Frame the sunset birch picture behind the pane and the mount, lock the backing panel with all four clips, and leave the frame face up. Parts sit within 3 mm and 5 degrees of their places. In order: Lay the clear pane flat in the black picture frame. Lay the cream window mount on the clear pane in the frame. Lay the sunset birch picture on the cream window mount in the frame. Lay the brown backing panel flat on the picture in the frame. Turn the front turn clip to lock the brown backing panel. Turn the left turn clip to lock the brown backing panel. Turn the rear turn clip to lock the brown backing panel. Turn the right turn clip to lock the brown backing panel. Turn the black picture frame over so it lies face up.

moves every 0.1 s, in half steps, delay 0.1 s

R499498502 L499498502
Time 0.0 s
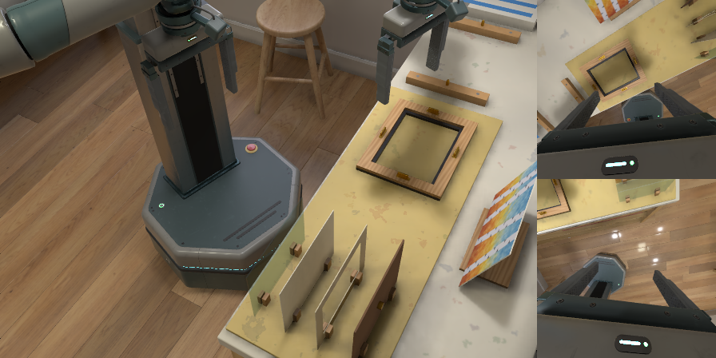C550 R457671437500600500422500437128e378614408 L554683459500600500422500437128e580632539

R499492502 L499494502
R499480502e502484499 L499480502e499484498
R499462504e504466499 L499462504e499464498
R499444504e504448499 L499442504e499446498
R499432504e504440499 L499432504e499440498
R499426504e504436501 L499426504e497436495
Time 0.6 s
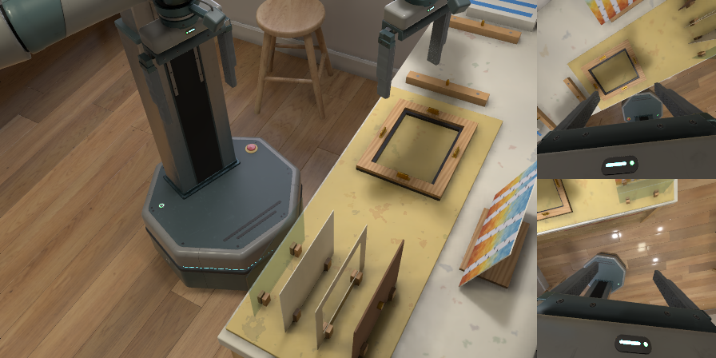C550 R457666437500600500422500437128e378609408 L554678459500600500422500437128e580627539

R501436502e504444499 L499436502e497444495
R501442502e504446499 L499444502e497446495
R499452502e504452499 L499454502e499452498
R499466502e502462499 L499466502e499462498
hold
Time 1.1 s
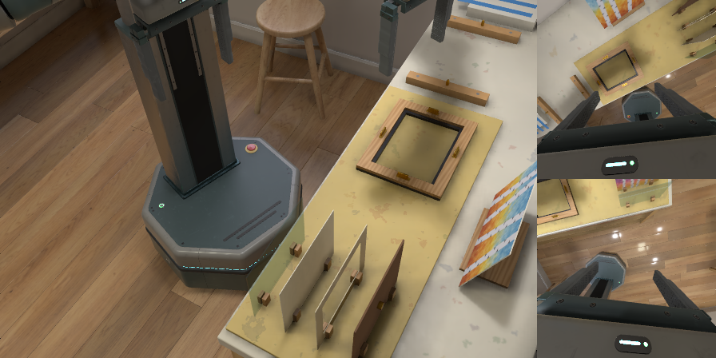C550 R457653437500600500422500437128e378597408 L554665459500600500422500437128e580615538

R499494504
hold
hold
hold
hold
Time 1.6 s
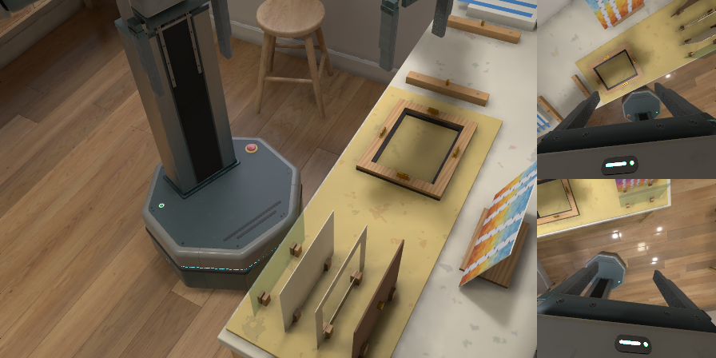C550 R457651437500600500422500437128e378594408 L554663459500600500422500437128e580613538

hold
B503495503
B509487508
B516476514
B522467519
B528458524
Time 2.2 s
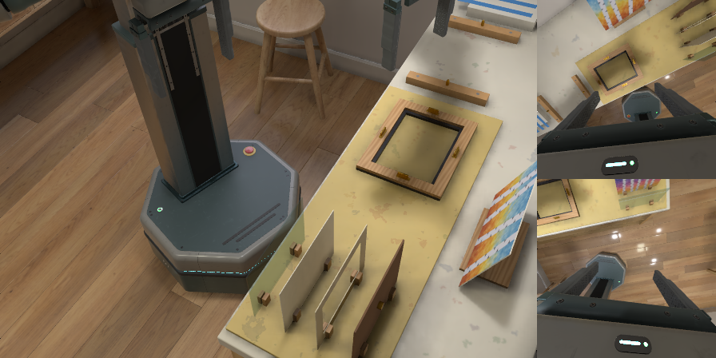C550 R458650434500600500424500435128e380594401 L555663458500600500424500435128e579612536

B533452528
B536447530
B538445532
B539443534
B539444534
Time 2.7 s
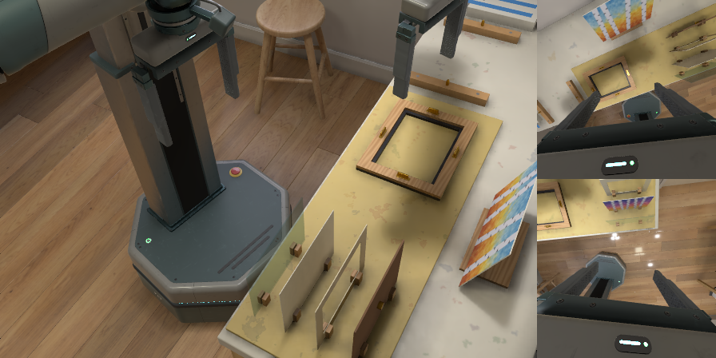C550 R463651407500600500430500428128e388594368 L556663440500600500431500428128e573613522

B537446532
B535450529
B531455526
B526462523
B519471518
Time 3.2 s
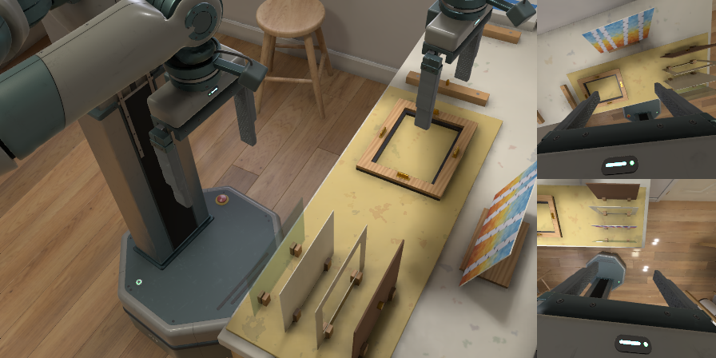C550 R472651380500600501439501421128e402594334 L561663423500600500439500421128e568612507

B513480512
B506490505
hold
hold
hold
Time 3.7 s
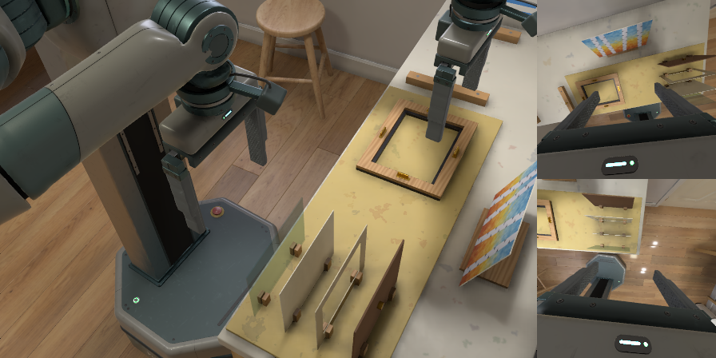C550 R476651371500600501442500419128e408594322 L563663418500600500442500419128e567612502

hold
hold
R491500487 L489504495500506500460
R479498478 L474508495500514500460e498494491
R461496454 L450518486500528500460e496488484
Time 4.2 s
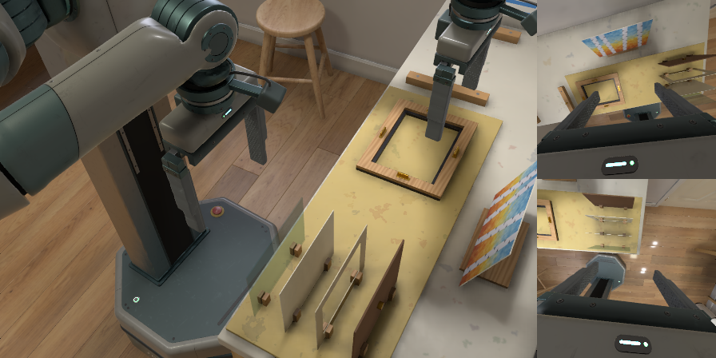C550 R476651371500600501442500419128e407594322 L563663418500600500442500419123e567612502

R444496433 L427526478500542500460e492494469
R431496412 L402540465500556500460e487508451
R423500402 L387548459500566500477
R424500400 L378552454500572500500
R430498406 L376552453500574500500
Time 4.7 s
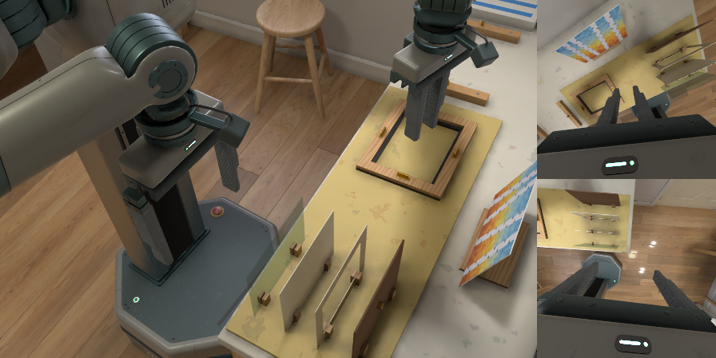C550 R465651357500600501442501419128e389597321 L548670413500600500420500440030e565612495

R444498426 L375554455499574502500
R460498450 L377554458499574502500
R478498475 L377554458499574502500
L377552456498574501500
L375552455498574501500
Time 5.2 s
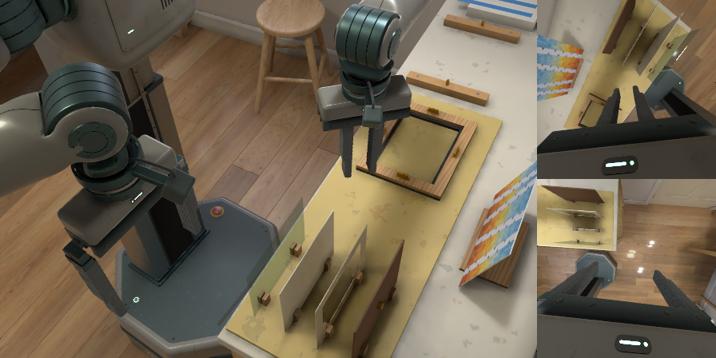C550 R454651342500600501442501419128e373600323 L522681403500600501401500490030e559620479

L377552456500572500500
L384548460500566500500
L398542464500558500500e445520429
L424530473498544501500e458514449
L448520484498532501500e470508465
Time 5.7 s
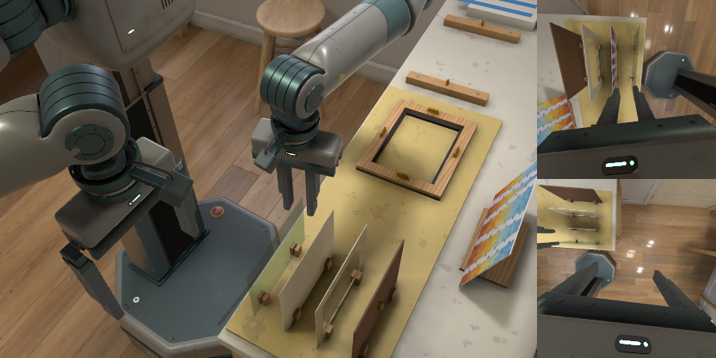C550 R453651341500600500442500419128e372600323 L496693392500600501410500543030e545626459

R501496504 L473510493
hold
L497500503500502500500
L499498504
hold
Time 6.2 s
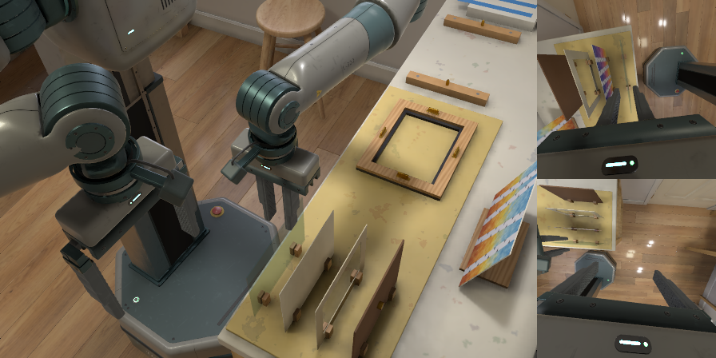C550 R454651342500600500442500419128e373600323 L491695390500600500414500552030e543627458

hold
hold
hold
R500496506 L500496506
R500496508
hold
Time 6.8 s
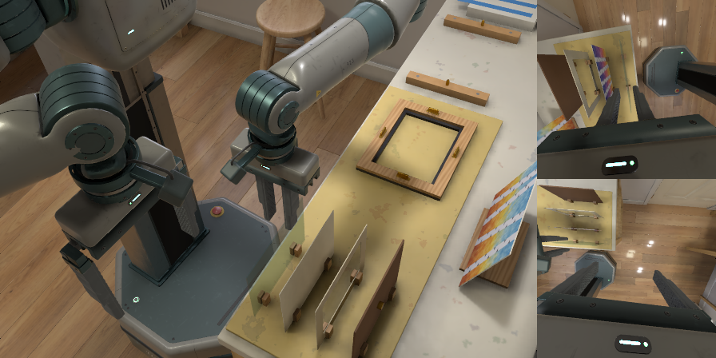C550 R453651342500600500442500419128e373600323 L491695391500600500415500552030e543627457

hold
L499498504
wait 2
L498520506
L498542508
L498556508
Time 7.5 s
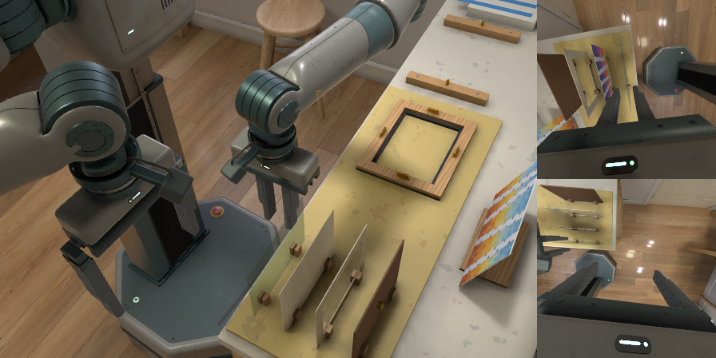C550 R453651342500600500442500419128e373600323 L491696391500600500415500552030e544627458

L498552506
L499538504
L499524504
hold
hold
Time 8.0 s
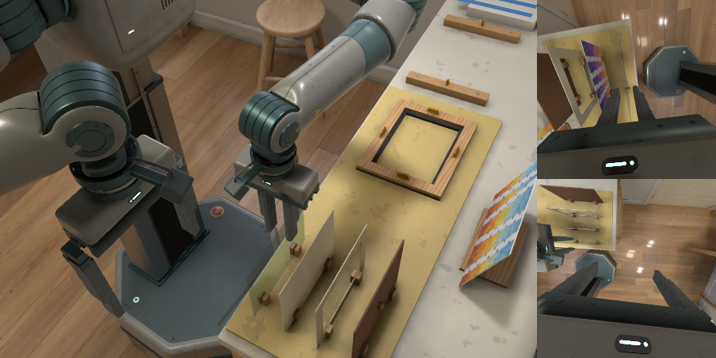C550 R454651342500600500442500419128e373600323 L491705392500600501415500552030e543633459

hold
L499498504498500499470
hold
hold
hold
L499488502
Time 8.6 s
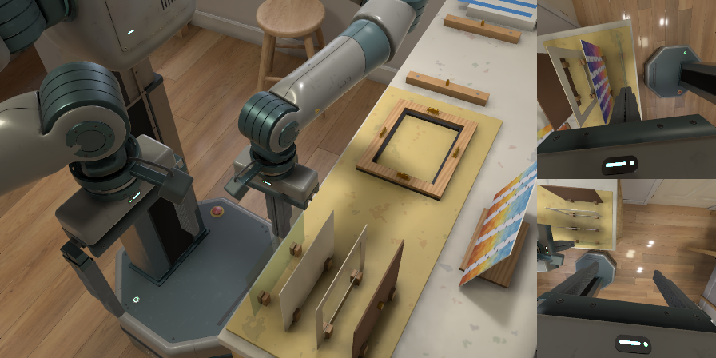C550 R453651342500600500442500419128e373600323 L491705392500600500414500552001e543634459

L499470502
L504446509
L510428524
L528432549
L546454581
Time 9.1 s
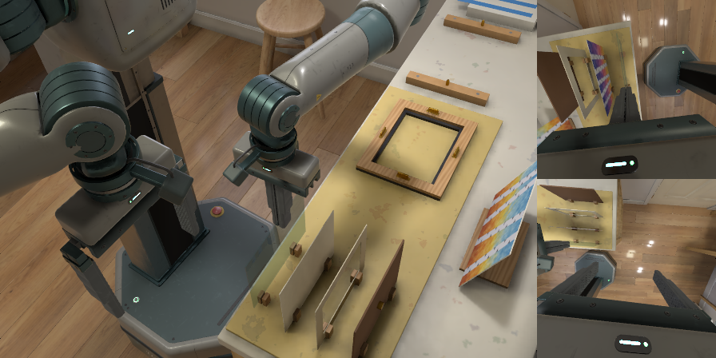C550 R453651342500600501442500419128e373600323 L492697393500600500415500552001e544630459

L564476607
L572492622e571490613
L578496623
L582496618
L588498611499500498500
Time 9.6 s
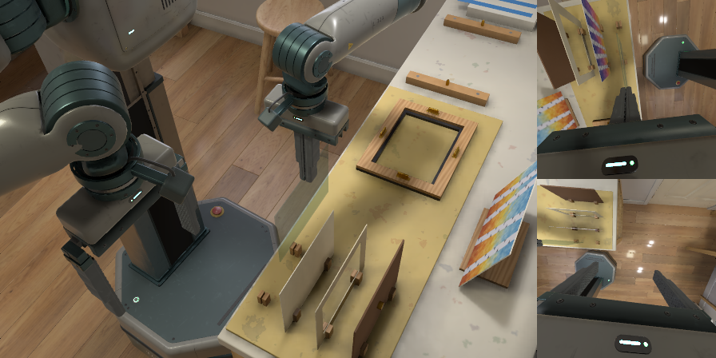C550 R454651342500600501442500419128e373600323 L505693415500600499415501552001e557626479

L596500605497498495500
L603502599495498495500
L609504592495500495500
L615504586494500492500
L619506580492500492500
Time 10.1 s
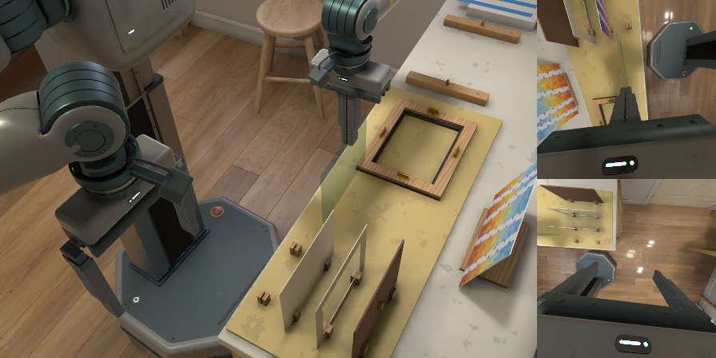C550 R454651342500600501442500419128e372600323 L526693435503600496414505551001e567625508

L622506577491500489500e506484636
L622506575490500491500
L622506575491500489500
L622506575492498492500
L622506575491498489500
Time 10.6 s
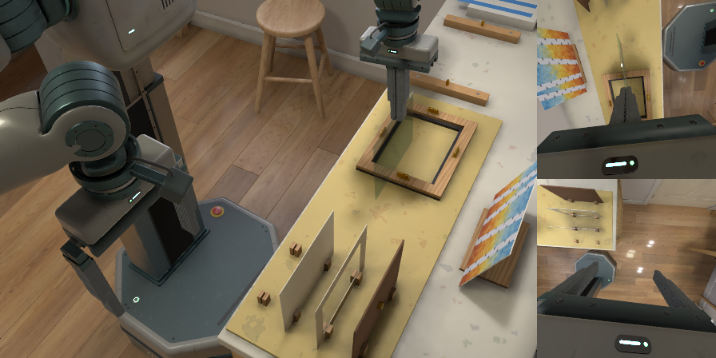C550 R454651342500600501442500419128e372600323 L552695451509599489415513551001e568622537

L621506575490498491500
L610504568492500492500
L588502555494500492500
L558500537
hold
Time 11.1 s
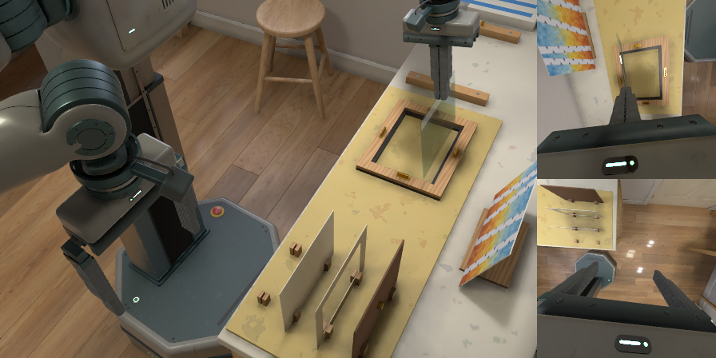C550 R454651342500600500442500419128e372600323 L575697465515598484416521549001e564621559

L509498507499500498500
hold
hold
hold
hold
hold
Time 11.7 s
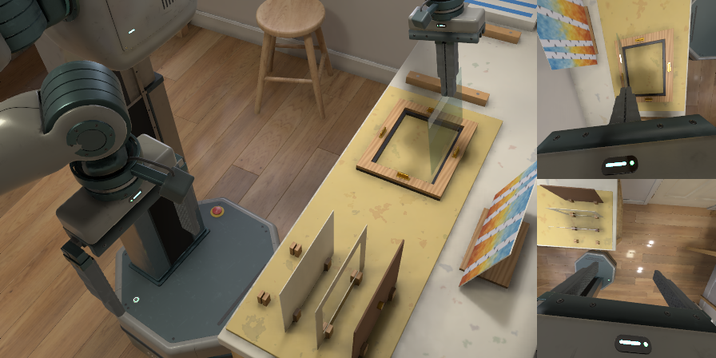C550 R454651342500600500442500419128e373600323 L577697466516597483416522549001e563621562

hold
R498498501 L496500499
hold
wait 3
L499514504
L501530504e501506498
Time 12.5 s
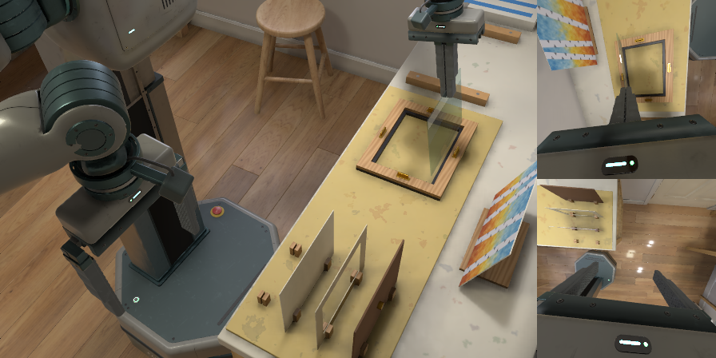C550 R454651342500600500442500419128e372600323 L577697466516597483416522549001e563621562

L501538504
L501530504
L503516505
L504504509
L506498510
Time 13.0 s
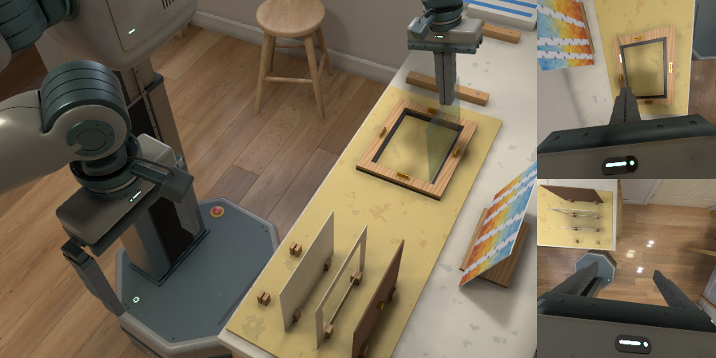C550 R454651342500600500442500419128e372600323 L577703466516597483416522549001e563622562

L504498509
L501500502503498497500
L497502497507498496500
L496504493510500494500
L496504491508500494500
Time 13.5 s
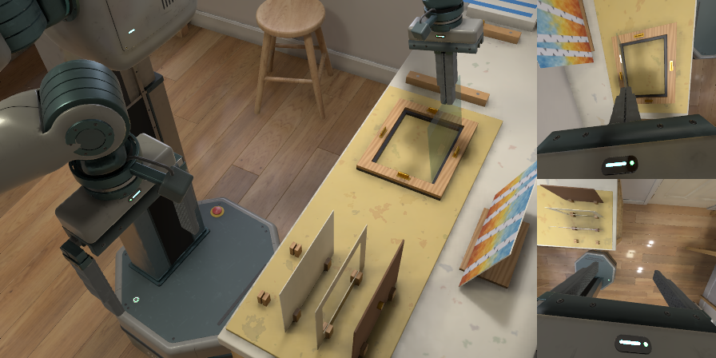C550 R453650342500600500442500419128e372600323 L578703467517597485416523549001e563623561

L496504493504500495500
L495502496500500494500
L491502502496500491500
L488502507493500488531
L484504512490500485500
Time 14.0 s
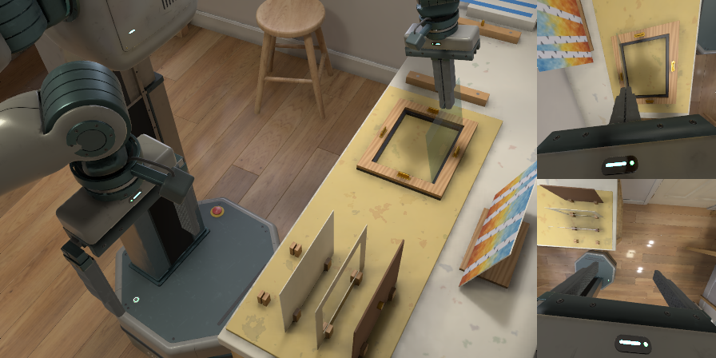C550 R454651342500600500442500419128e372600323 L577704465521597487417525550001e564624558

L480506513488500482500
L477508515489500480500
L478508513489500480500
L473512515491500487500
L470516517
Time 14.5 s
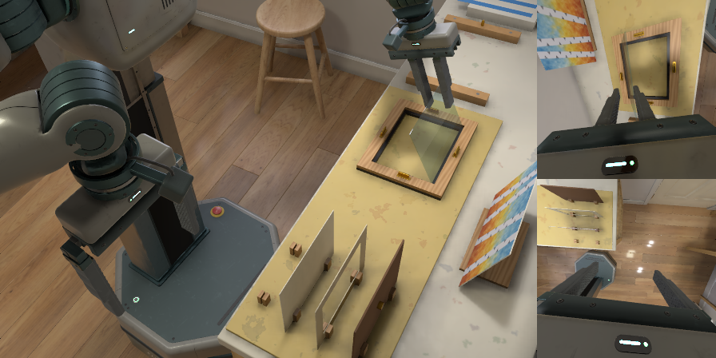C550 R454651342500600500442500419128e372600323 L574706468533592481421539547032e561626564

L460528524
L455538527
L450552532
L450562530
L455570527
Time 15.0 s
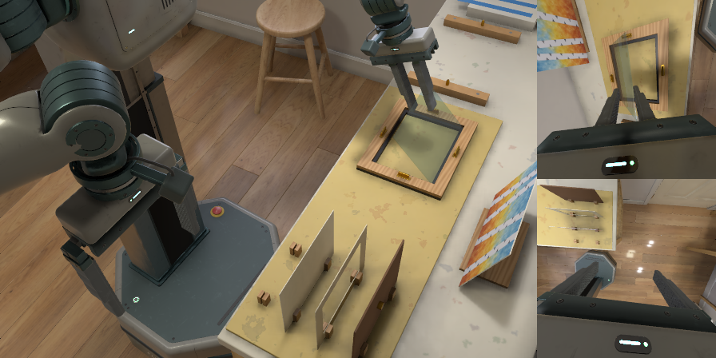C550 R454651342500600500442500419128e373600323 L566712472536591478422542546032e559631568

L463572523e490534499
L475562516
L482548512
L490532506
L495520505
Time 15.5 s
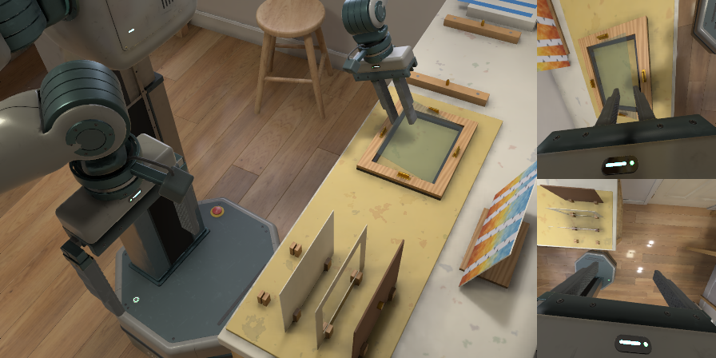C550 R454651342500600500442500419128e373600323 L559726476536591478422542546032e556637569

L495508503
L495502505
L487500509
L482496512
L480482513
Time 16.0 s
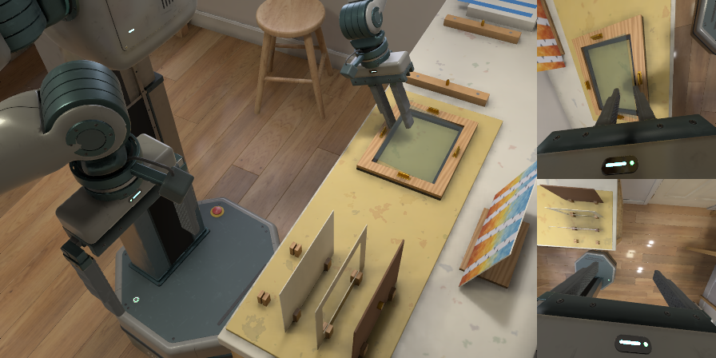C550 R454651342500600500442500419128e373600323 L558729477536591478422542546032e556639569

L482468512
L488470507
L493482504
hold
hold
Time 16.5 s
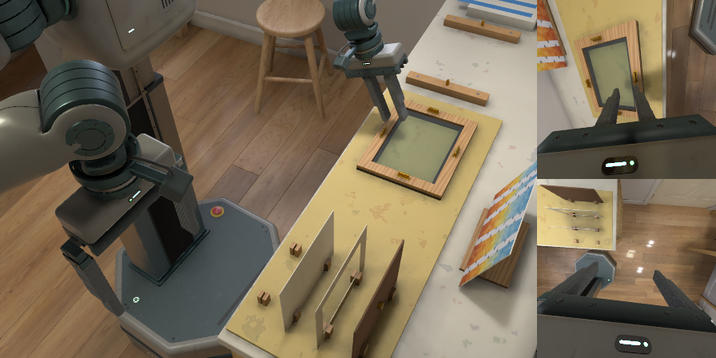C550 R453651342500600500442500419128e372600323 L555725479536591478422542546032e555638571

hold
hold
L492490485502500501497
L485482465503500503497
L474470429506500508500
L466460404507500512500e541504381
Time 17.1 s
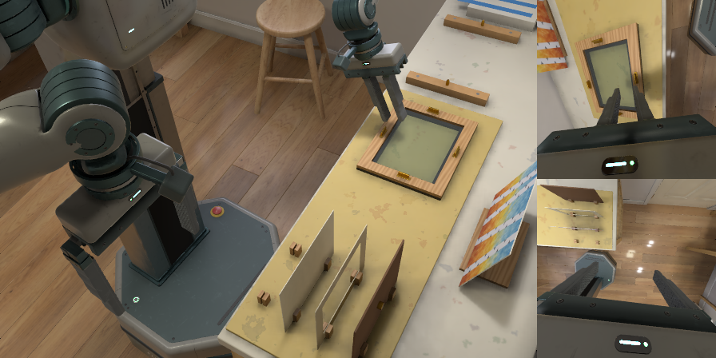C550 R453650342500600500442500419128e373600323 L554723477535591479422541547029e556638568

L459452385508500515500e545498359
L456448380508500515500
L454446380510500515500
L452446379510500515500
L452446379510500515500
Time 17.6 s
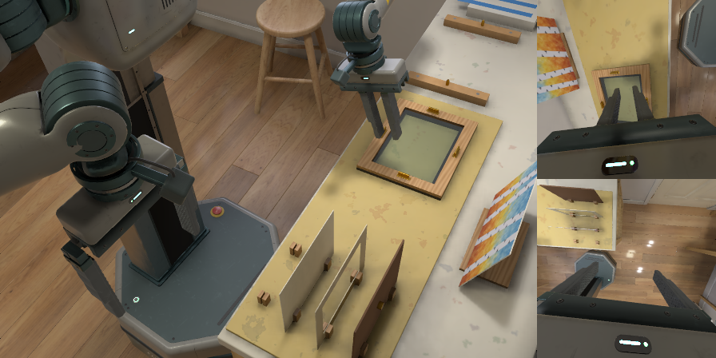C550 R454651342500600500442500419128e373600323 L546715454526595485418531549029e564638541

L452446379508500515500
L454448380508500517500
L454448380508500517500e489474360
L455454378508502515500
L455456376507502512500
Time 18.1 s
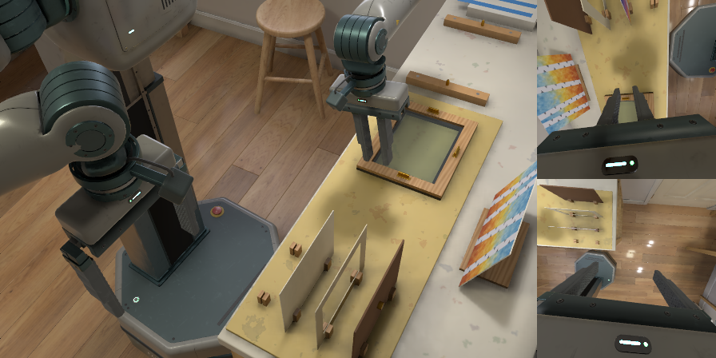C550 R453651342500600500442500419128e372600323 L537704429515599492415517550029e565635510

L453464375507500512500
L454468373505500512500
L452476373505500512500
L454482373504500509500
L454488371504500509500
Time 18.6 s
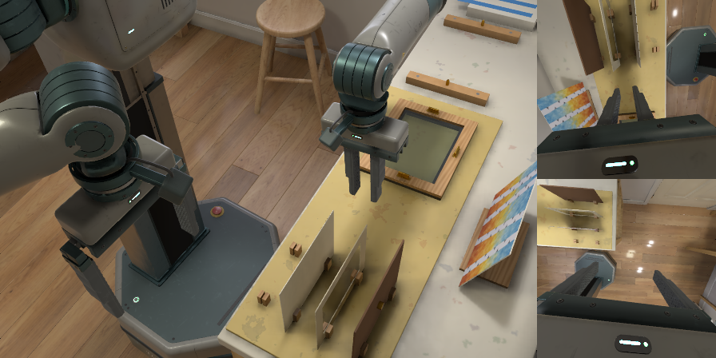C550 R453651342500600500442500419128e372600323 L528697402506600498415506552029e558631482

L455492376502500507500
L462496396
L472498422499500502500e446486425
L485498456e468490458
L495498482
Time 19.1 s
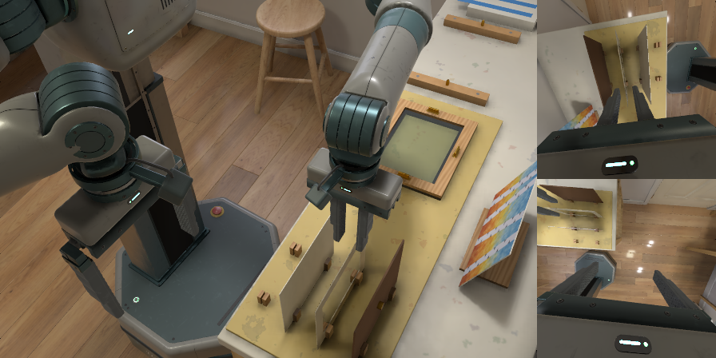C550 R453651342500600500442500419128e373600323 L519695377500600501414500552029e544629459

hold
hold
hold
hold
hold
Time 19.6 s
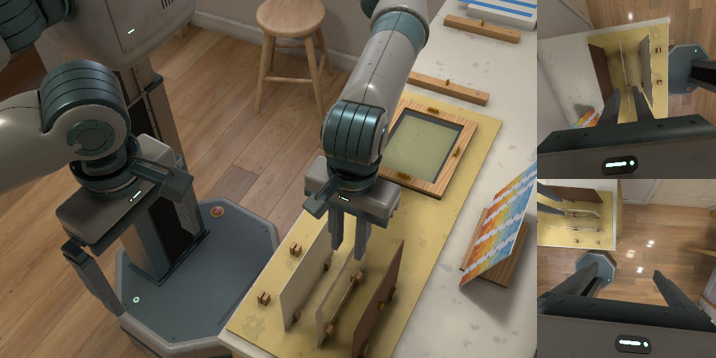C550 R454651342500600500442500419128e373600323 L518695375500600500414500552029e542629457

hold
L503498505
hold
hold
hold
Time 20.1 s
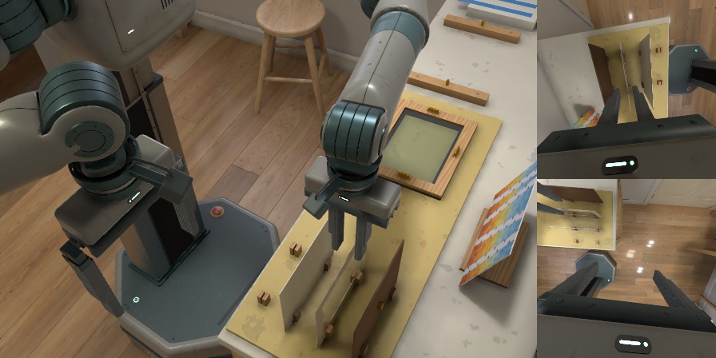C550 R453651342500600500442500419128e373600323 L519695375500600500414500552029e542629457

hold
L499518504
L499536504
L501552504
L501550502500498500500
L499536504
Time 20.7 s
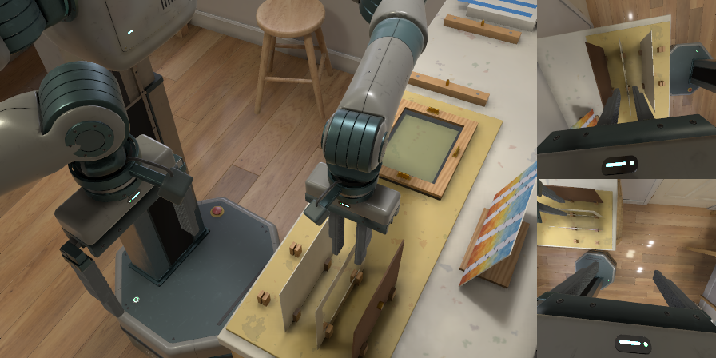C550 R453651342500600500442500419128e373600323 L519700375500600500414500552029e542631457

L499522504
hold
hold
hold
L499498502500500500471
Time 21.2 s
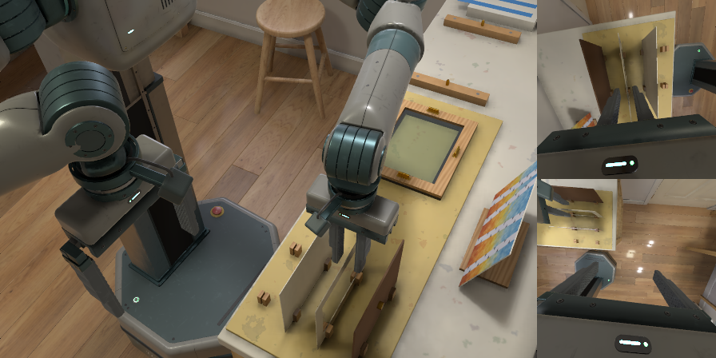C550 R453651342500600500442500419128e373600323 L519706375500600500414500551029e541634457

hold
hold
hold
L499494504
L499480504
L501460504
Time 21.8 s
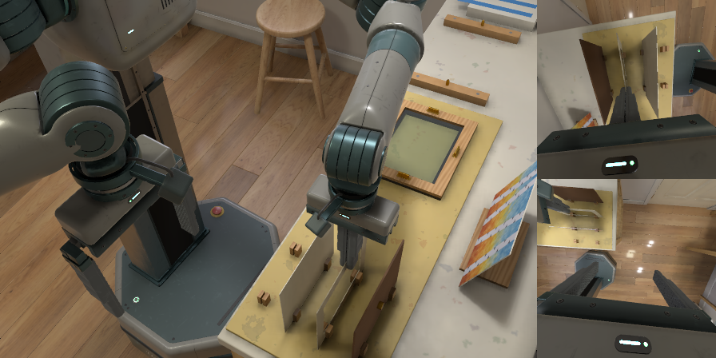C550 R453651342500600500442500419128e373600323 L519706375500600500414500551000e541634457

L505438512
L513428527
L532440558
L548464588e562482577
L563484611
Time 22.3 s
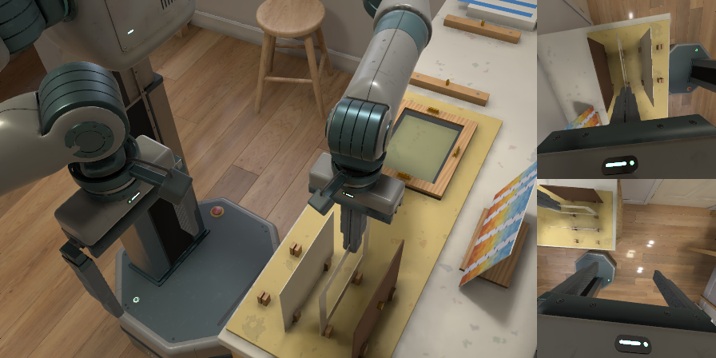C550 R453651342500600501442500419128e373600323 L521695378500600500414500551000e545629460

L569492619
L569496619500500500500
L569498619498500499500
L568500616499500498500
L570500617497500497500
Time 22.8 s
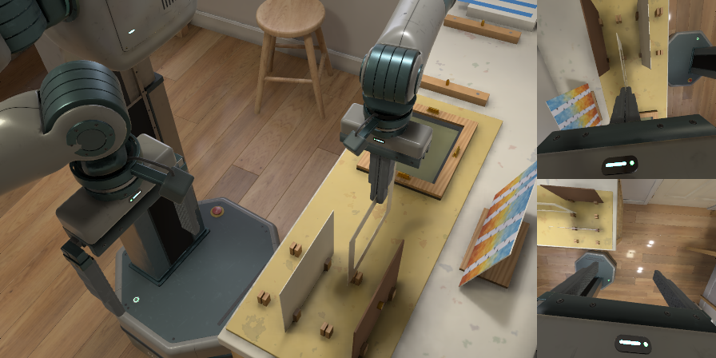C550 R454651342500600501442500419128e372600323 L535693401501600499414501551000e559629483

L570502617497500495500
L571504617495500495500e531496629
L574504616494500492500e525490629
L574506614492500492500
L574506614492500492500
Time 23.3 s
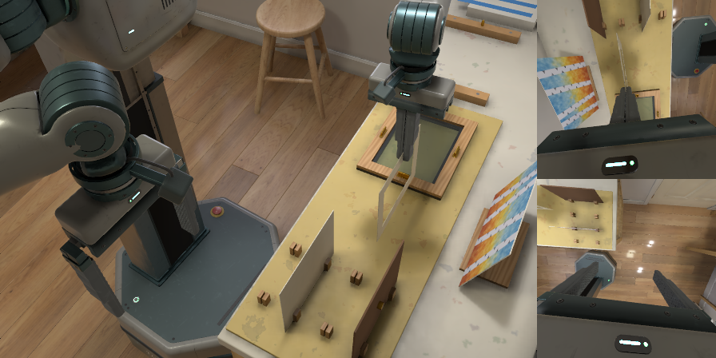C550 R453651342500600501442500419128e372600323 L550694425504600496414506551000e567629510

L573508613492500492500
L574506614492500490500
L573508613491500489500
L573508613491498489500
L570506608490498491500
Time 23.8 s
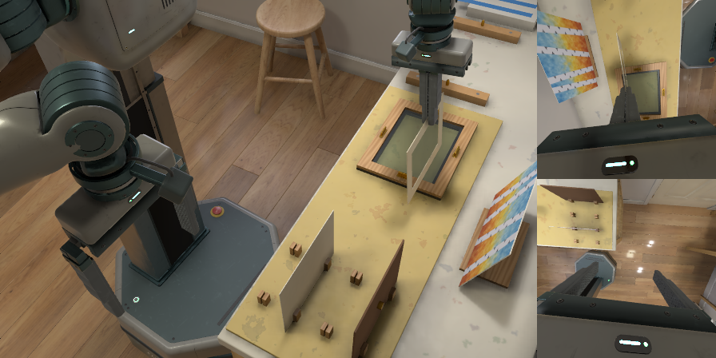C550 R453651342500600501442500419128e372600323 L565695448511599489415515550000e567628540

L558504591494500492500
L544502568495500495500
L524502540
L511500520499500498500
hold
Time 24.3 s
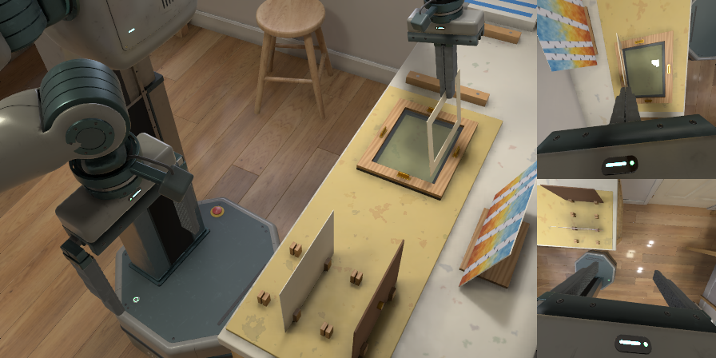C550 R454650342500600500442500419128e372600323 L577697465516597484416522549000e562626561

L499498502
hold
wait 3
L498498499
hold
hold
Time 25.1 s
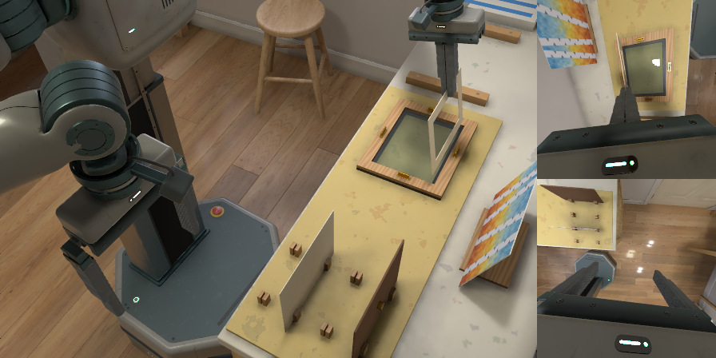C550 R454651342500600500442500419128e372600323 L577697466517597484416522549000e562626562

L498498501
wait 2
L497516503e501502498
L499530504
L501536504
L501528504
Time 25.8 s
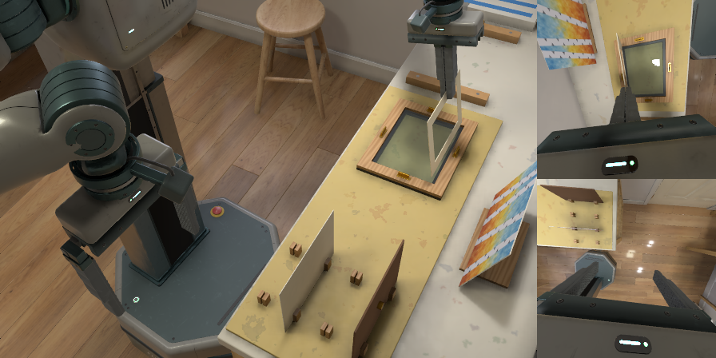C550 R454651342500600500442500419128e372600323 L577699466517597484416523549000e562626561

L502516507
L504506507
L506500510
L504498509
L501500504502500499500
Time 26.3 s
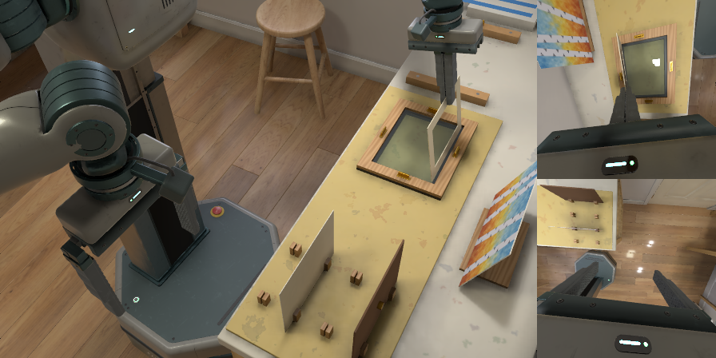C550 R454651342500600500442500419128e372600323 L578703467517597484416522549000e561628562

L497502497505500497500
L497504495507500496500
L498504493508500494500
L497502495504500495500
L497502497500500494500
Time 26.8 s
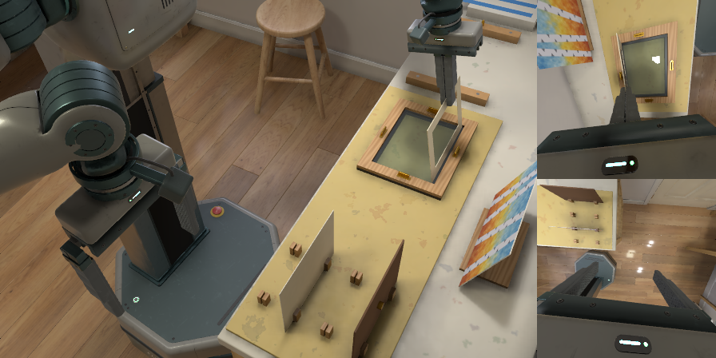C550 R453651342500600500442500419128e372600323 L578703466519597487416522550000e562628560

L493502502496500491500
L488502507493500488532
L482504512490500485500
L478506513488500482500
L478506513489500480500
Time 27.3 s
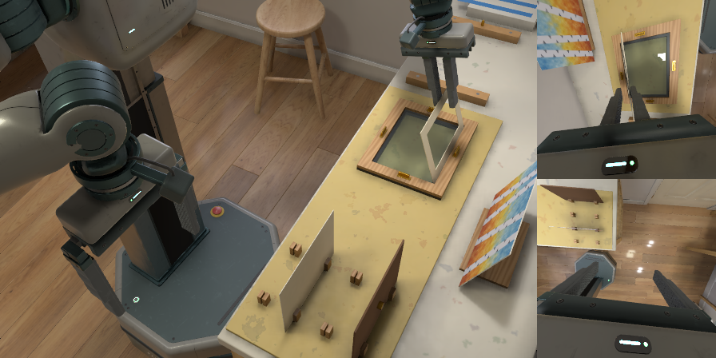C550 R454651342500600500442500419128e372600323 L576704467525596485418529549032e561629561

L476508512489500480500
L475510514492500485500
L470516517
L463526523
L455540529
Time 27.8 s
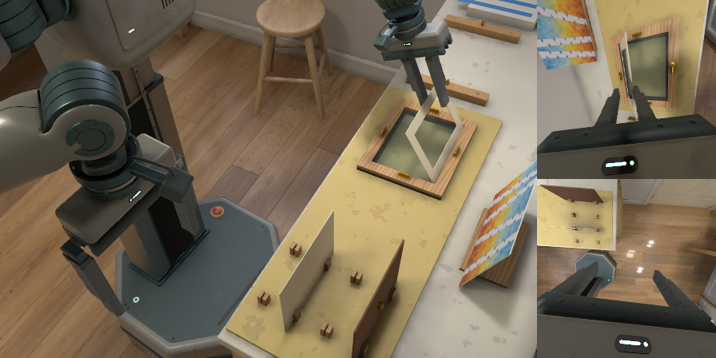C550 R454651342500600500442500419128e372600323 L572707469537591479422542546032e558633567

L448552531
L448562531
L455570527e487530509
L465572523
L475564516
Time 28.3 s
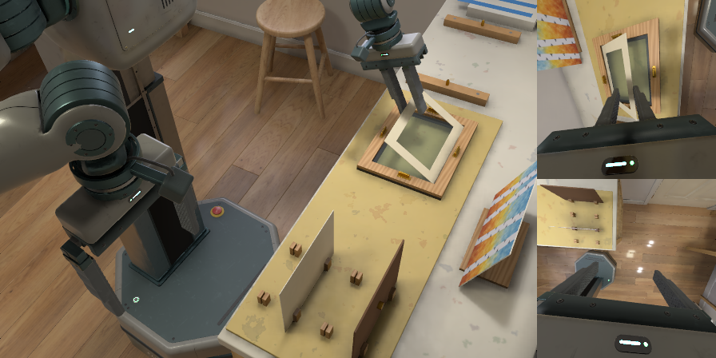C550 R453651342500600500442500419128e372600323 L562717475537591479422542546032e555638570

L483552510
L490534506
L493522504
L493510504
L492504506
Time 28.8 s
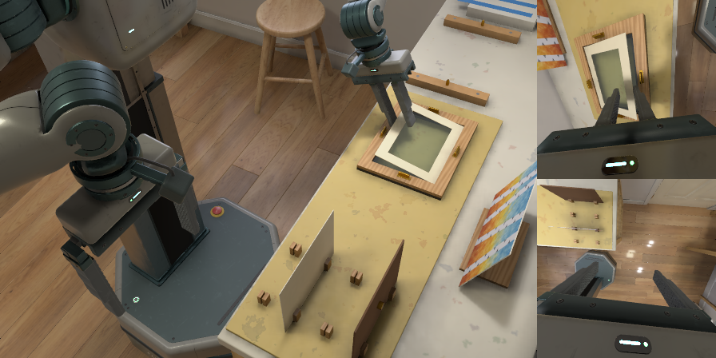C550 R454651342500600500442500419128e373600323 L559728477537591479422542546032e554643570

L488500507
L485496510
L480482511
L482468512
L487470509
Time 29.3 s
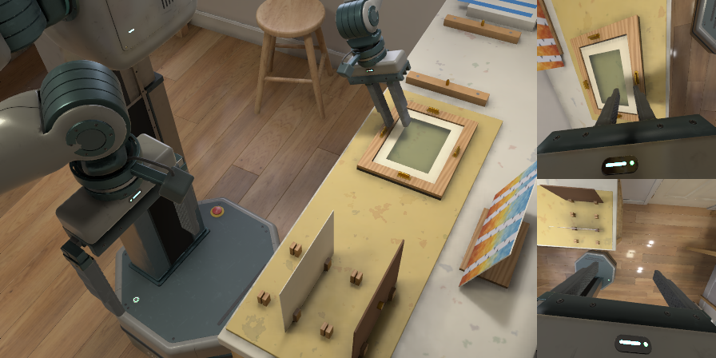C550 R454651342500600500442500419128e373600323 L556728478537591479422542546032e553643571

hold
hold
hold
hold
L492490485501500502497
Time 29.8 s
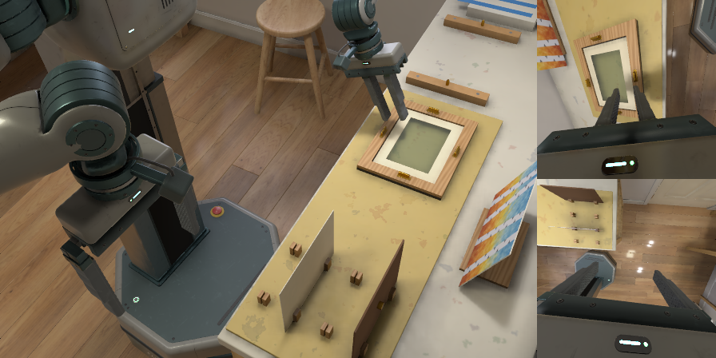C550 R454651342500600500442500419128e373600323 L555725479537591479422542546032e553642573

L480482468503500505500
L464468436504500509500
L452460412507500512500e540516386
L444452395508500515500e543514360
L439450390510500515500e540508347
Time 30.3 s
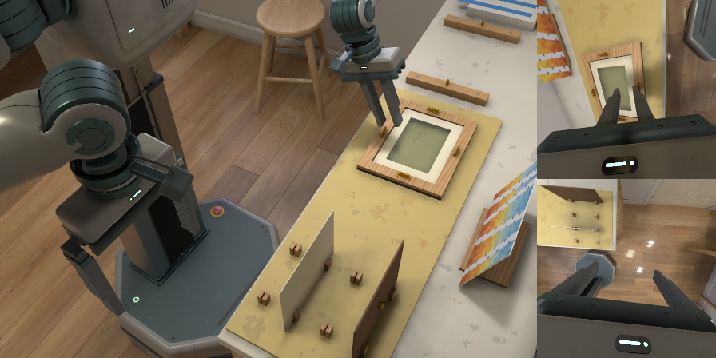C550 R454651342500600500442500419128e373600323 L549720469532593481420537547029e557644563

L437446389510500515500
L437446389510500515500
L437446389508500515500
L437446389508500515500
L437448389508500517500
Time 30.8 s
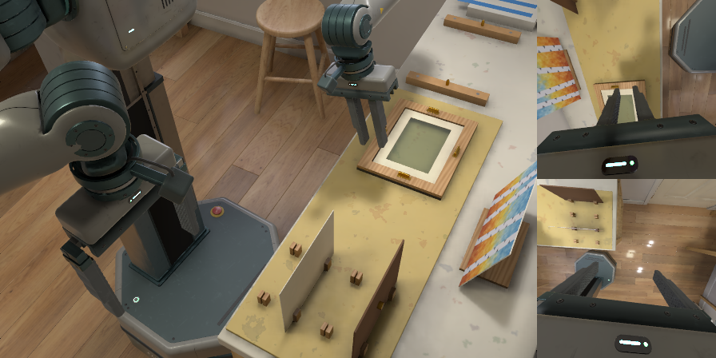C550 R453651342500600500442500419128e372600323 L537709445521597488417524549029e563645531

L437450389508500517500
L438454387508500515500
L438458385508500515500
L438462385507500512500
L437468383505500512500
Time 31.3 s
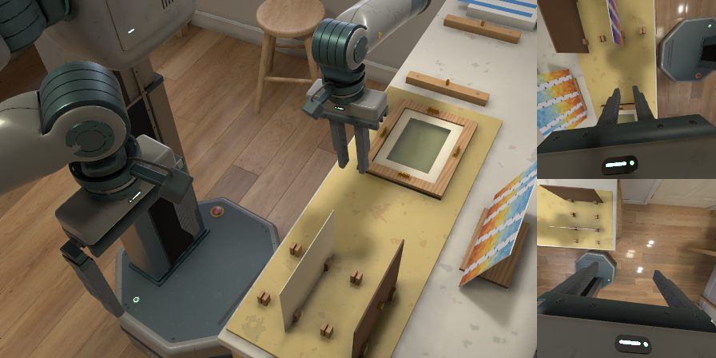C550 R453651342500600500442500419128e372600323 L524700421510599495414511550029e561643500

L435476383506502510500e453482371
L435482381504500509500
L437488381504500509500
L440492386502500507500
L449494405502500507500
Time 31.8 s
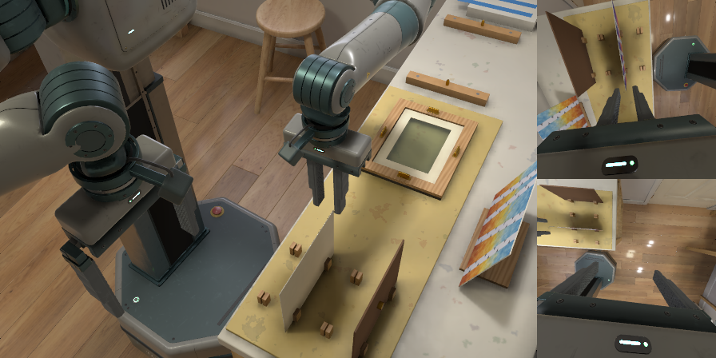C550 R453651342500600500442500419128e373600323 L511696395502600499414502551029e551639473

L461498429
L478498461
hold
hold
L499498502
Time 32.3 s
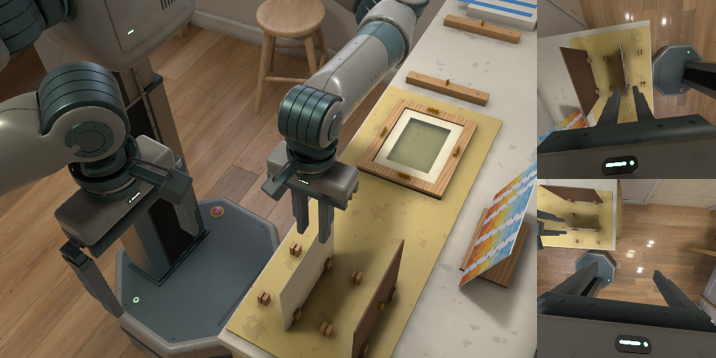C550 R453651342500600500442500419128e373600323 L505695383500600501414500551029e542638459

hold
hold
L498518501
L498538499
L498552501
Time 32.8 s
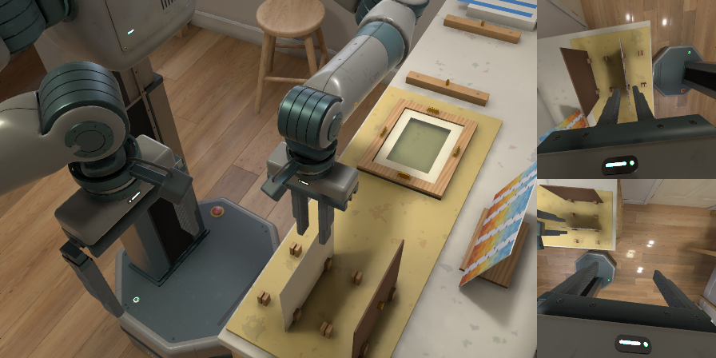C550 R453651342500600500442500419128e373600323 L505697383500600500414500551029e541639459

L499550502
L499536502
L499522502
L499510502
hold
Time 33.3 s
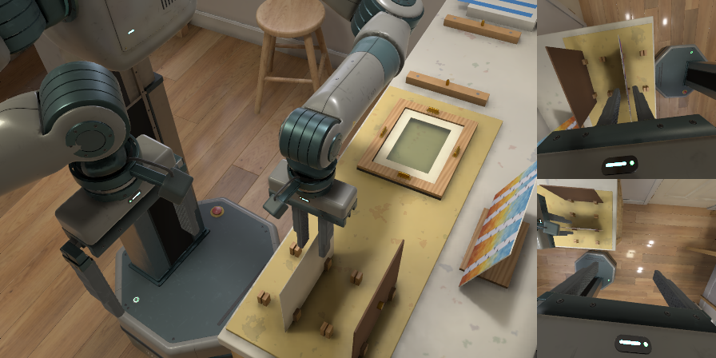C550 R453651342500600500442500419128e373600323 L505705383500600500414500551029e540644460

hold
L499498504500502500471
hold
hold
hold
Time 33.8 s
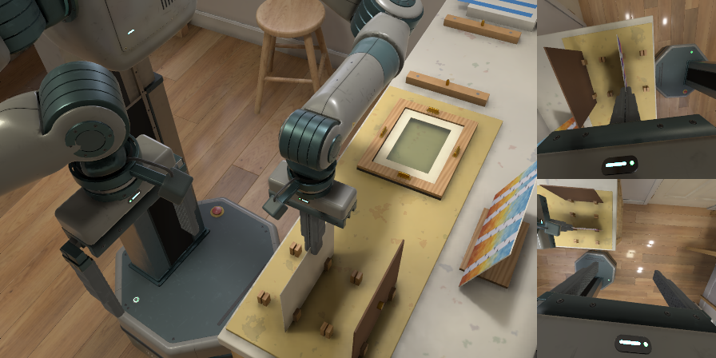C550 R453651342500600500442500419128e373600323 L505706383500600500414500552000e540644460

L499494504
L499478504
L501460504
L506438514
L515428529
L533440561
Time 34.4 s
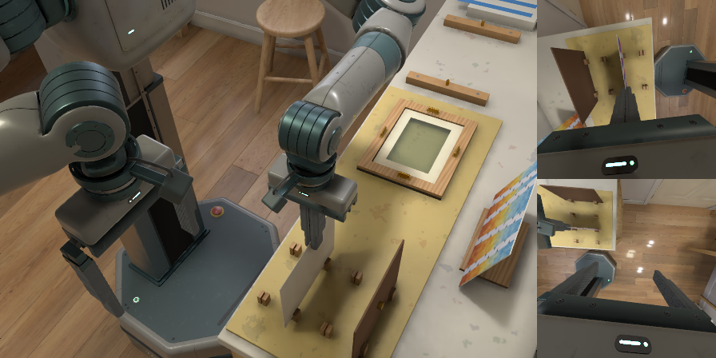C550 R453651342500600501442500419128e373600323 L505701383500600500414500552000e541641460

L552462589e560484575
L565484611e570490600
L571494619e575474612
L573498620500500500500e570470617
L576498616e562474621
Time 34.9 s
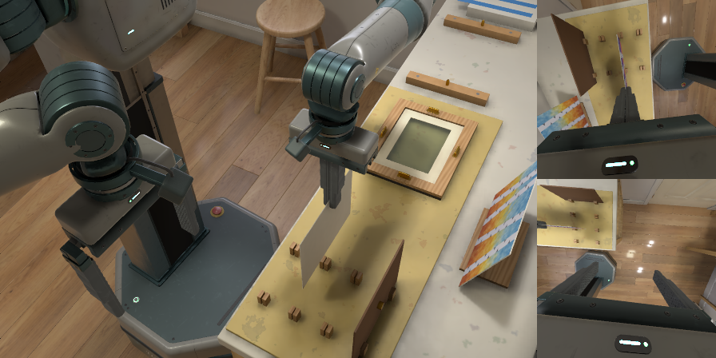C550 R454651342500600501442500419128e373600323 L515693400500600499414501552000e553637475

L579498613499500498500
L584500610497498495500
L589502607495498495500
L592504604496498493500
L595506601494500492500
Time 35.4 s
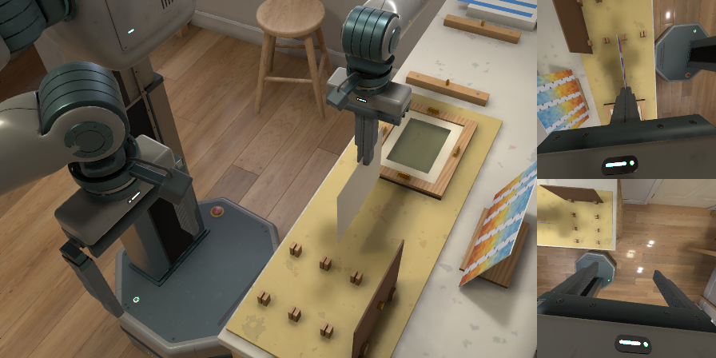C550 R453651342500600501442501419128e372600323 L532693423503600497414504551000e564634502

L598506597492500490500
L600508596492500490500
L600506596492500490500
L600508596492500490500
L600508596491500489500
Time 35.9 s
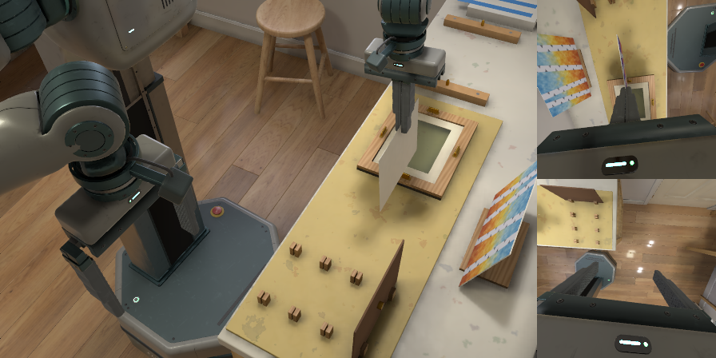C550 R453651342500600501442500419128e372600323 L552695443509599492415512551000e567632530

L600508596491498489500
L597506591492498490500
L580504578494498492500
L559502558495500495500
L535500532
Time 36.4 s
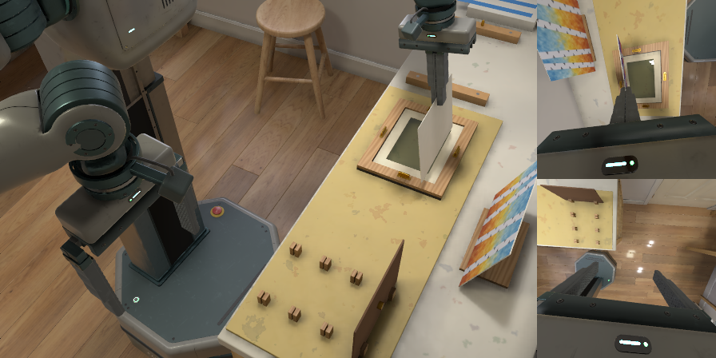C550 R454651342500600500442500419128e372600323 L573697462516598487415520549000e563630556

L515500514499500498500
hold
hold
L498498501
hold
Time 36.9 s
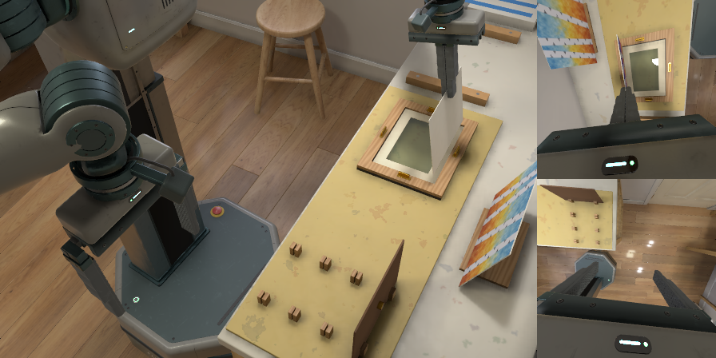C550 R454651342500600500442500419128e372600323 L577697466517597485416522549000e562629561

L498506501
L498520501
L498530501
L499528502
L501518502498500499500
L503508505
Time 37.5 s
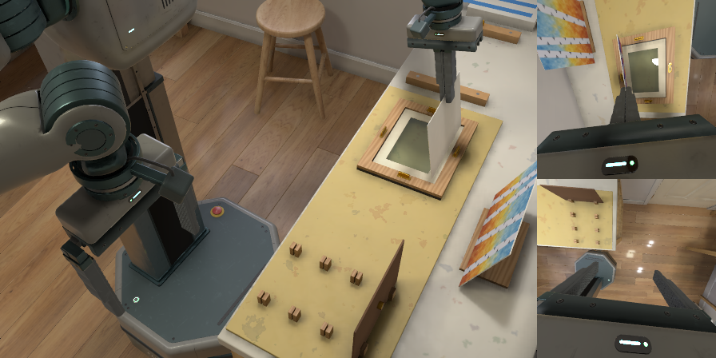C550 R454651342500600500442500419128e372600323 L577701466517597485416522549000e561631561

L504502509
L504500509
L502500507501500498500
L499502502503500497500
L499502498507500496500
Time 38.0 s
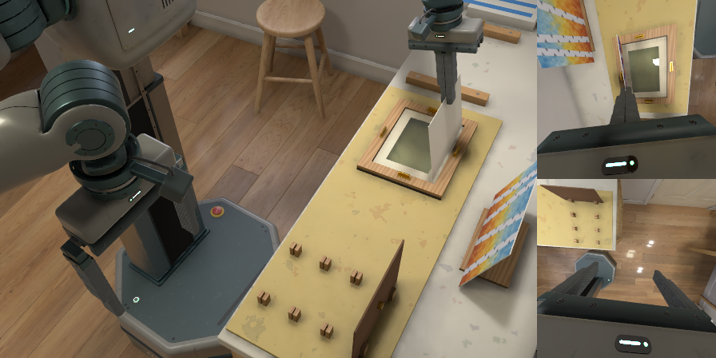C550 R453651342500600500442500419128e372600323 L578702467517597485416523549000e561631562

L499504496507500496500
L499502496505500495500
L499502498
L496502501498500493500
L490502506495500488500
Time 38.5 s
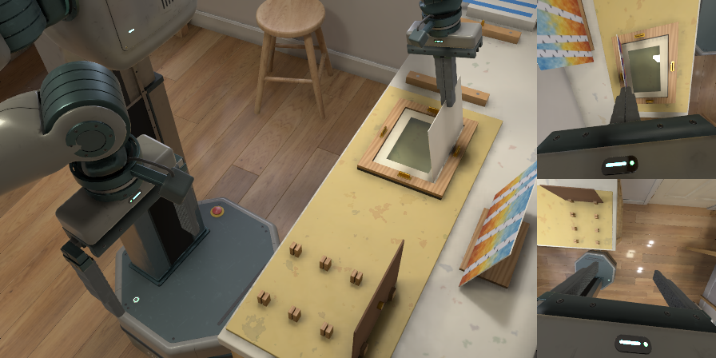C550 R454651342500600500442500419128e372600323 L578703466520597488416523549000e562632559

L485504508492500485532
L480504511490500483500
L480506513489500480500
L478508513487500480500
L475510514490500483500
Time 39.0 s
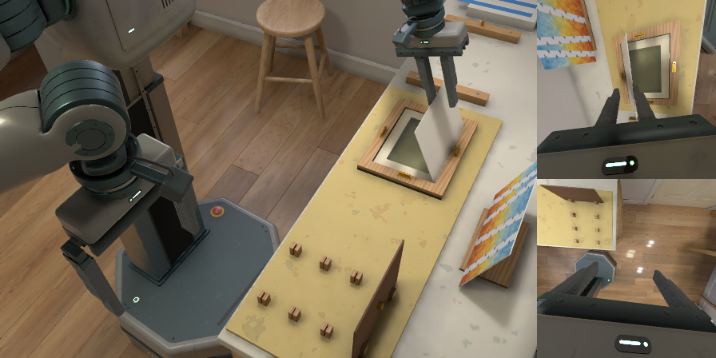C550 R454651342500600500442500419128e372600323 L575704467529594483419534548032e560633563

L473512515492500490500
L466520520
L458534526
L452546530
L450558532
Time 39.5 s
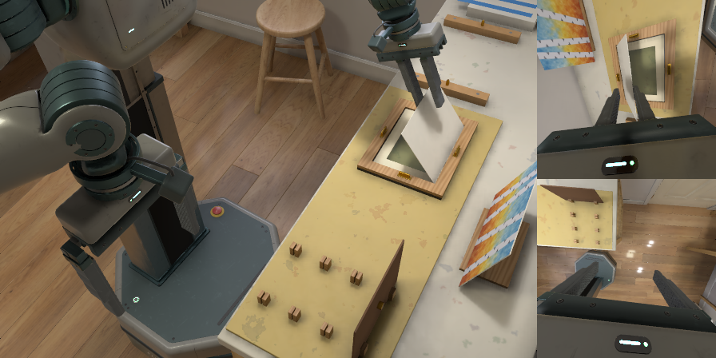C550 R454651342500600500442500419128e372600323 L569708470537590478422543546032e557637568

L452566530
L458572526
L468570520
L478560513
L485546508
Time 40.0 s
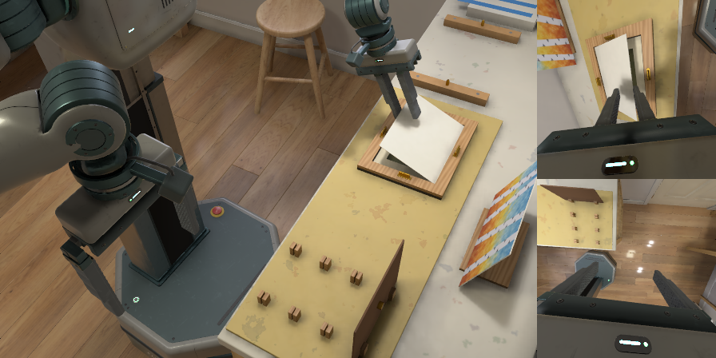C550 R454651342500600500442500419128e372600323 L560722476537590478422543546032e553643572

L493530504
L495516503
L495506505
L490502508
L485498510
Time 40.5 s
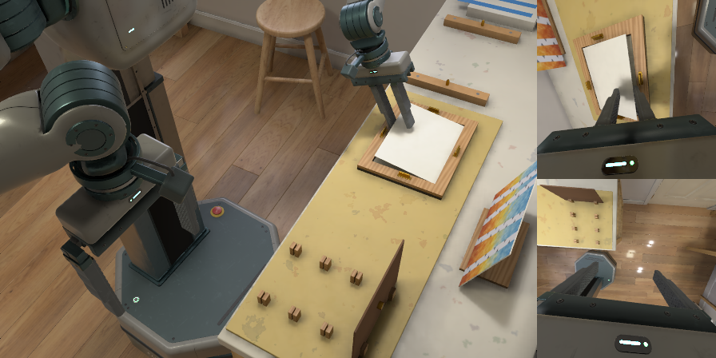C550 R454651342500600500442500419128e373600323 L558729477536591478422542546032e551647572

L482490512
L482474512
L485468510
L490474506
hold
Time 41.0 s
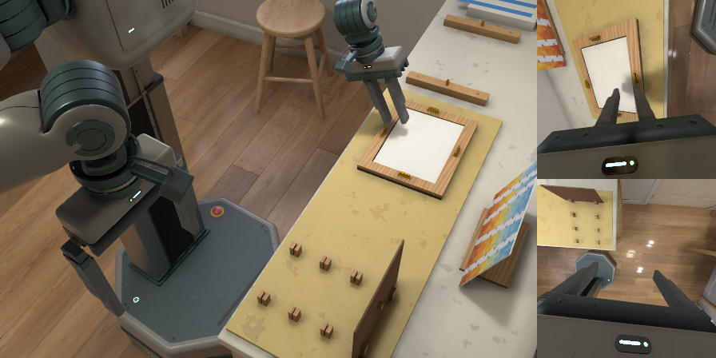C550 R454651342500600500442500419128e373600323 L555726479536591478422542546032e551646574

hold
hold
L495492482501500502497e514500473
L490482460503500505497
L482468422506500510500
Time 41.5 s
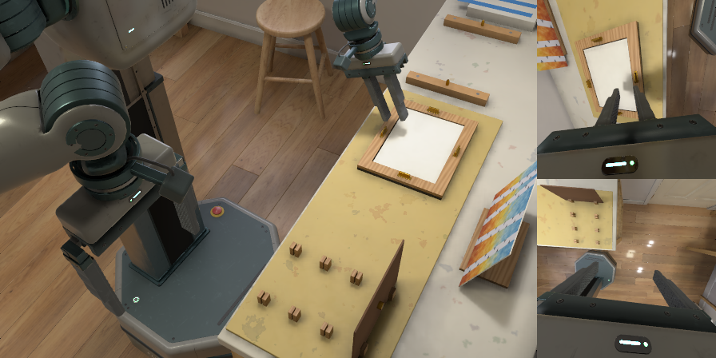C550 R454651342500600500442500419128e373600323 L555724478536591479422542546029e551645573

L477458396507500512500
L472452376508500515500
L472448370510500515500
L472446368510500515500
L472446370510500515500
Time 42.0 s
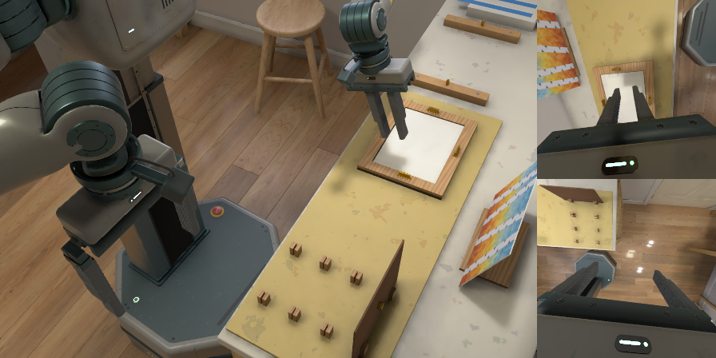C550 R454651342500600500442500419128e373600323 L550716455527595484418532548029e559648550

L471446372508500515500e518484343
L469446371508500515500
L470446369508500515500
L472448370508502515500
L472452370508502515500
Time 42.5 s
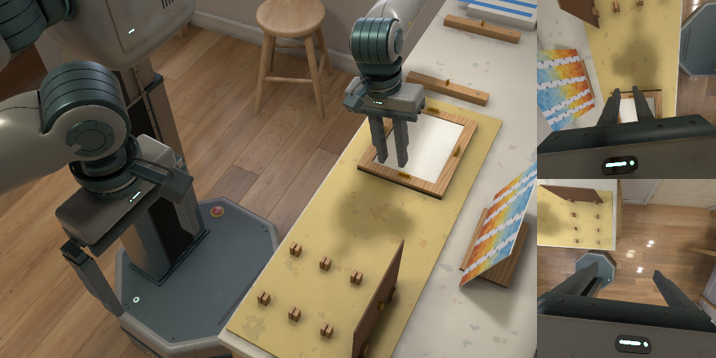C550 R453651342500600500442500419128e372600323 L544705427516598491415519550029e563645516

L472456368506500514500
L471462365507500512500
L471470365505500512500
L471476363506500510500
L472482362504500509500
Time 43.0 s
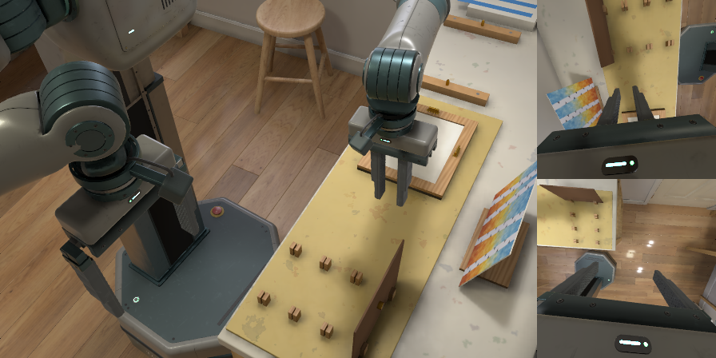C550 R453651342500600500442500419128e372600323 L539697399506600497414507551029e557640486

L474486362502500507500
L475492366502500507500
L479496388
L484500415499500502500
L490500452
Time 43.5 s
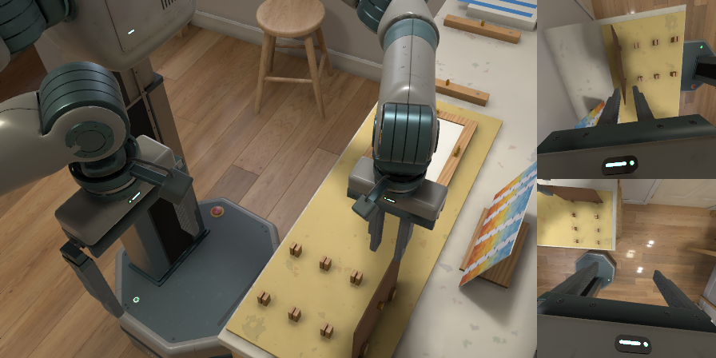C550 R453651342500600500442500419128e373600323 L533695371500600501414499551029e542634458

hold
hold
hold
L501500502
hold
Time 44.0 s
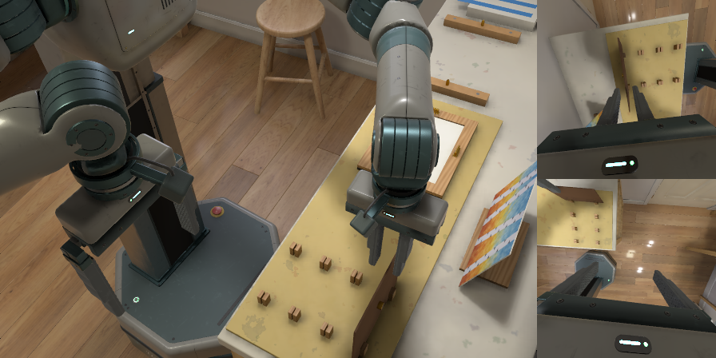C550 R454651342500600500442500419128e373600323 L533695367500600500414500551029e537633452

hold
L499518502
L500538500
L499552502
L499550502
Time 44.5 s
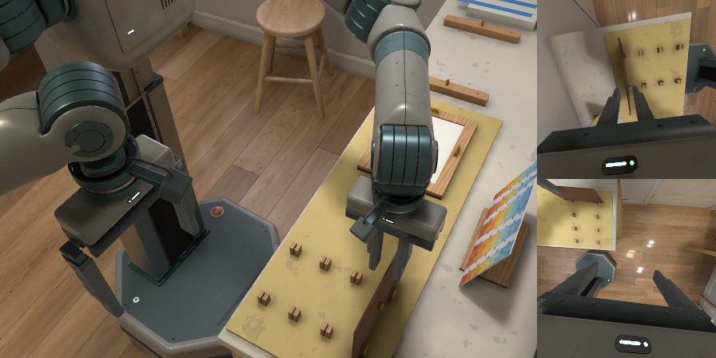C550 R453651342500600500442500419128e373600323 L533699366500600500414500551029e536634452

L499536504
L499520502
hold
L499502504
hold
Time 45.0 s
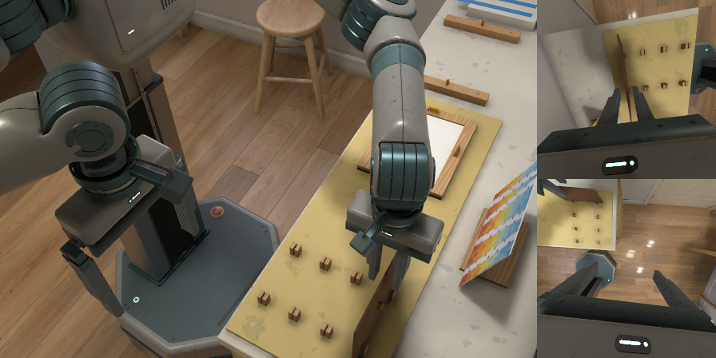C550 R453651342500600500442500419128e373600323 L533705366500600500414500551029e535638452

L499498504500500500471
hold
hold
hold
L499488504e500486494
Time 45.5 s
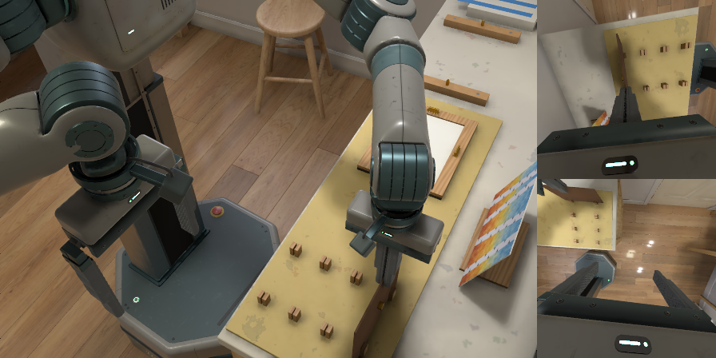C550 R453651342500600500442500419128e373600323 L533706366500600500414500551002e535638452

L499470504
L504448509
L509428519
L524430542
L542450574
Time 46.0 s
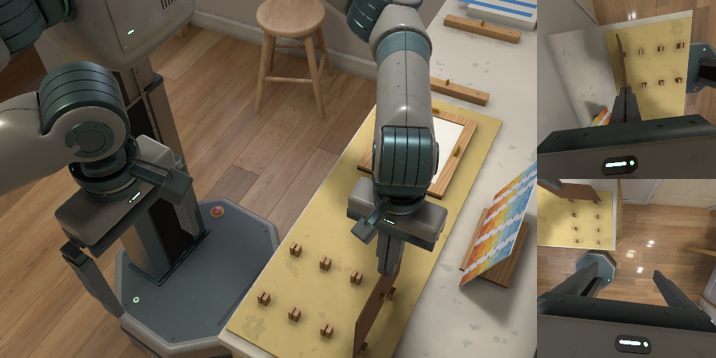C550 R453651342500600501442500419128e373600323 L534698367500600500414500551002e537634453

L557474603
L563488619500500500500
L561496625498500499500
L557500626497500497500e567512620
L552504626495498495500
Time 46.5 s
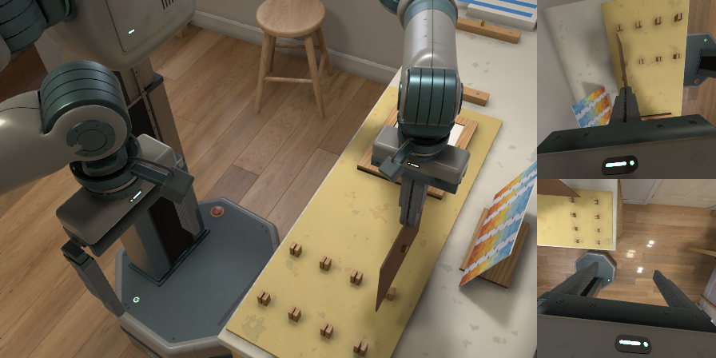C550 R454651342500600501442500419128e373600323 L545693388501600498414502551002e551635471

L550504628496498493500
L550504628496498493500
L552504628496500493500
L552506628493500494500
L550506628493500494500
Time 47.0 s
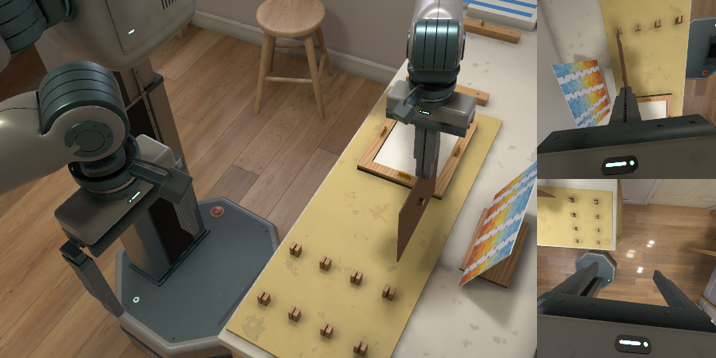C550 R453651342500600501442501419128e372600323 L556694414507600495414509550002e562637499

L550506628494500492500
L547506629496500493500
L550504628494500492500
L550504628494500492500
L550504628494500492500e488482642
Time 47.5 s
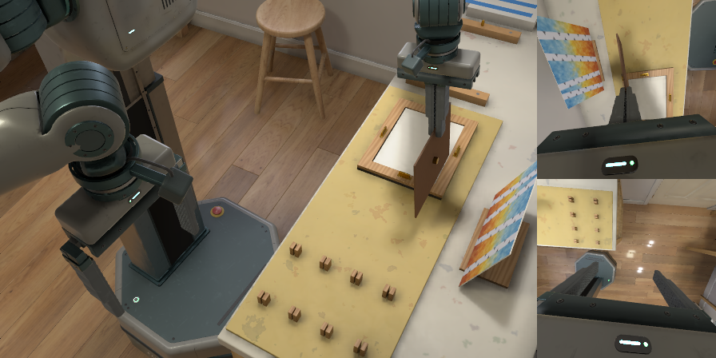C550 R453651342500600501442500419128e372600323 L567696440512599490415516550002e566638529

L550506626494498492500
L543504614495498495500
L535504591497500495500
L523500560
L512500530499500498500
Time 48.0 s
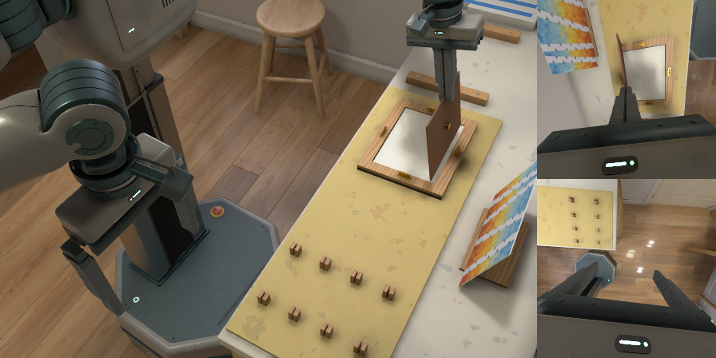C550 R454650343500600500442500419128e372600323 L576697464517598486415522549002e562634557

hold
hold
hold
hold
L497510503
L496524505
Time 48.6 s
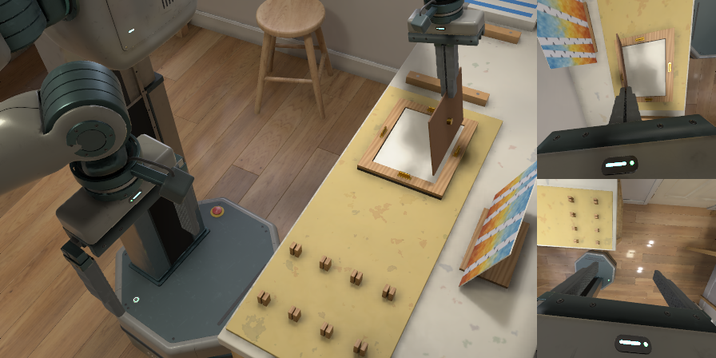C550 R454651342500600500442500419128e372600323 L577697466518597486415522549002e561634561

L498530506
L501526504
L503514505
L504504507
L504500509
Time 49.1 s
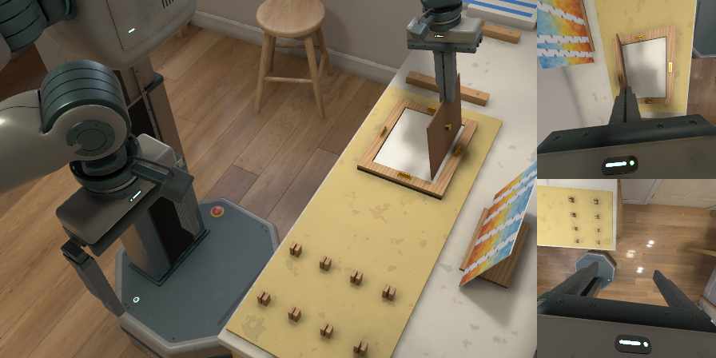C550 R454651342500600500442500419128e372600323 L577702466518597486415522549002e560636561

L504498509
L501500504501500498500
L500500500505500497500
L499502498507500496500
L499502496507500496500
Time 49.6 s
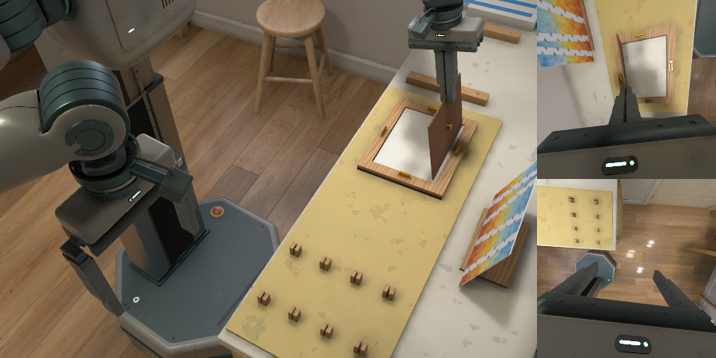C550 R453651342500600500442500419128e372600323 L578702467518597485416523549002e559636562

L499502496504500495500
L499500498500500494500
L493500502496500491500
L488502507493500488530
L482506512490500483500
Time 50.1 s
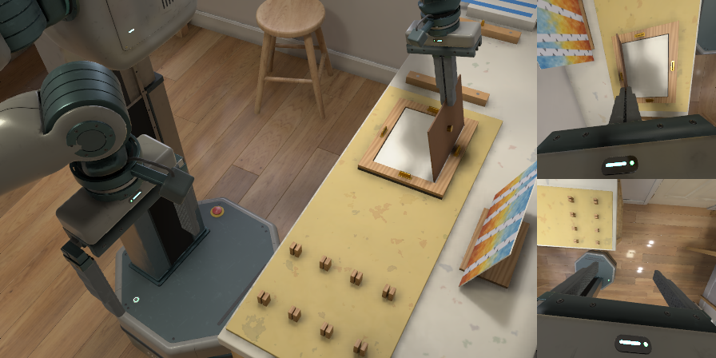C550 R454651342500600500442500419128e372600323 L578703466521597488416525549002e560636560

L478506513489500480500
L477508515487500480500
L476508512488500482500
L475512516491500487500
L468516518
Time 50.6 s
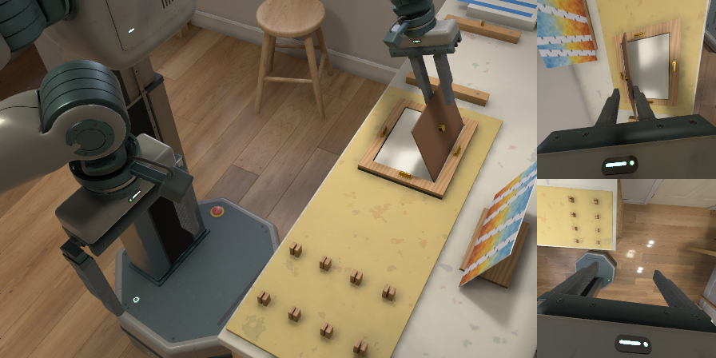C550 R453651342500600500442500419128e372600323 L574705468534592480421539546032e557639567

L461526522
L453540527
L450552530
L450562530
L457570528e484526512
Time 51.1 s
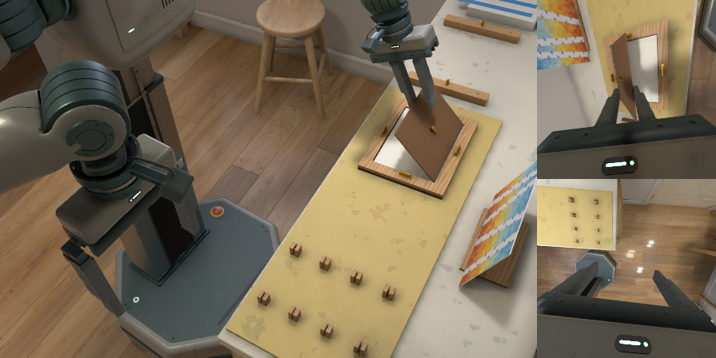C550 R454651342500600500442500419128e372600323 L566711473537591479422542546032e554642571

L465572523
L475566516
L482556512
L488540505
L493524504
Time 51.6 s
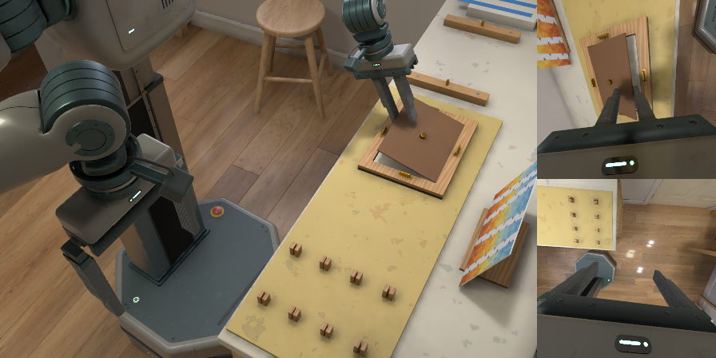C550 R454651342500600500442500419128e373600323 L559725477536591479422542546032e550647573

L495510503
L493504504
L488500507
L482496512
L482482514
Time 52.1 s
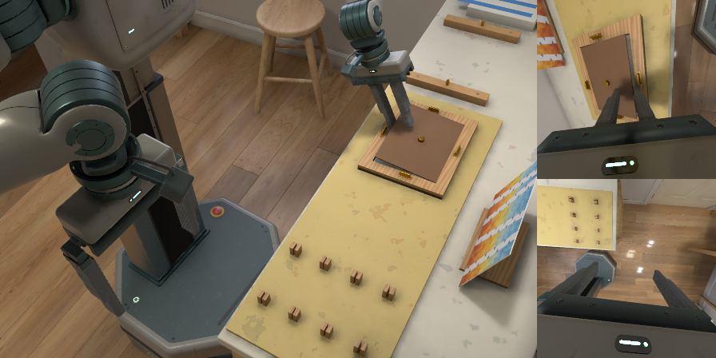C550 R454651342500600500442500419128e373600323 L558729478536591479422542546032e549649574

L482470512502500501490
L484472506506500508500
L484486500510500517500
L483500495515500527500
L479506492520500532500
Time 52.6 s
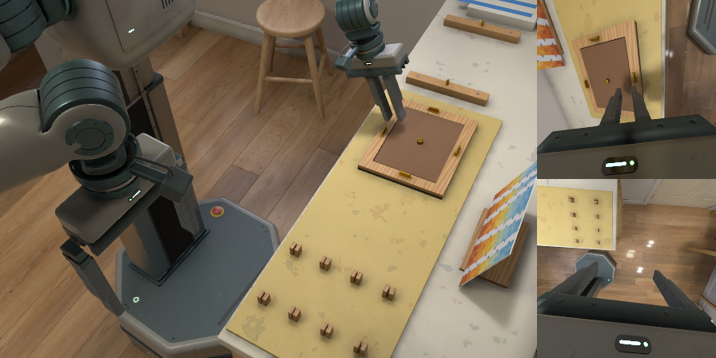C550 R453650342500600500442500419128e373600323 L554725479533592481420538547022e550647574

L477504492521500537500
L477504492521500537500
L479502494520500534500
L481502495517500530500
L487500496511500520500
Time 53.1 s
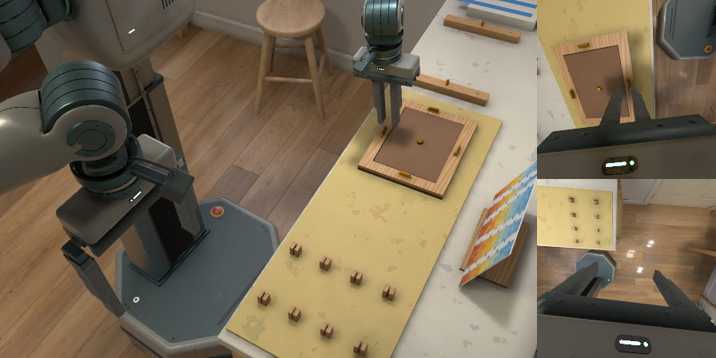C550 R454651342500600500442500419128e373600323 L550726477509599495414511550022e555647565

hold
hold
hold
L499498502500500500500
hold
hold
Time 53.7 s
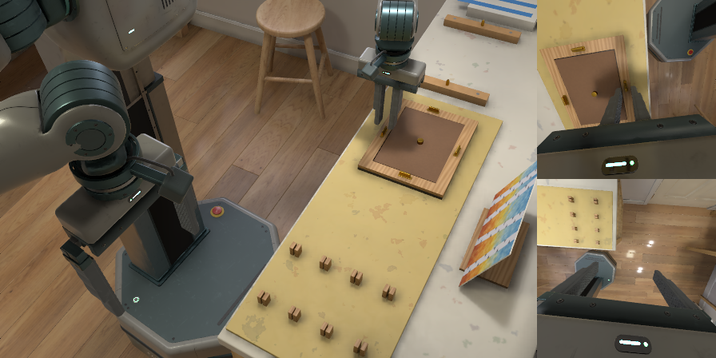C550 R453651342500600500442500419128e372600323 L549726477500600500414500551022e556647561

L499514502
L499526502
L499530502
L499522502500498500478
hold
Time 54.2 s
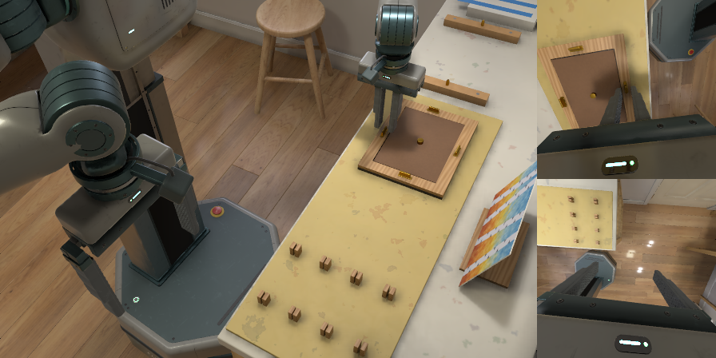C550 R454651342500600500442500419128e372600323 L549730477500600500414500551022e555649561

hold
L498502501500500500500
L498502501500494500500
L498502501500462500500
L498502501500422500500e494512498
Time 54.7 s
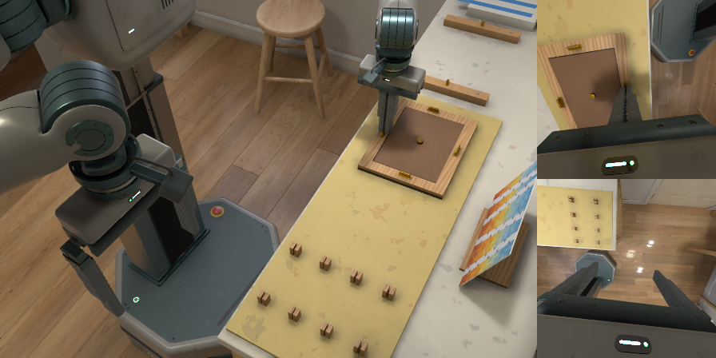C550 R453651342500600500442500419128e373600323 L549731477500600500413500549003e555649561

L498502501500386500500
L498502501500368500500
L498502501500360500500
L498502501500358500500
L498502501500366500500
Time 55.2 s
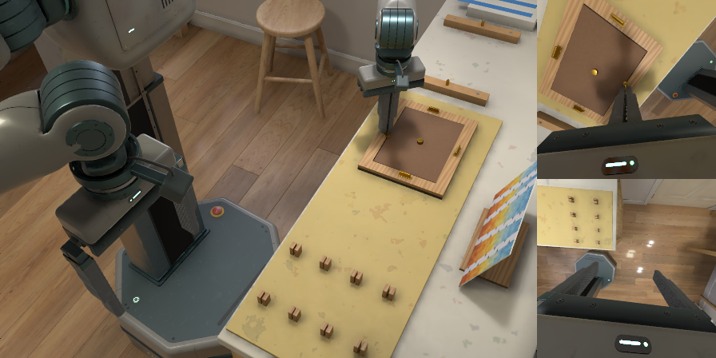C550 R454651342500600500442500419128e373600323 L549731477500600500405500470003e553653561

L498502501500380500500
L498502501500406500500e492518500
L498502501500434500500
L498502501500462500500
L498502501498482499519
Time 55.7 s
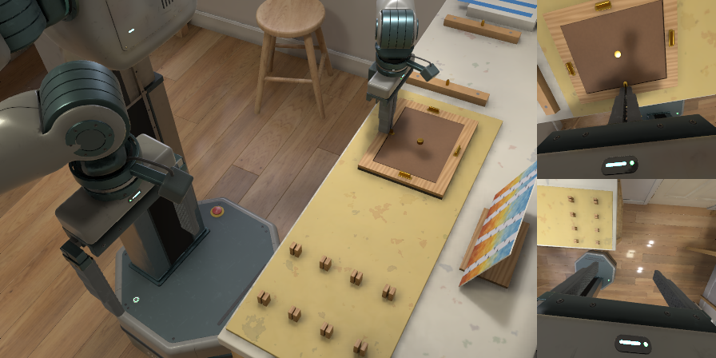C550 R453651342500600500442500419128e372600323 L549731477500600500447500415003e551658561

hold
hold
hold
L499494502
L499482502
L503468503
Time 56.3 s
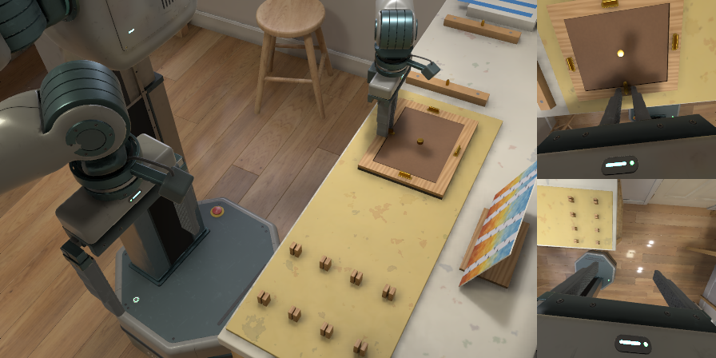C550 R454651342500600500442500419128e373600323 L549731477500600500452500412022e550658562

L524468511
L550476522
L578488534
L597492541500502500500
L606496546
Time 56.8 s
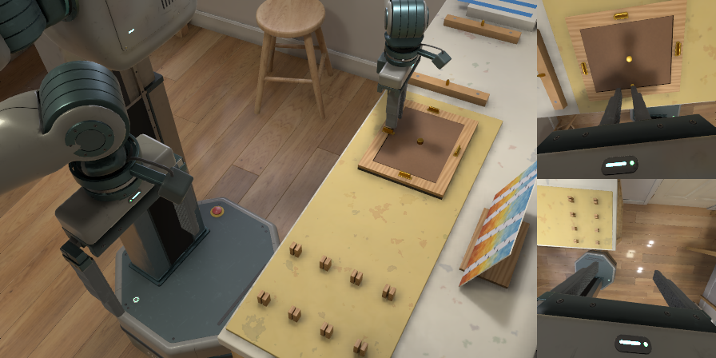C550 R453651342500600500442500419128e372600323 L555726479500600500452500412022e551654565

L608496546500504500500
L598500544
L583500537
L553500525
L527498514
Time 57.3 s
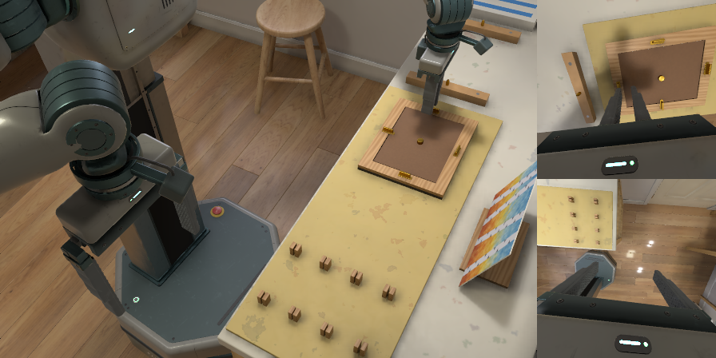C550 R454651342500600500442500419128e372600323 L577726488499600500450500413022e552648569

hold
hold
hold
L500514500
L500528500
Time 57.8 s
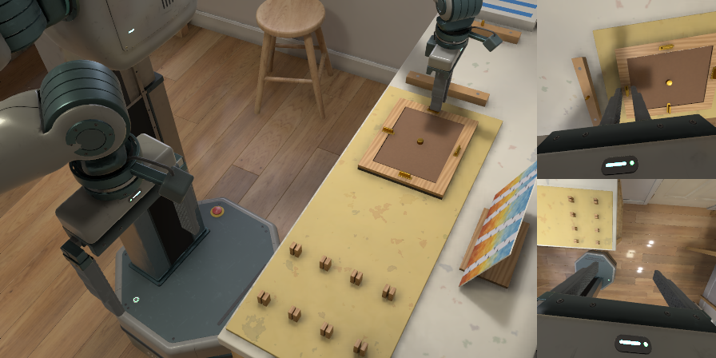C550 R454651342500600500442500419128e372600323 L580726490500600500450500413022e552648570

L500532500
L499522502500500500478
hold
L498502501
hold
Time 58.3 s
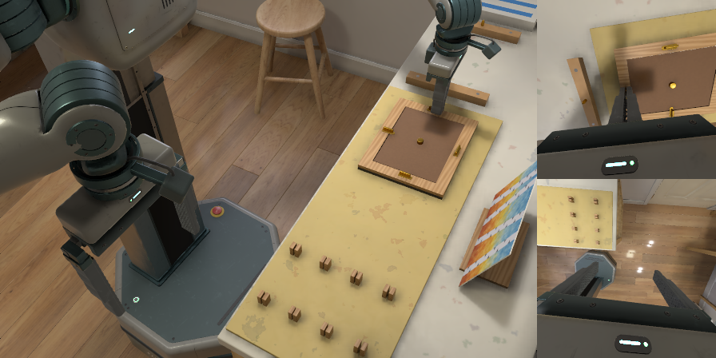C550 R453651342500600500442500419128e372600323 L581731490500600500450500413003e551650569

L498502501500494500500
L498502501500460500500
L498502501500422500500
L498502501500386500500e495516496
L498502501500368500500
L498502501500360500500
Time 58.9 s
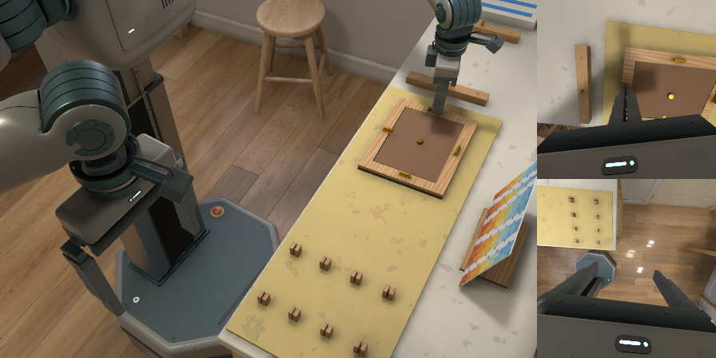C550 R454651342500600500442500419128e373600323 L581731490500600500482500402003e551651569

L498502499500358500500
L498502499500366500500
L498502499500380500500
L498502499500406500500
L498502499500434500500e495510495
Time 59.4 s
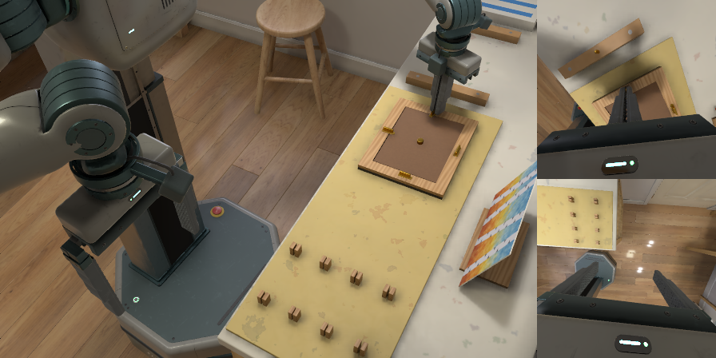C550 R454650342500600500442500419128e373600323 L581731490500600500569500428003e549656568

L498502499499462498500
L498502499499482498519
hold
L498502499500496500500
hold
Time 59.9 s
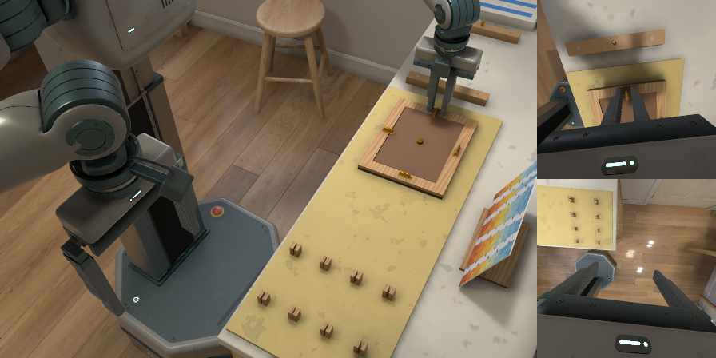C550 R454651342500600500442500419128e373600323 L580731490500600500587500451022e548657568

L499494502
L499480502
L500468500500502500500
L499468496500514500500
L499480489500532500500
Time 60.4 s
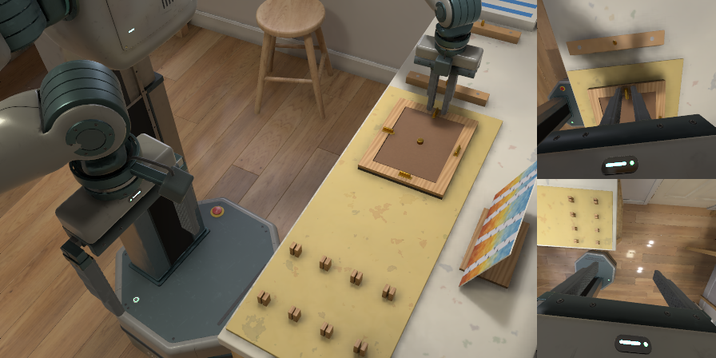C550 R454651342500600500442500419128e372600323 L581729490500600500588500452022e548656569

L500490477500562500500
L503494468500590500500
L503494459500612500500
L504494455500622500500
L504494454500628500500
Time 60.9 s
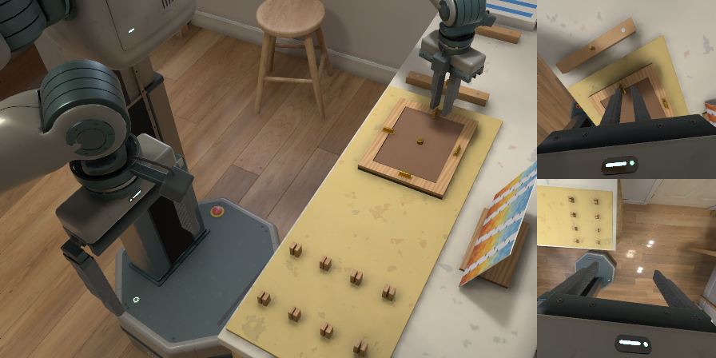C550 R454651342500600500442500419128e372600323 L581727485500600500558500418022e551655565

L504494454500628500500e525486455
L506496456500628500500e525484455
L504496455500628500500e523484454
L504496455500630500500e521486454
L504498454500630500500
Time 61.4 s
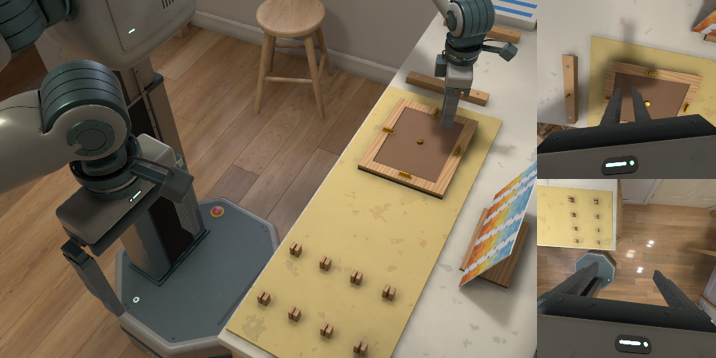C550 R454651342500600500442500419128e372600323 L582726475500600500470500405022e556652556

L504498454500628500500
L506500454500628500500
L504498454498628499500
L504500455498628499500
L504500455498626499500
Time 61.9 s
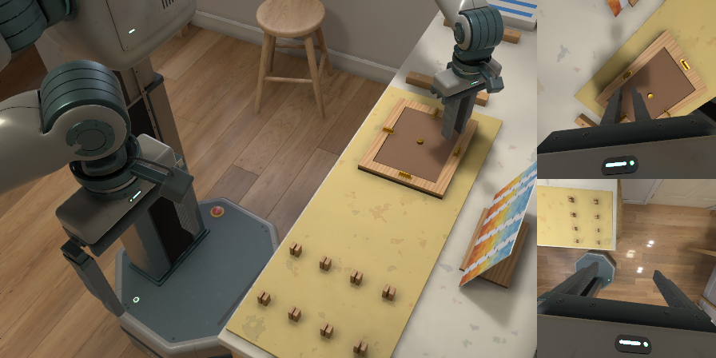C550 R454651342500600500442500419128e372600323 L584726465500600500406500467022e559650546

L505502460501618498500
L505500468501596498500e511486460
L502500478501570498500
L501498488498540499500
hold
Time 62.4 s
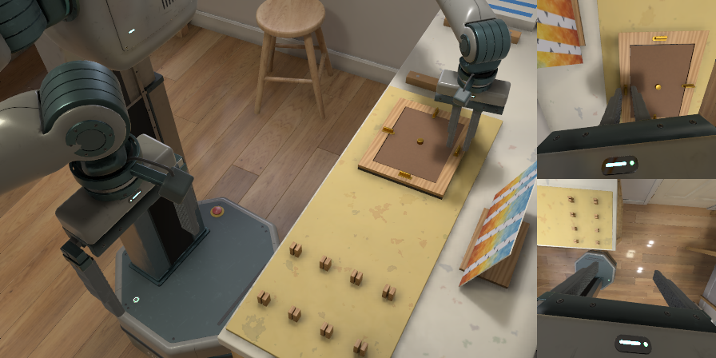C550 R454651342500600500442500419128e372600323 L585726457500600501410500543022e562647538

hold
hold
hold
L498512501
L498526501
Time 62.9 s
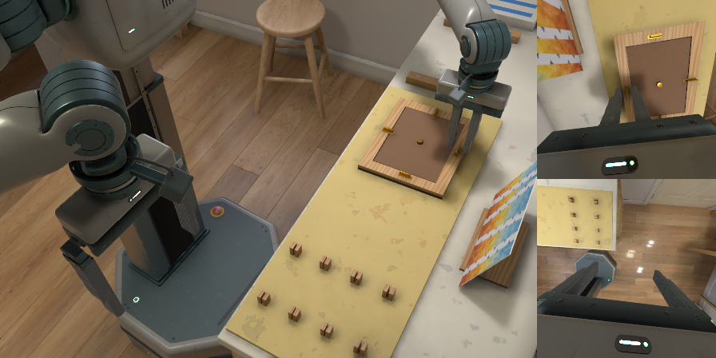C550 R453651342500600500442500419128e372600323 L585727456500600500413500550022e562647538

L496530501
L498522501500500500478
hold
hold
hold
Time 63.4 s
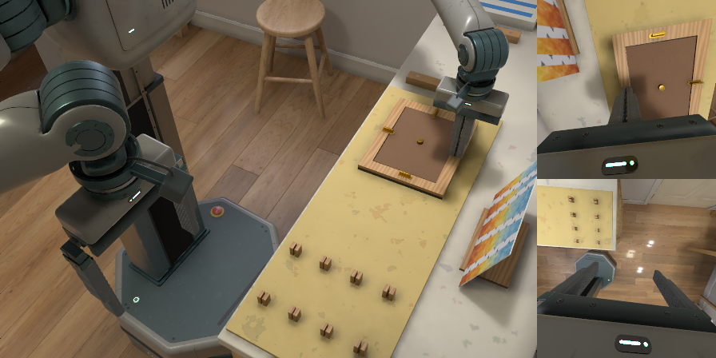C550 R453651342500600500442500419128e372600323 L584731456500600500413500550003e561649537

L499500504500494500500
L499500504500462500500
L499500504500422500500
L499500504500386500500
L499500504500368500500
L499500504500360500500e491522493
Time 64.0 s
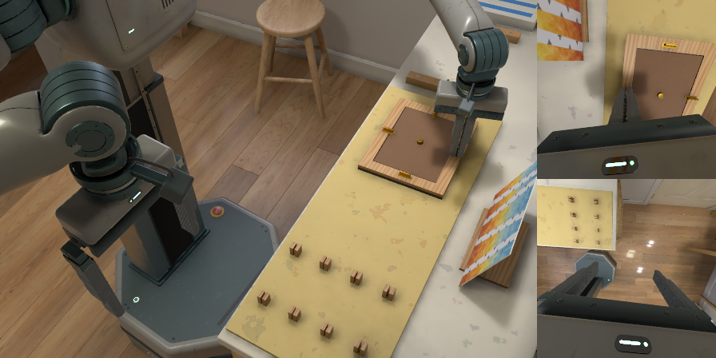C550 R454651342500600500442500419128e372600323 L585731456500600500402500519003e560651537

L498500501500358500500
L498500501500366500500
L498500501500380500500
L498500501500408500500
L498500501500436500500
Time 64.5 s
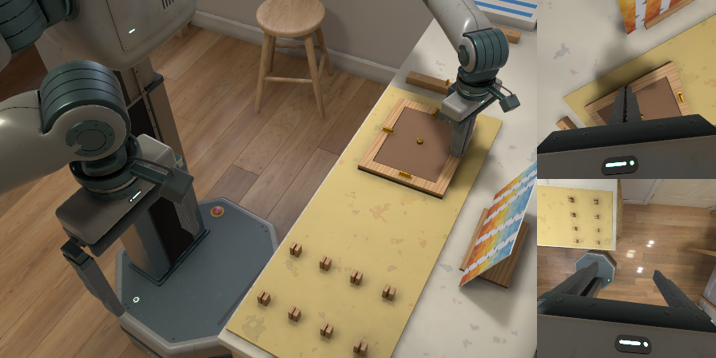C550 R454651342500600500442500419128e372600323 L585731456500600500434500425003e558656537

L498500501500464500500
L496500501500482500519
hold
hold
L499498502498500499500
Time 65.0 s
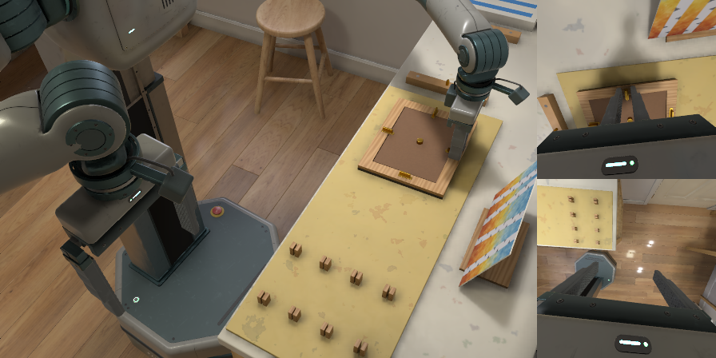C550 R454651342500600500442500419128e372600323 L584731456500600500452500412022e557658537

L499496502
L499482504
L496468501
L477466492
L451476480
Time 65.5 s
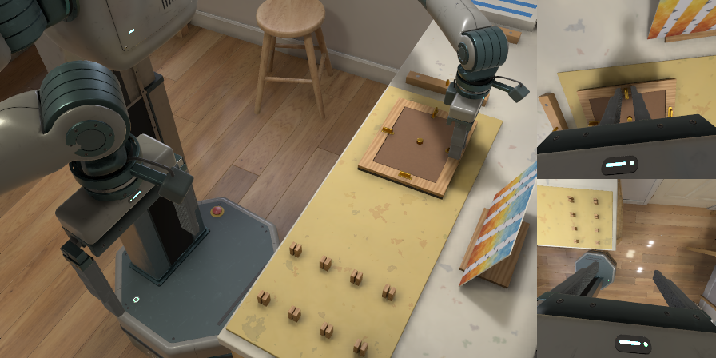C550 R454651342500600500442500419128e372600323 L584729456500600500452500412022e557657537

L424488467500502500500e498508477
L406494458
L396496455500504500500
L395498452
L403500459
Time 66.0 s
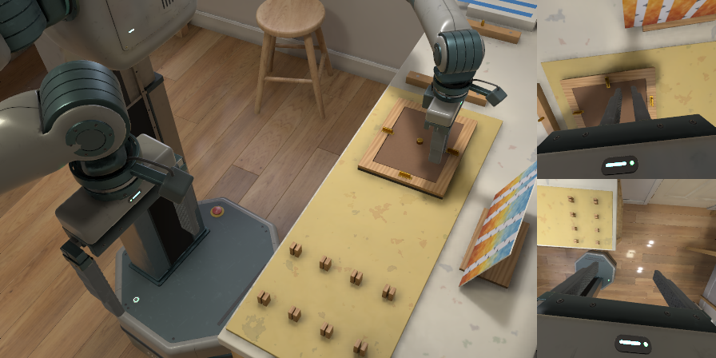C550 R453651342500600500442500419128e372600323 L570726449501600500451500413022e557659534

L418502465
L446500479
L472500490
hold
hold
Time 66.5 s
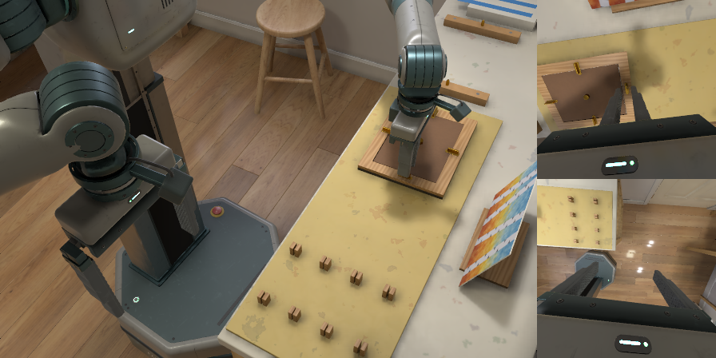C550 R453651342500600500442500419128e372600323 L555726442501600500450500413022e555663528

hold
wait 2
L499514502
L501526502
L501530502
L501520502500500500478
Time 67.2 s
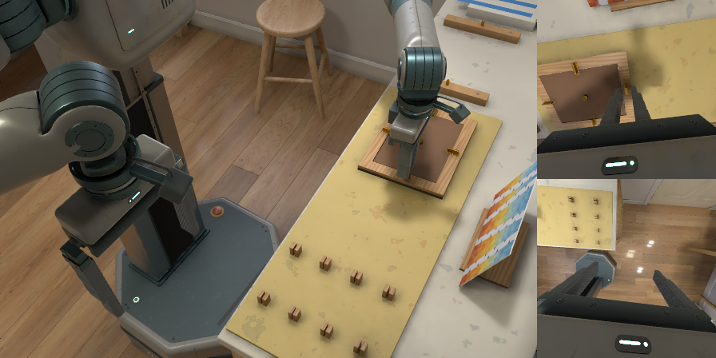C550 R453651342500600500442500419128e372600323 L555728442500600500450500413022e554664528

L499510502
hold
hold
L499502502500494500500
L499502504500462500500
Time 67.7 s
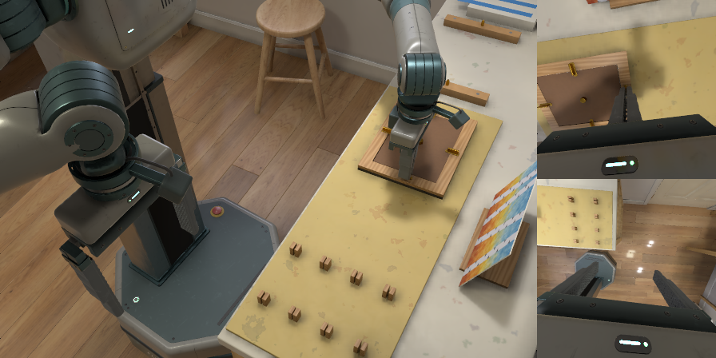C550 R453651342500600500442500419128e372600323 L555731442500600500451500413003e553665528

L500502506500422500500e488520499
L500502508500386500500
L500502508499368502500
L497502510500360500500
L495502509498358499500
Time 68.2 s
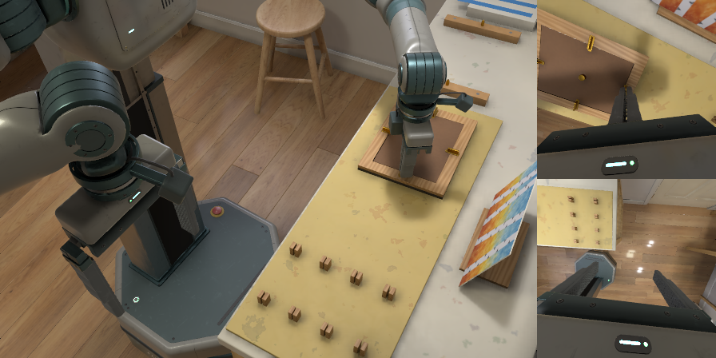C550 R453651342500600500442500419128e372600323 L555731444500600500511500401003e551669528

L494502507498366499500e465544499
L494502507498378499500e468540497
L495502505498406499500e474530495
L495502503498434499500
L498502501500462500500
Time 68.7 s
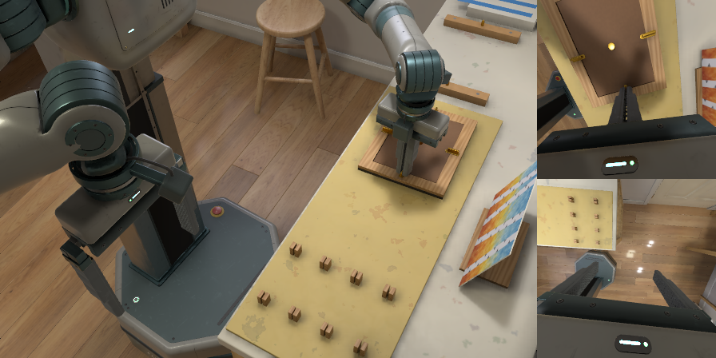C550 R453651342500600500442500419128e372600323 L555731445500600500582500443003e544677528

L498500501498482501500
L498484501493494504500
L499462502483498510500
L499426502468500518500
L499398504456500525500
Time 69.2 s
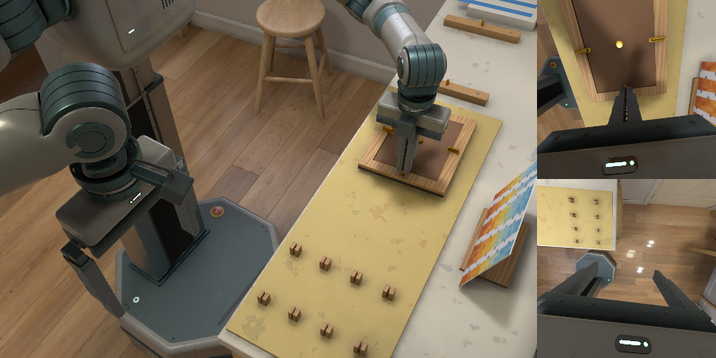C550 R454651342500600501442500419128e372600323 L555728445497600495588500452003e543679529

L500376508446502529500
L502364509442502532500
L503366511439504535500
L503374511438502537500
L503386511436502536500
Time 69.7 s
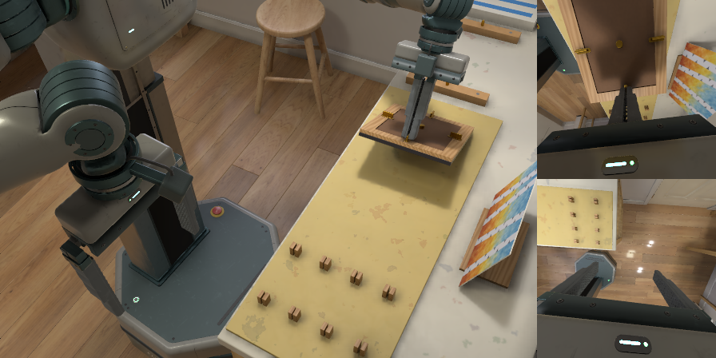C550 R453650342500600500442500419128e372600323 L555703446475586456587500450003e543676547

L503398511437500534500
L503410511437500534500
L501422511438500537500
L501438511438502537500
L503454511436502536500
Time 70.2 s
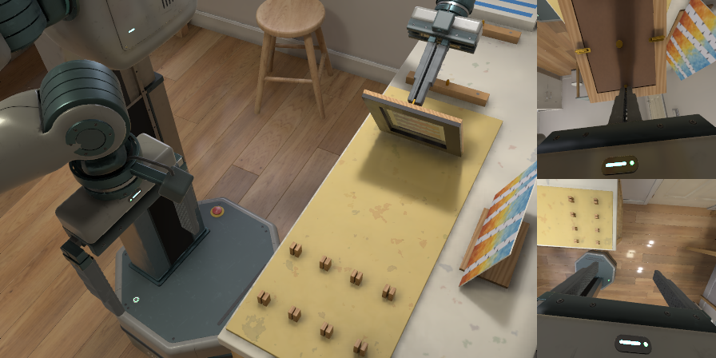C550 R454650342500600500442500419128e372600323 L555684448456548424587500450003e534680559

L503470511436502536500
L503484511438500537500
L501498511442500536500
L502506509448500531500
L500510506458500526500
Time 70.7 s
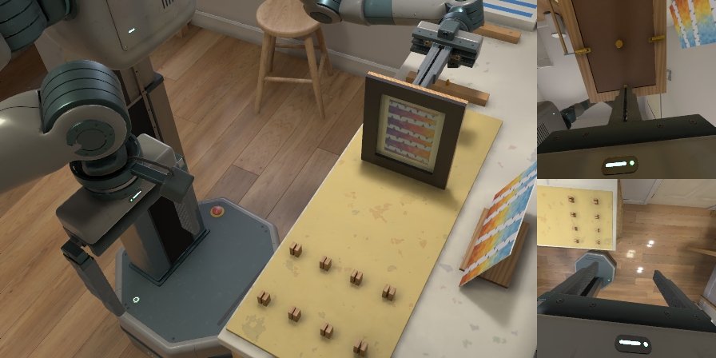C550 R454651342500600500442500419128e372600323 L556680450449494414586500449003e518696552

L500510506468500518500
hold
hold
hold
L498496501
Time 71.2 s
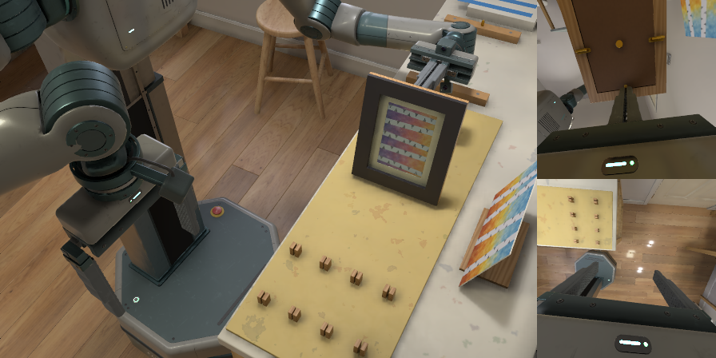C550 R454651342500600500442500419128e372600323 L557681450450478416586500449003e515699547

hold
L498496501498500501500
L498500501
L498508501
L499512502498500501522
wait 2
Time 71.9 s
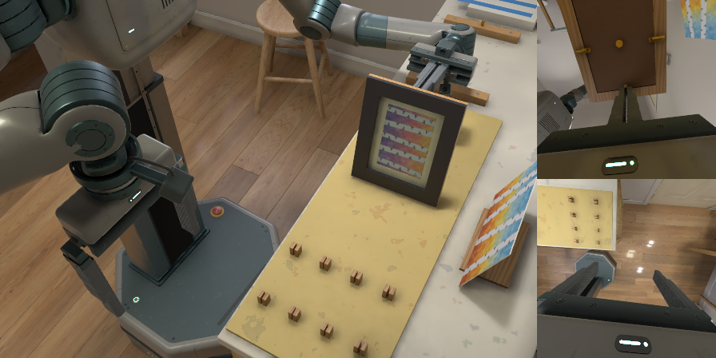C550 R454651342500600500442500419128e372600323 L557682450451478416586500449018e514699546

L498500501
L499504504502500499540
L503514511507500496540
L510526524515500490515
L522534541528500483500
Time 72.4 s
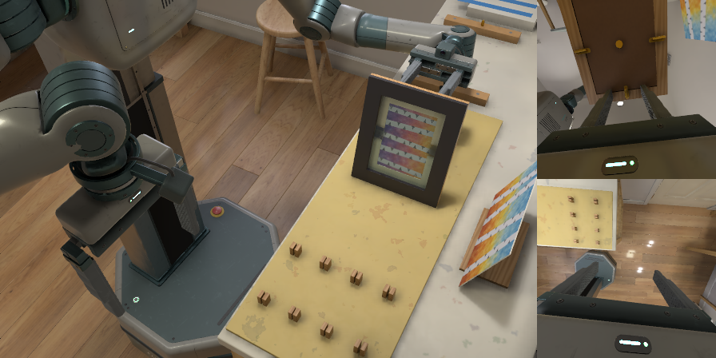C550 R454651342500600500442500419128e373600323 L557684451450479416586500449065e515699546

L534540559539500478500
L542544574547500473500
L546550581550500470500
L548554584552500469500
L546560581552500469500
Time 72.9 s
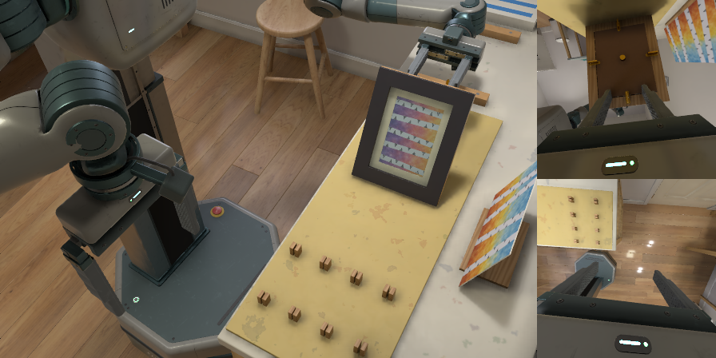C550 R454651342500600500442500419128e372600323 L564693462449509414586500449070e522690559

L545566579552500469500e536444549
L543574576552500469500
L540584573550500468500
L539594569550500470500
L536604564550500470500
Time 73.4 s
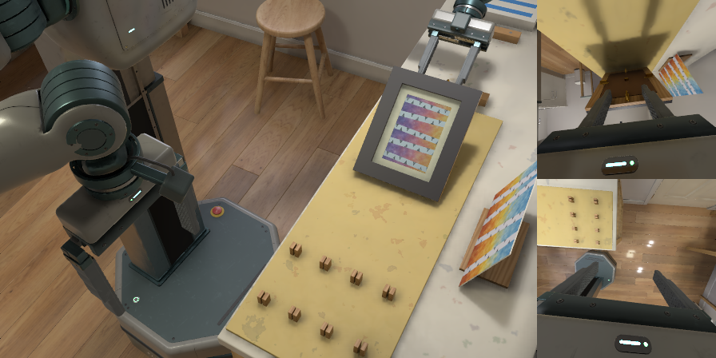C550 R454651342500600500442500419128e372600323 L573707478456550426586500449070e529679571

L532604557547500472500
L527600547542500474500
L519582536535500479500
L512562524525500484500
L508538517518500488500
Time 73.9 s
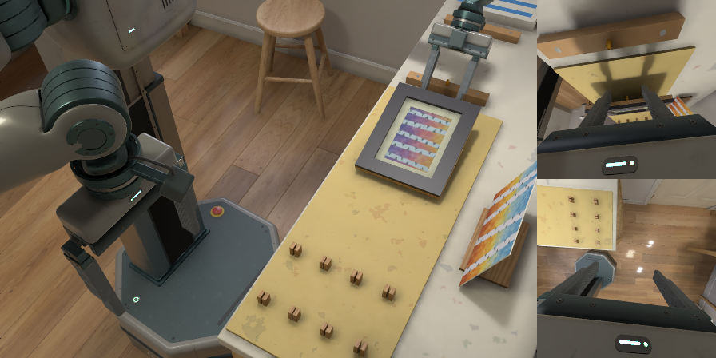C550 R454651342500600500442500419128e372600323 L580729489468579447586500449070e531675574

L506520514
L506506514
L508498517
L510488524
L516472531502500499500
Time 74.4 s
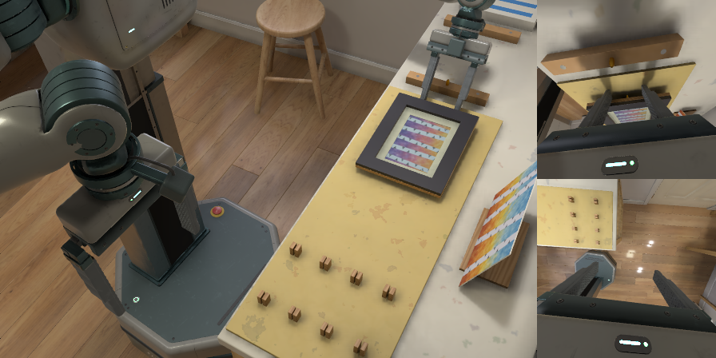C550 R454651342500600500442500419128e373600323 L582734493472584453586500449070e531674574

L518442534507500496500
L517406530515500492500
L510390524520500489500
L506396516518500488500
L501426511513500491500
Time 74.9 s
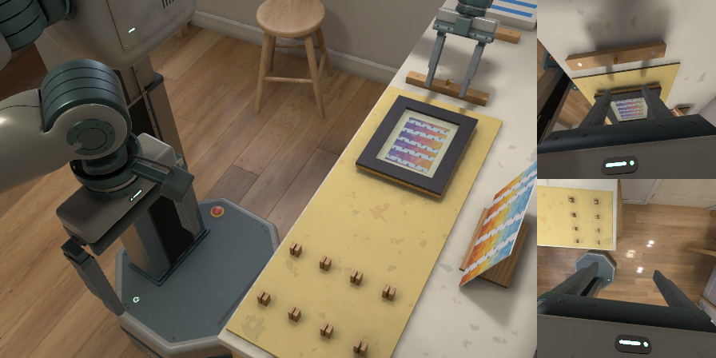C550 R454650342500600500442500419128e372600323 L586721499476588459586500449070e535667579

L500458506507500496500
hold
hold
hold
hold
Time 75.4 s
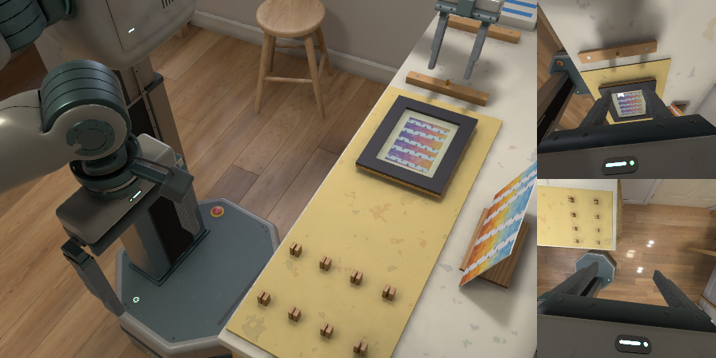C550 R454651342500600500442500419128e373600323 L586712500479591465586500449070e537662580

hold
hold
hold
hold
hold
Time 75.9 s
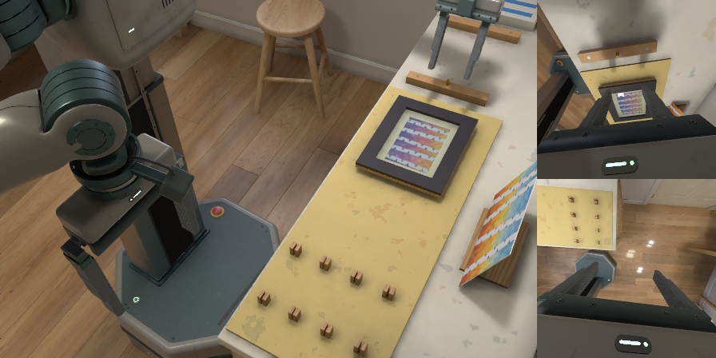C550 R454651342500600500442500419128e373600323 L586712500479591465586500449070e537662580

hold
hold
hold
hold
hold
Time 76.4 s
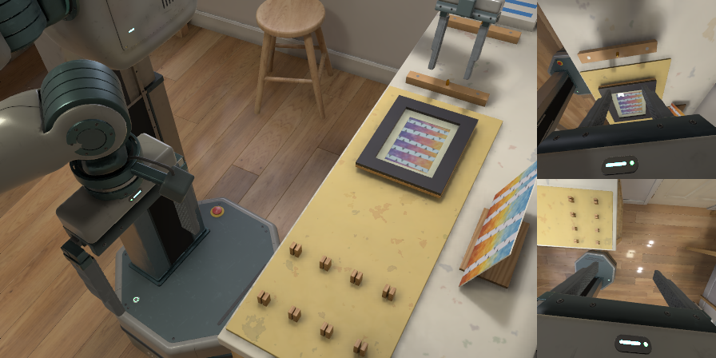C550 R454651342500600500442500419128e373600323 L586712500479591465586500449070e537662580

done
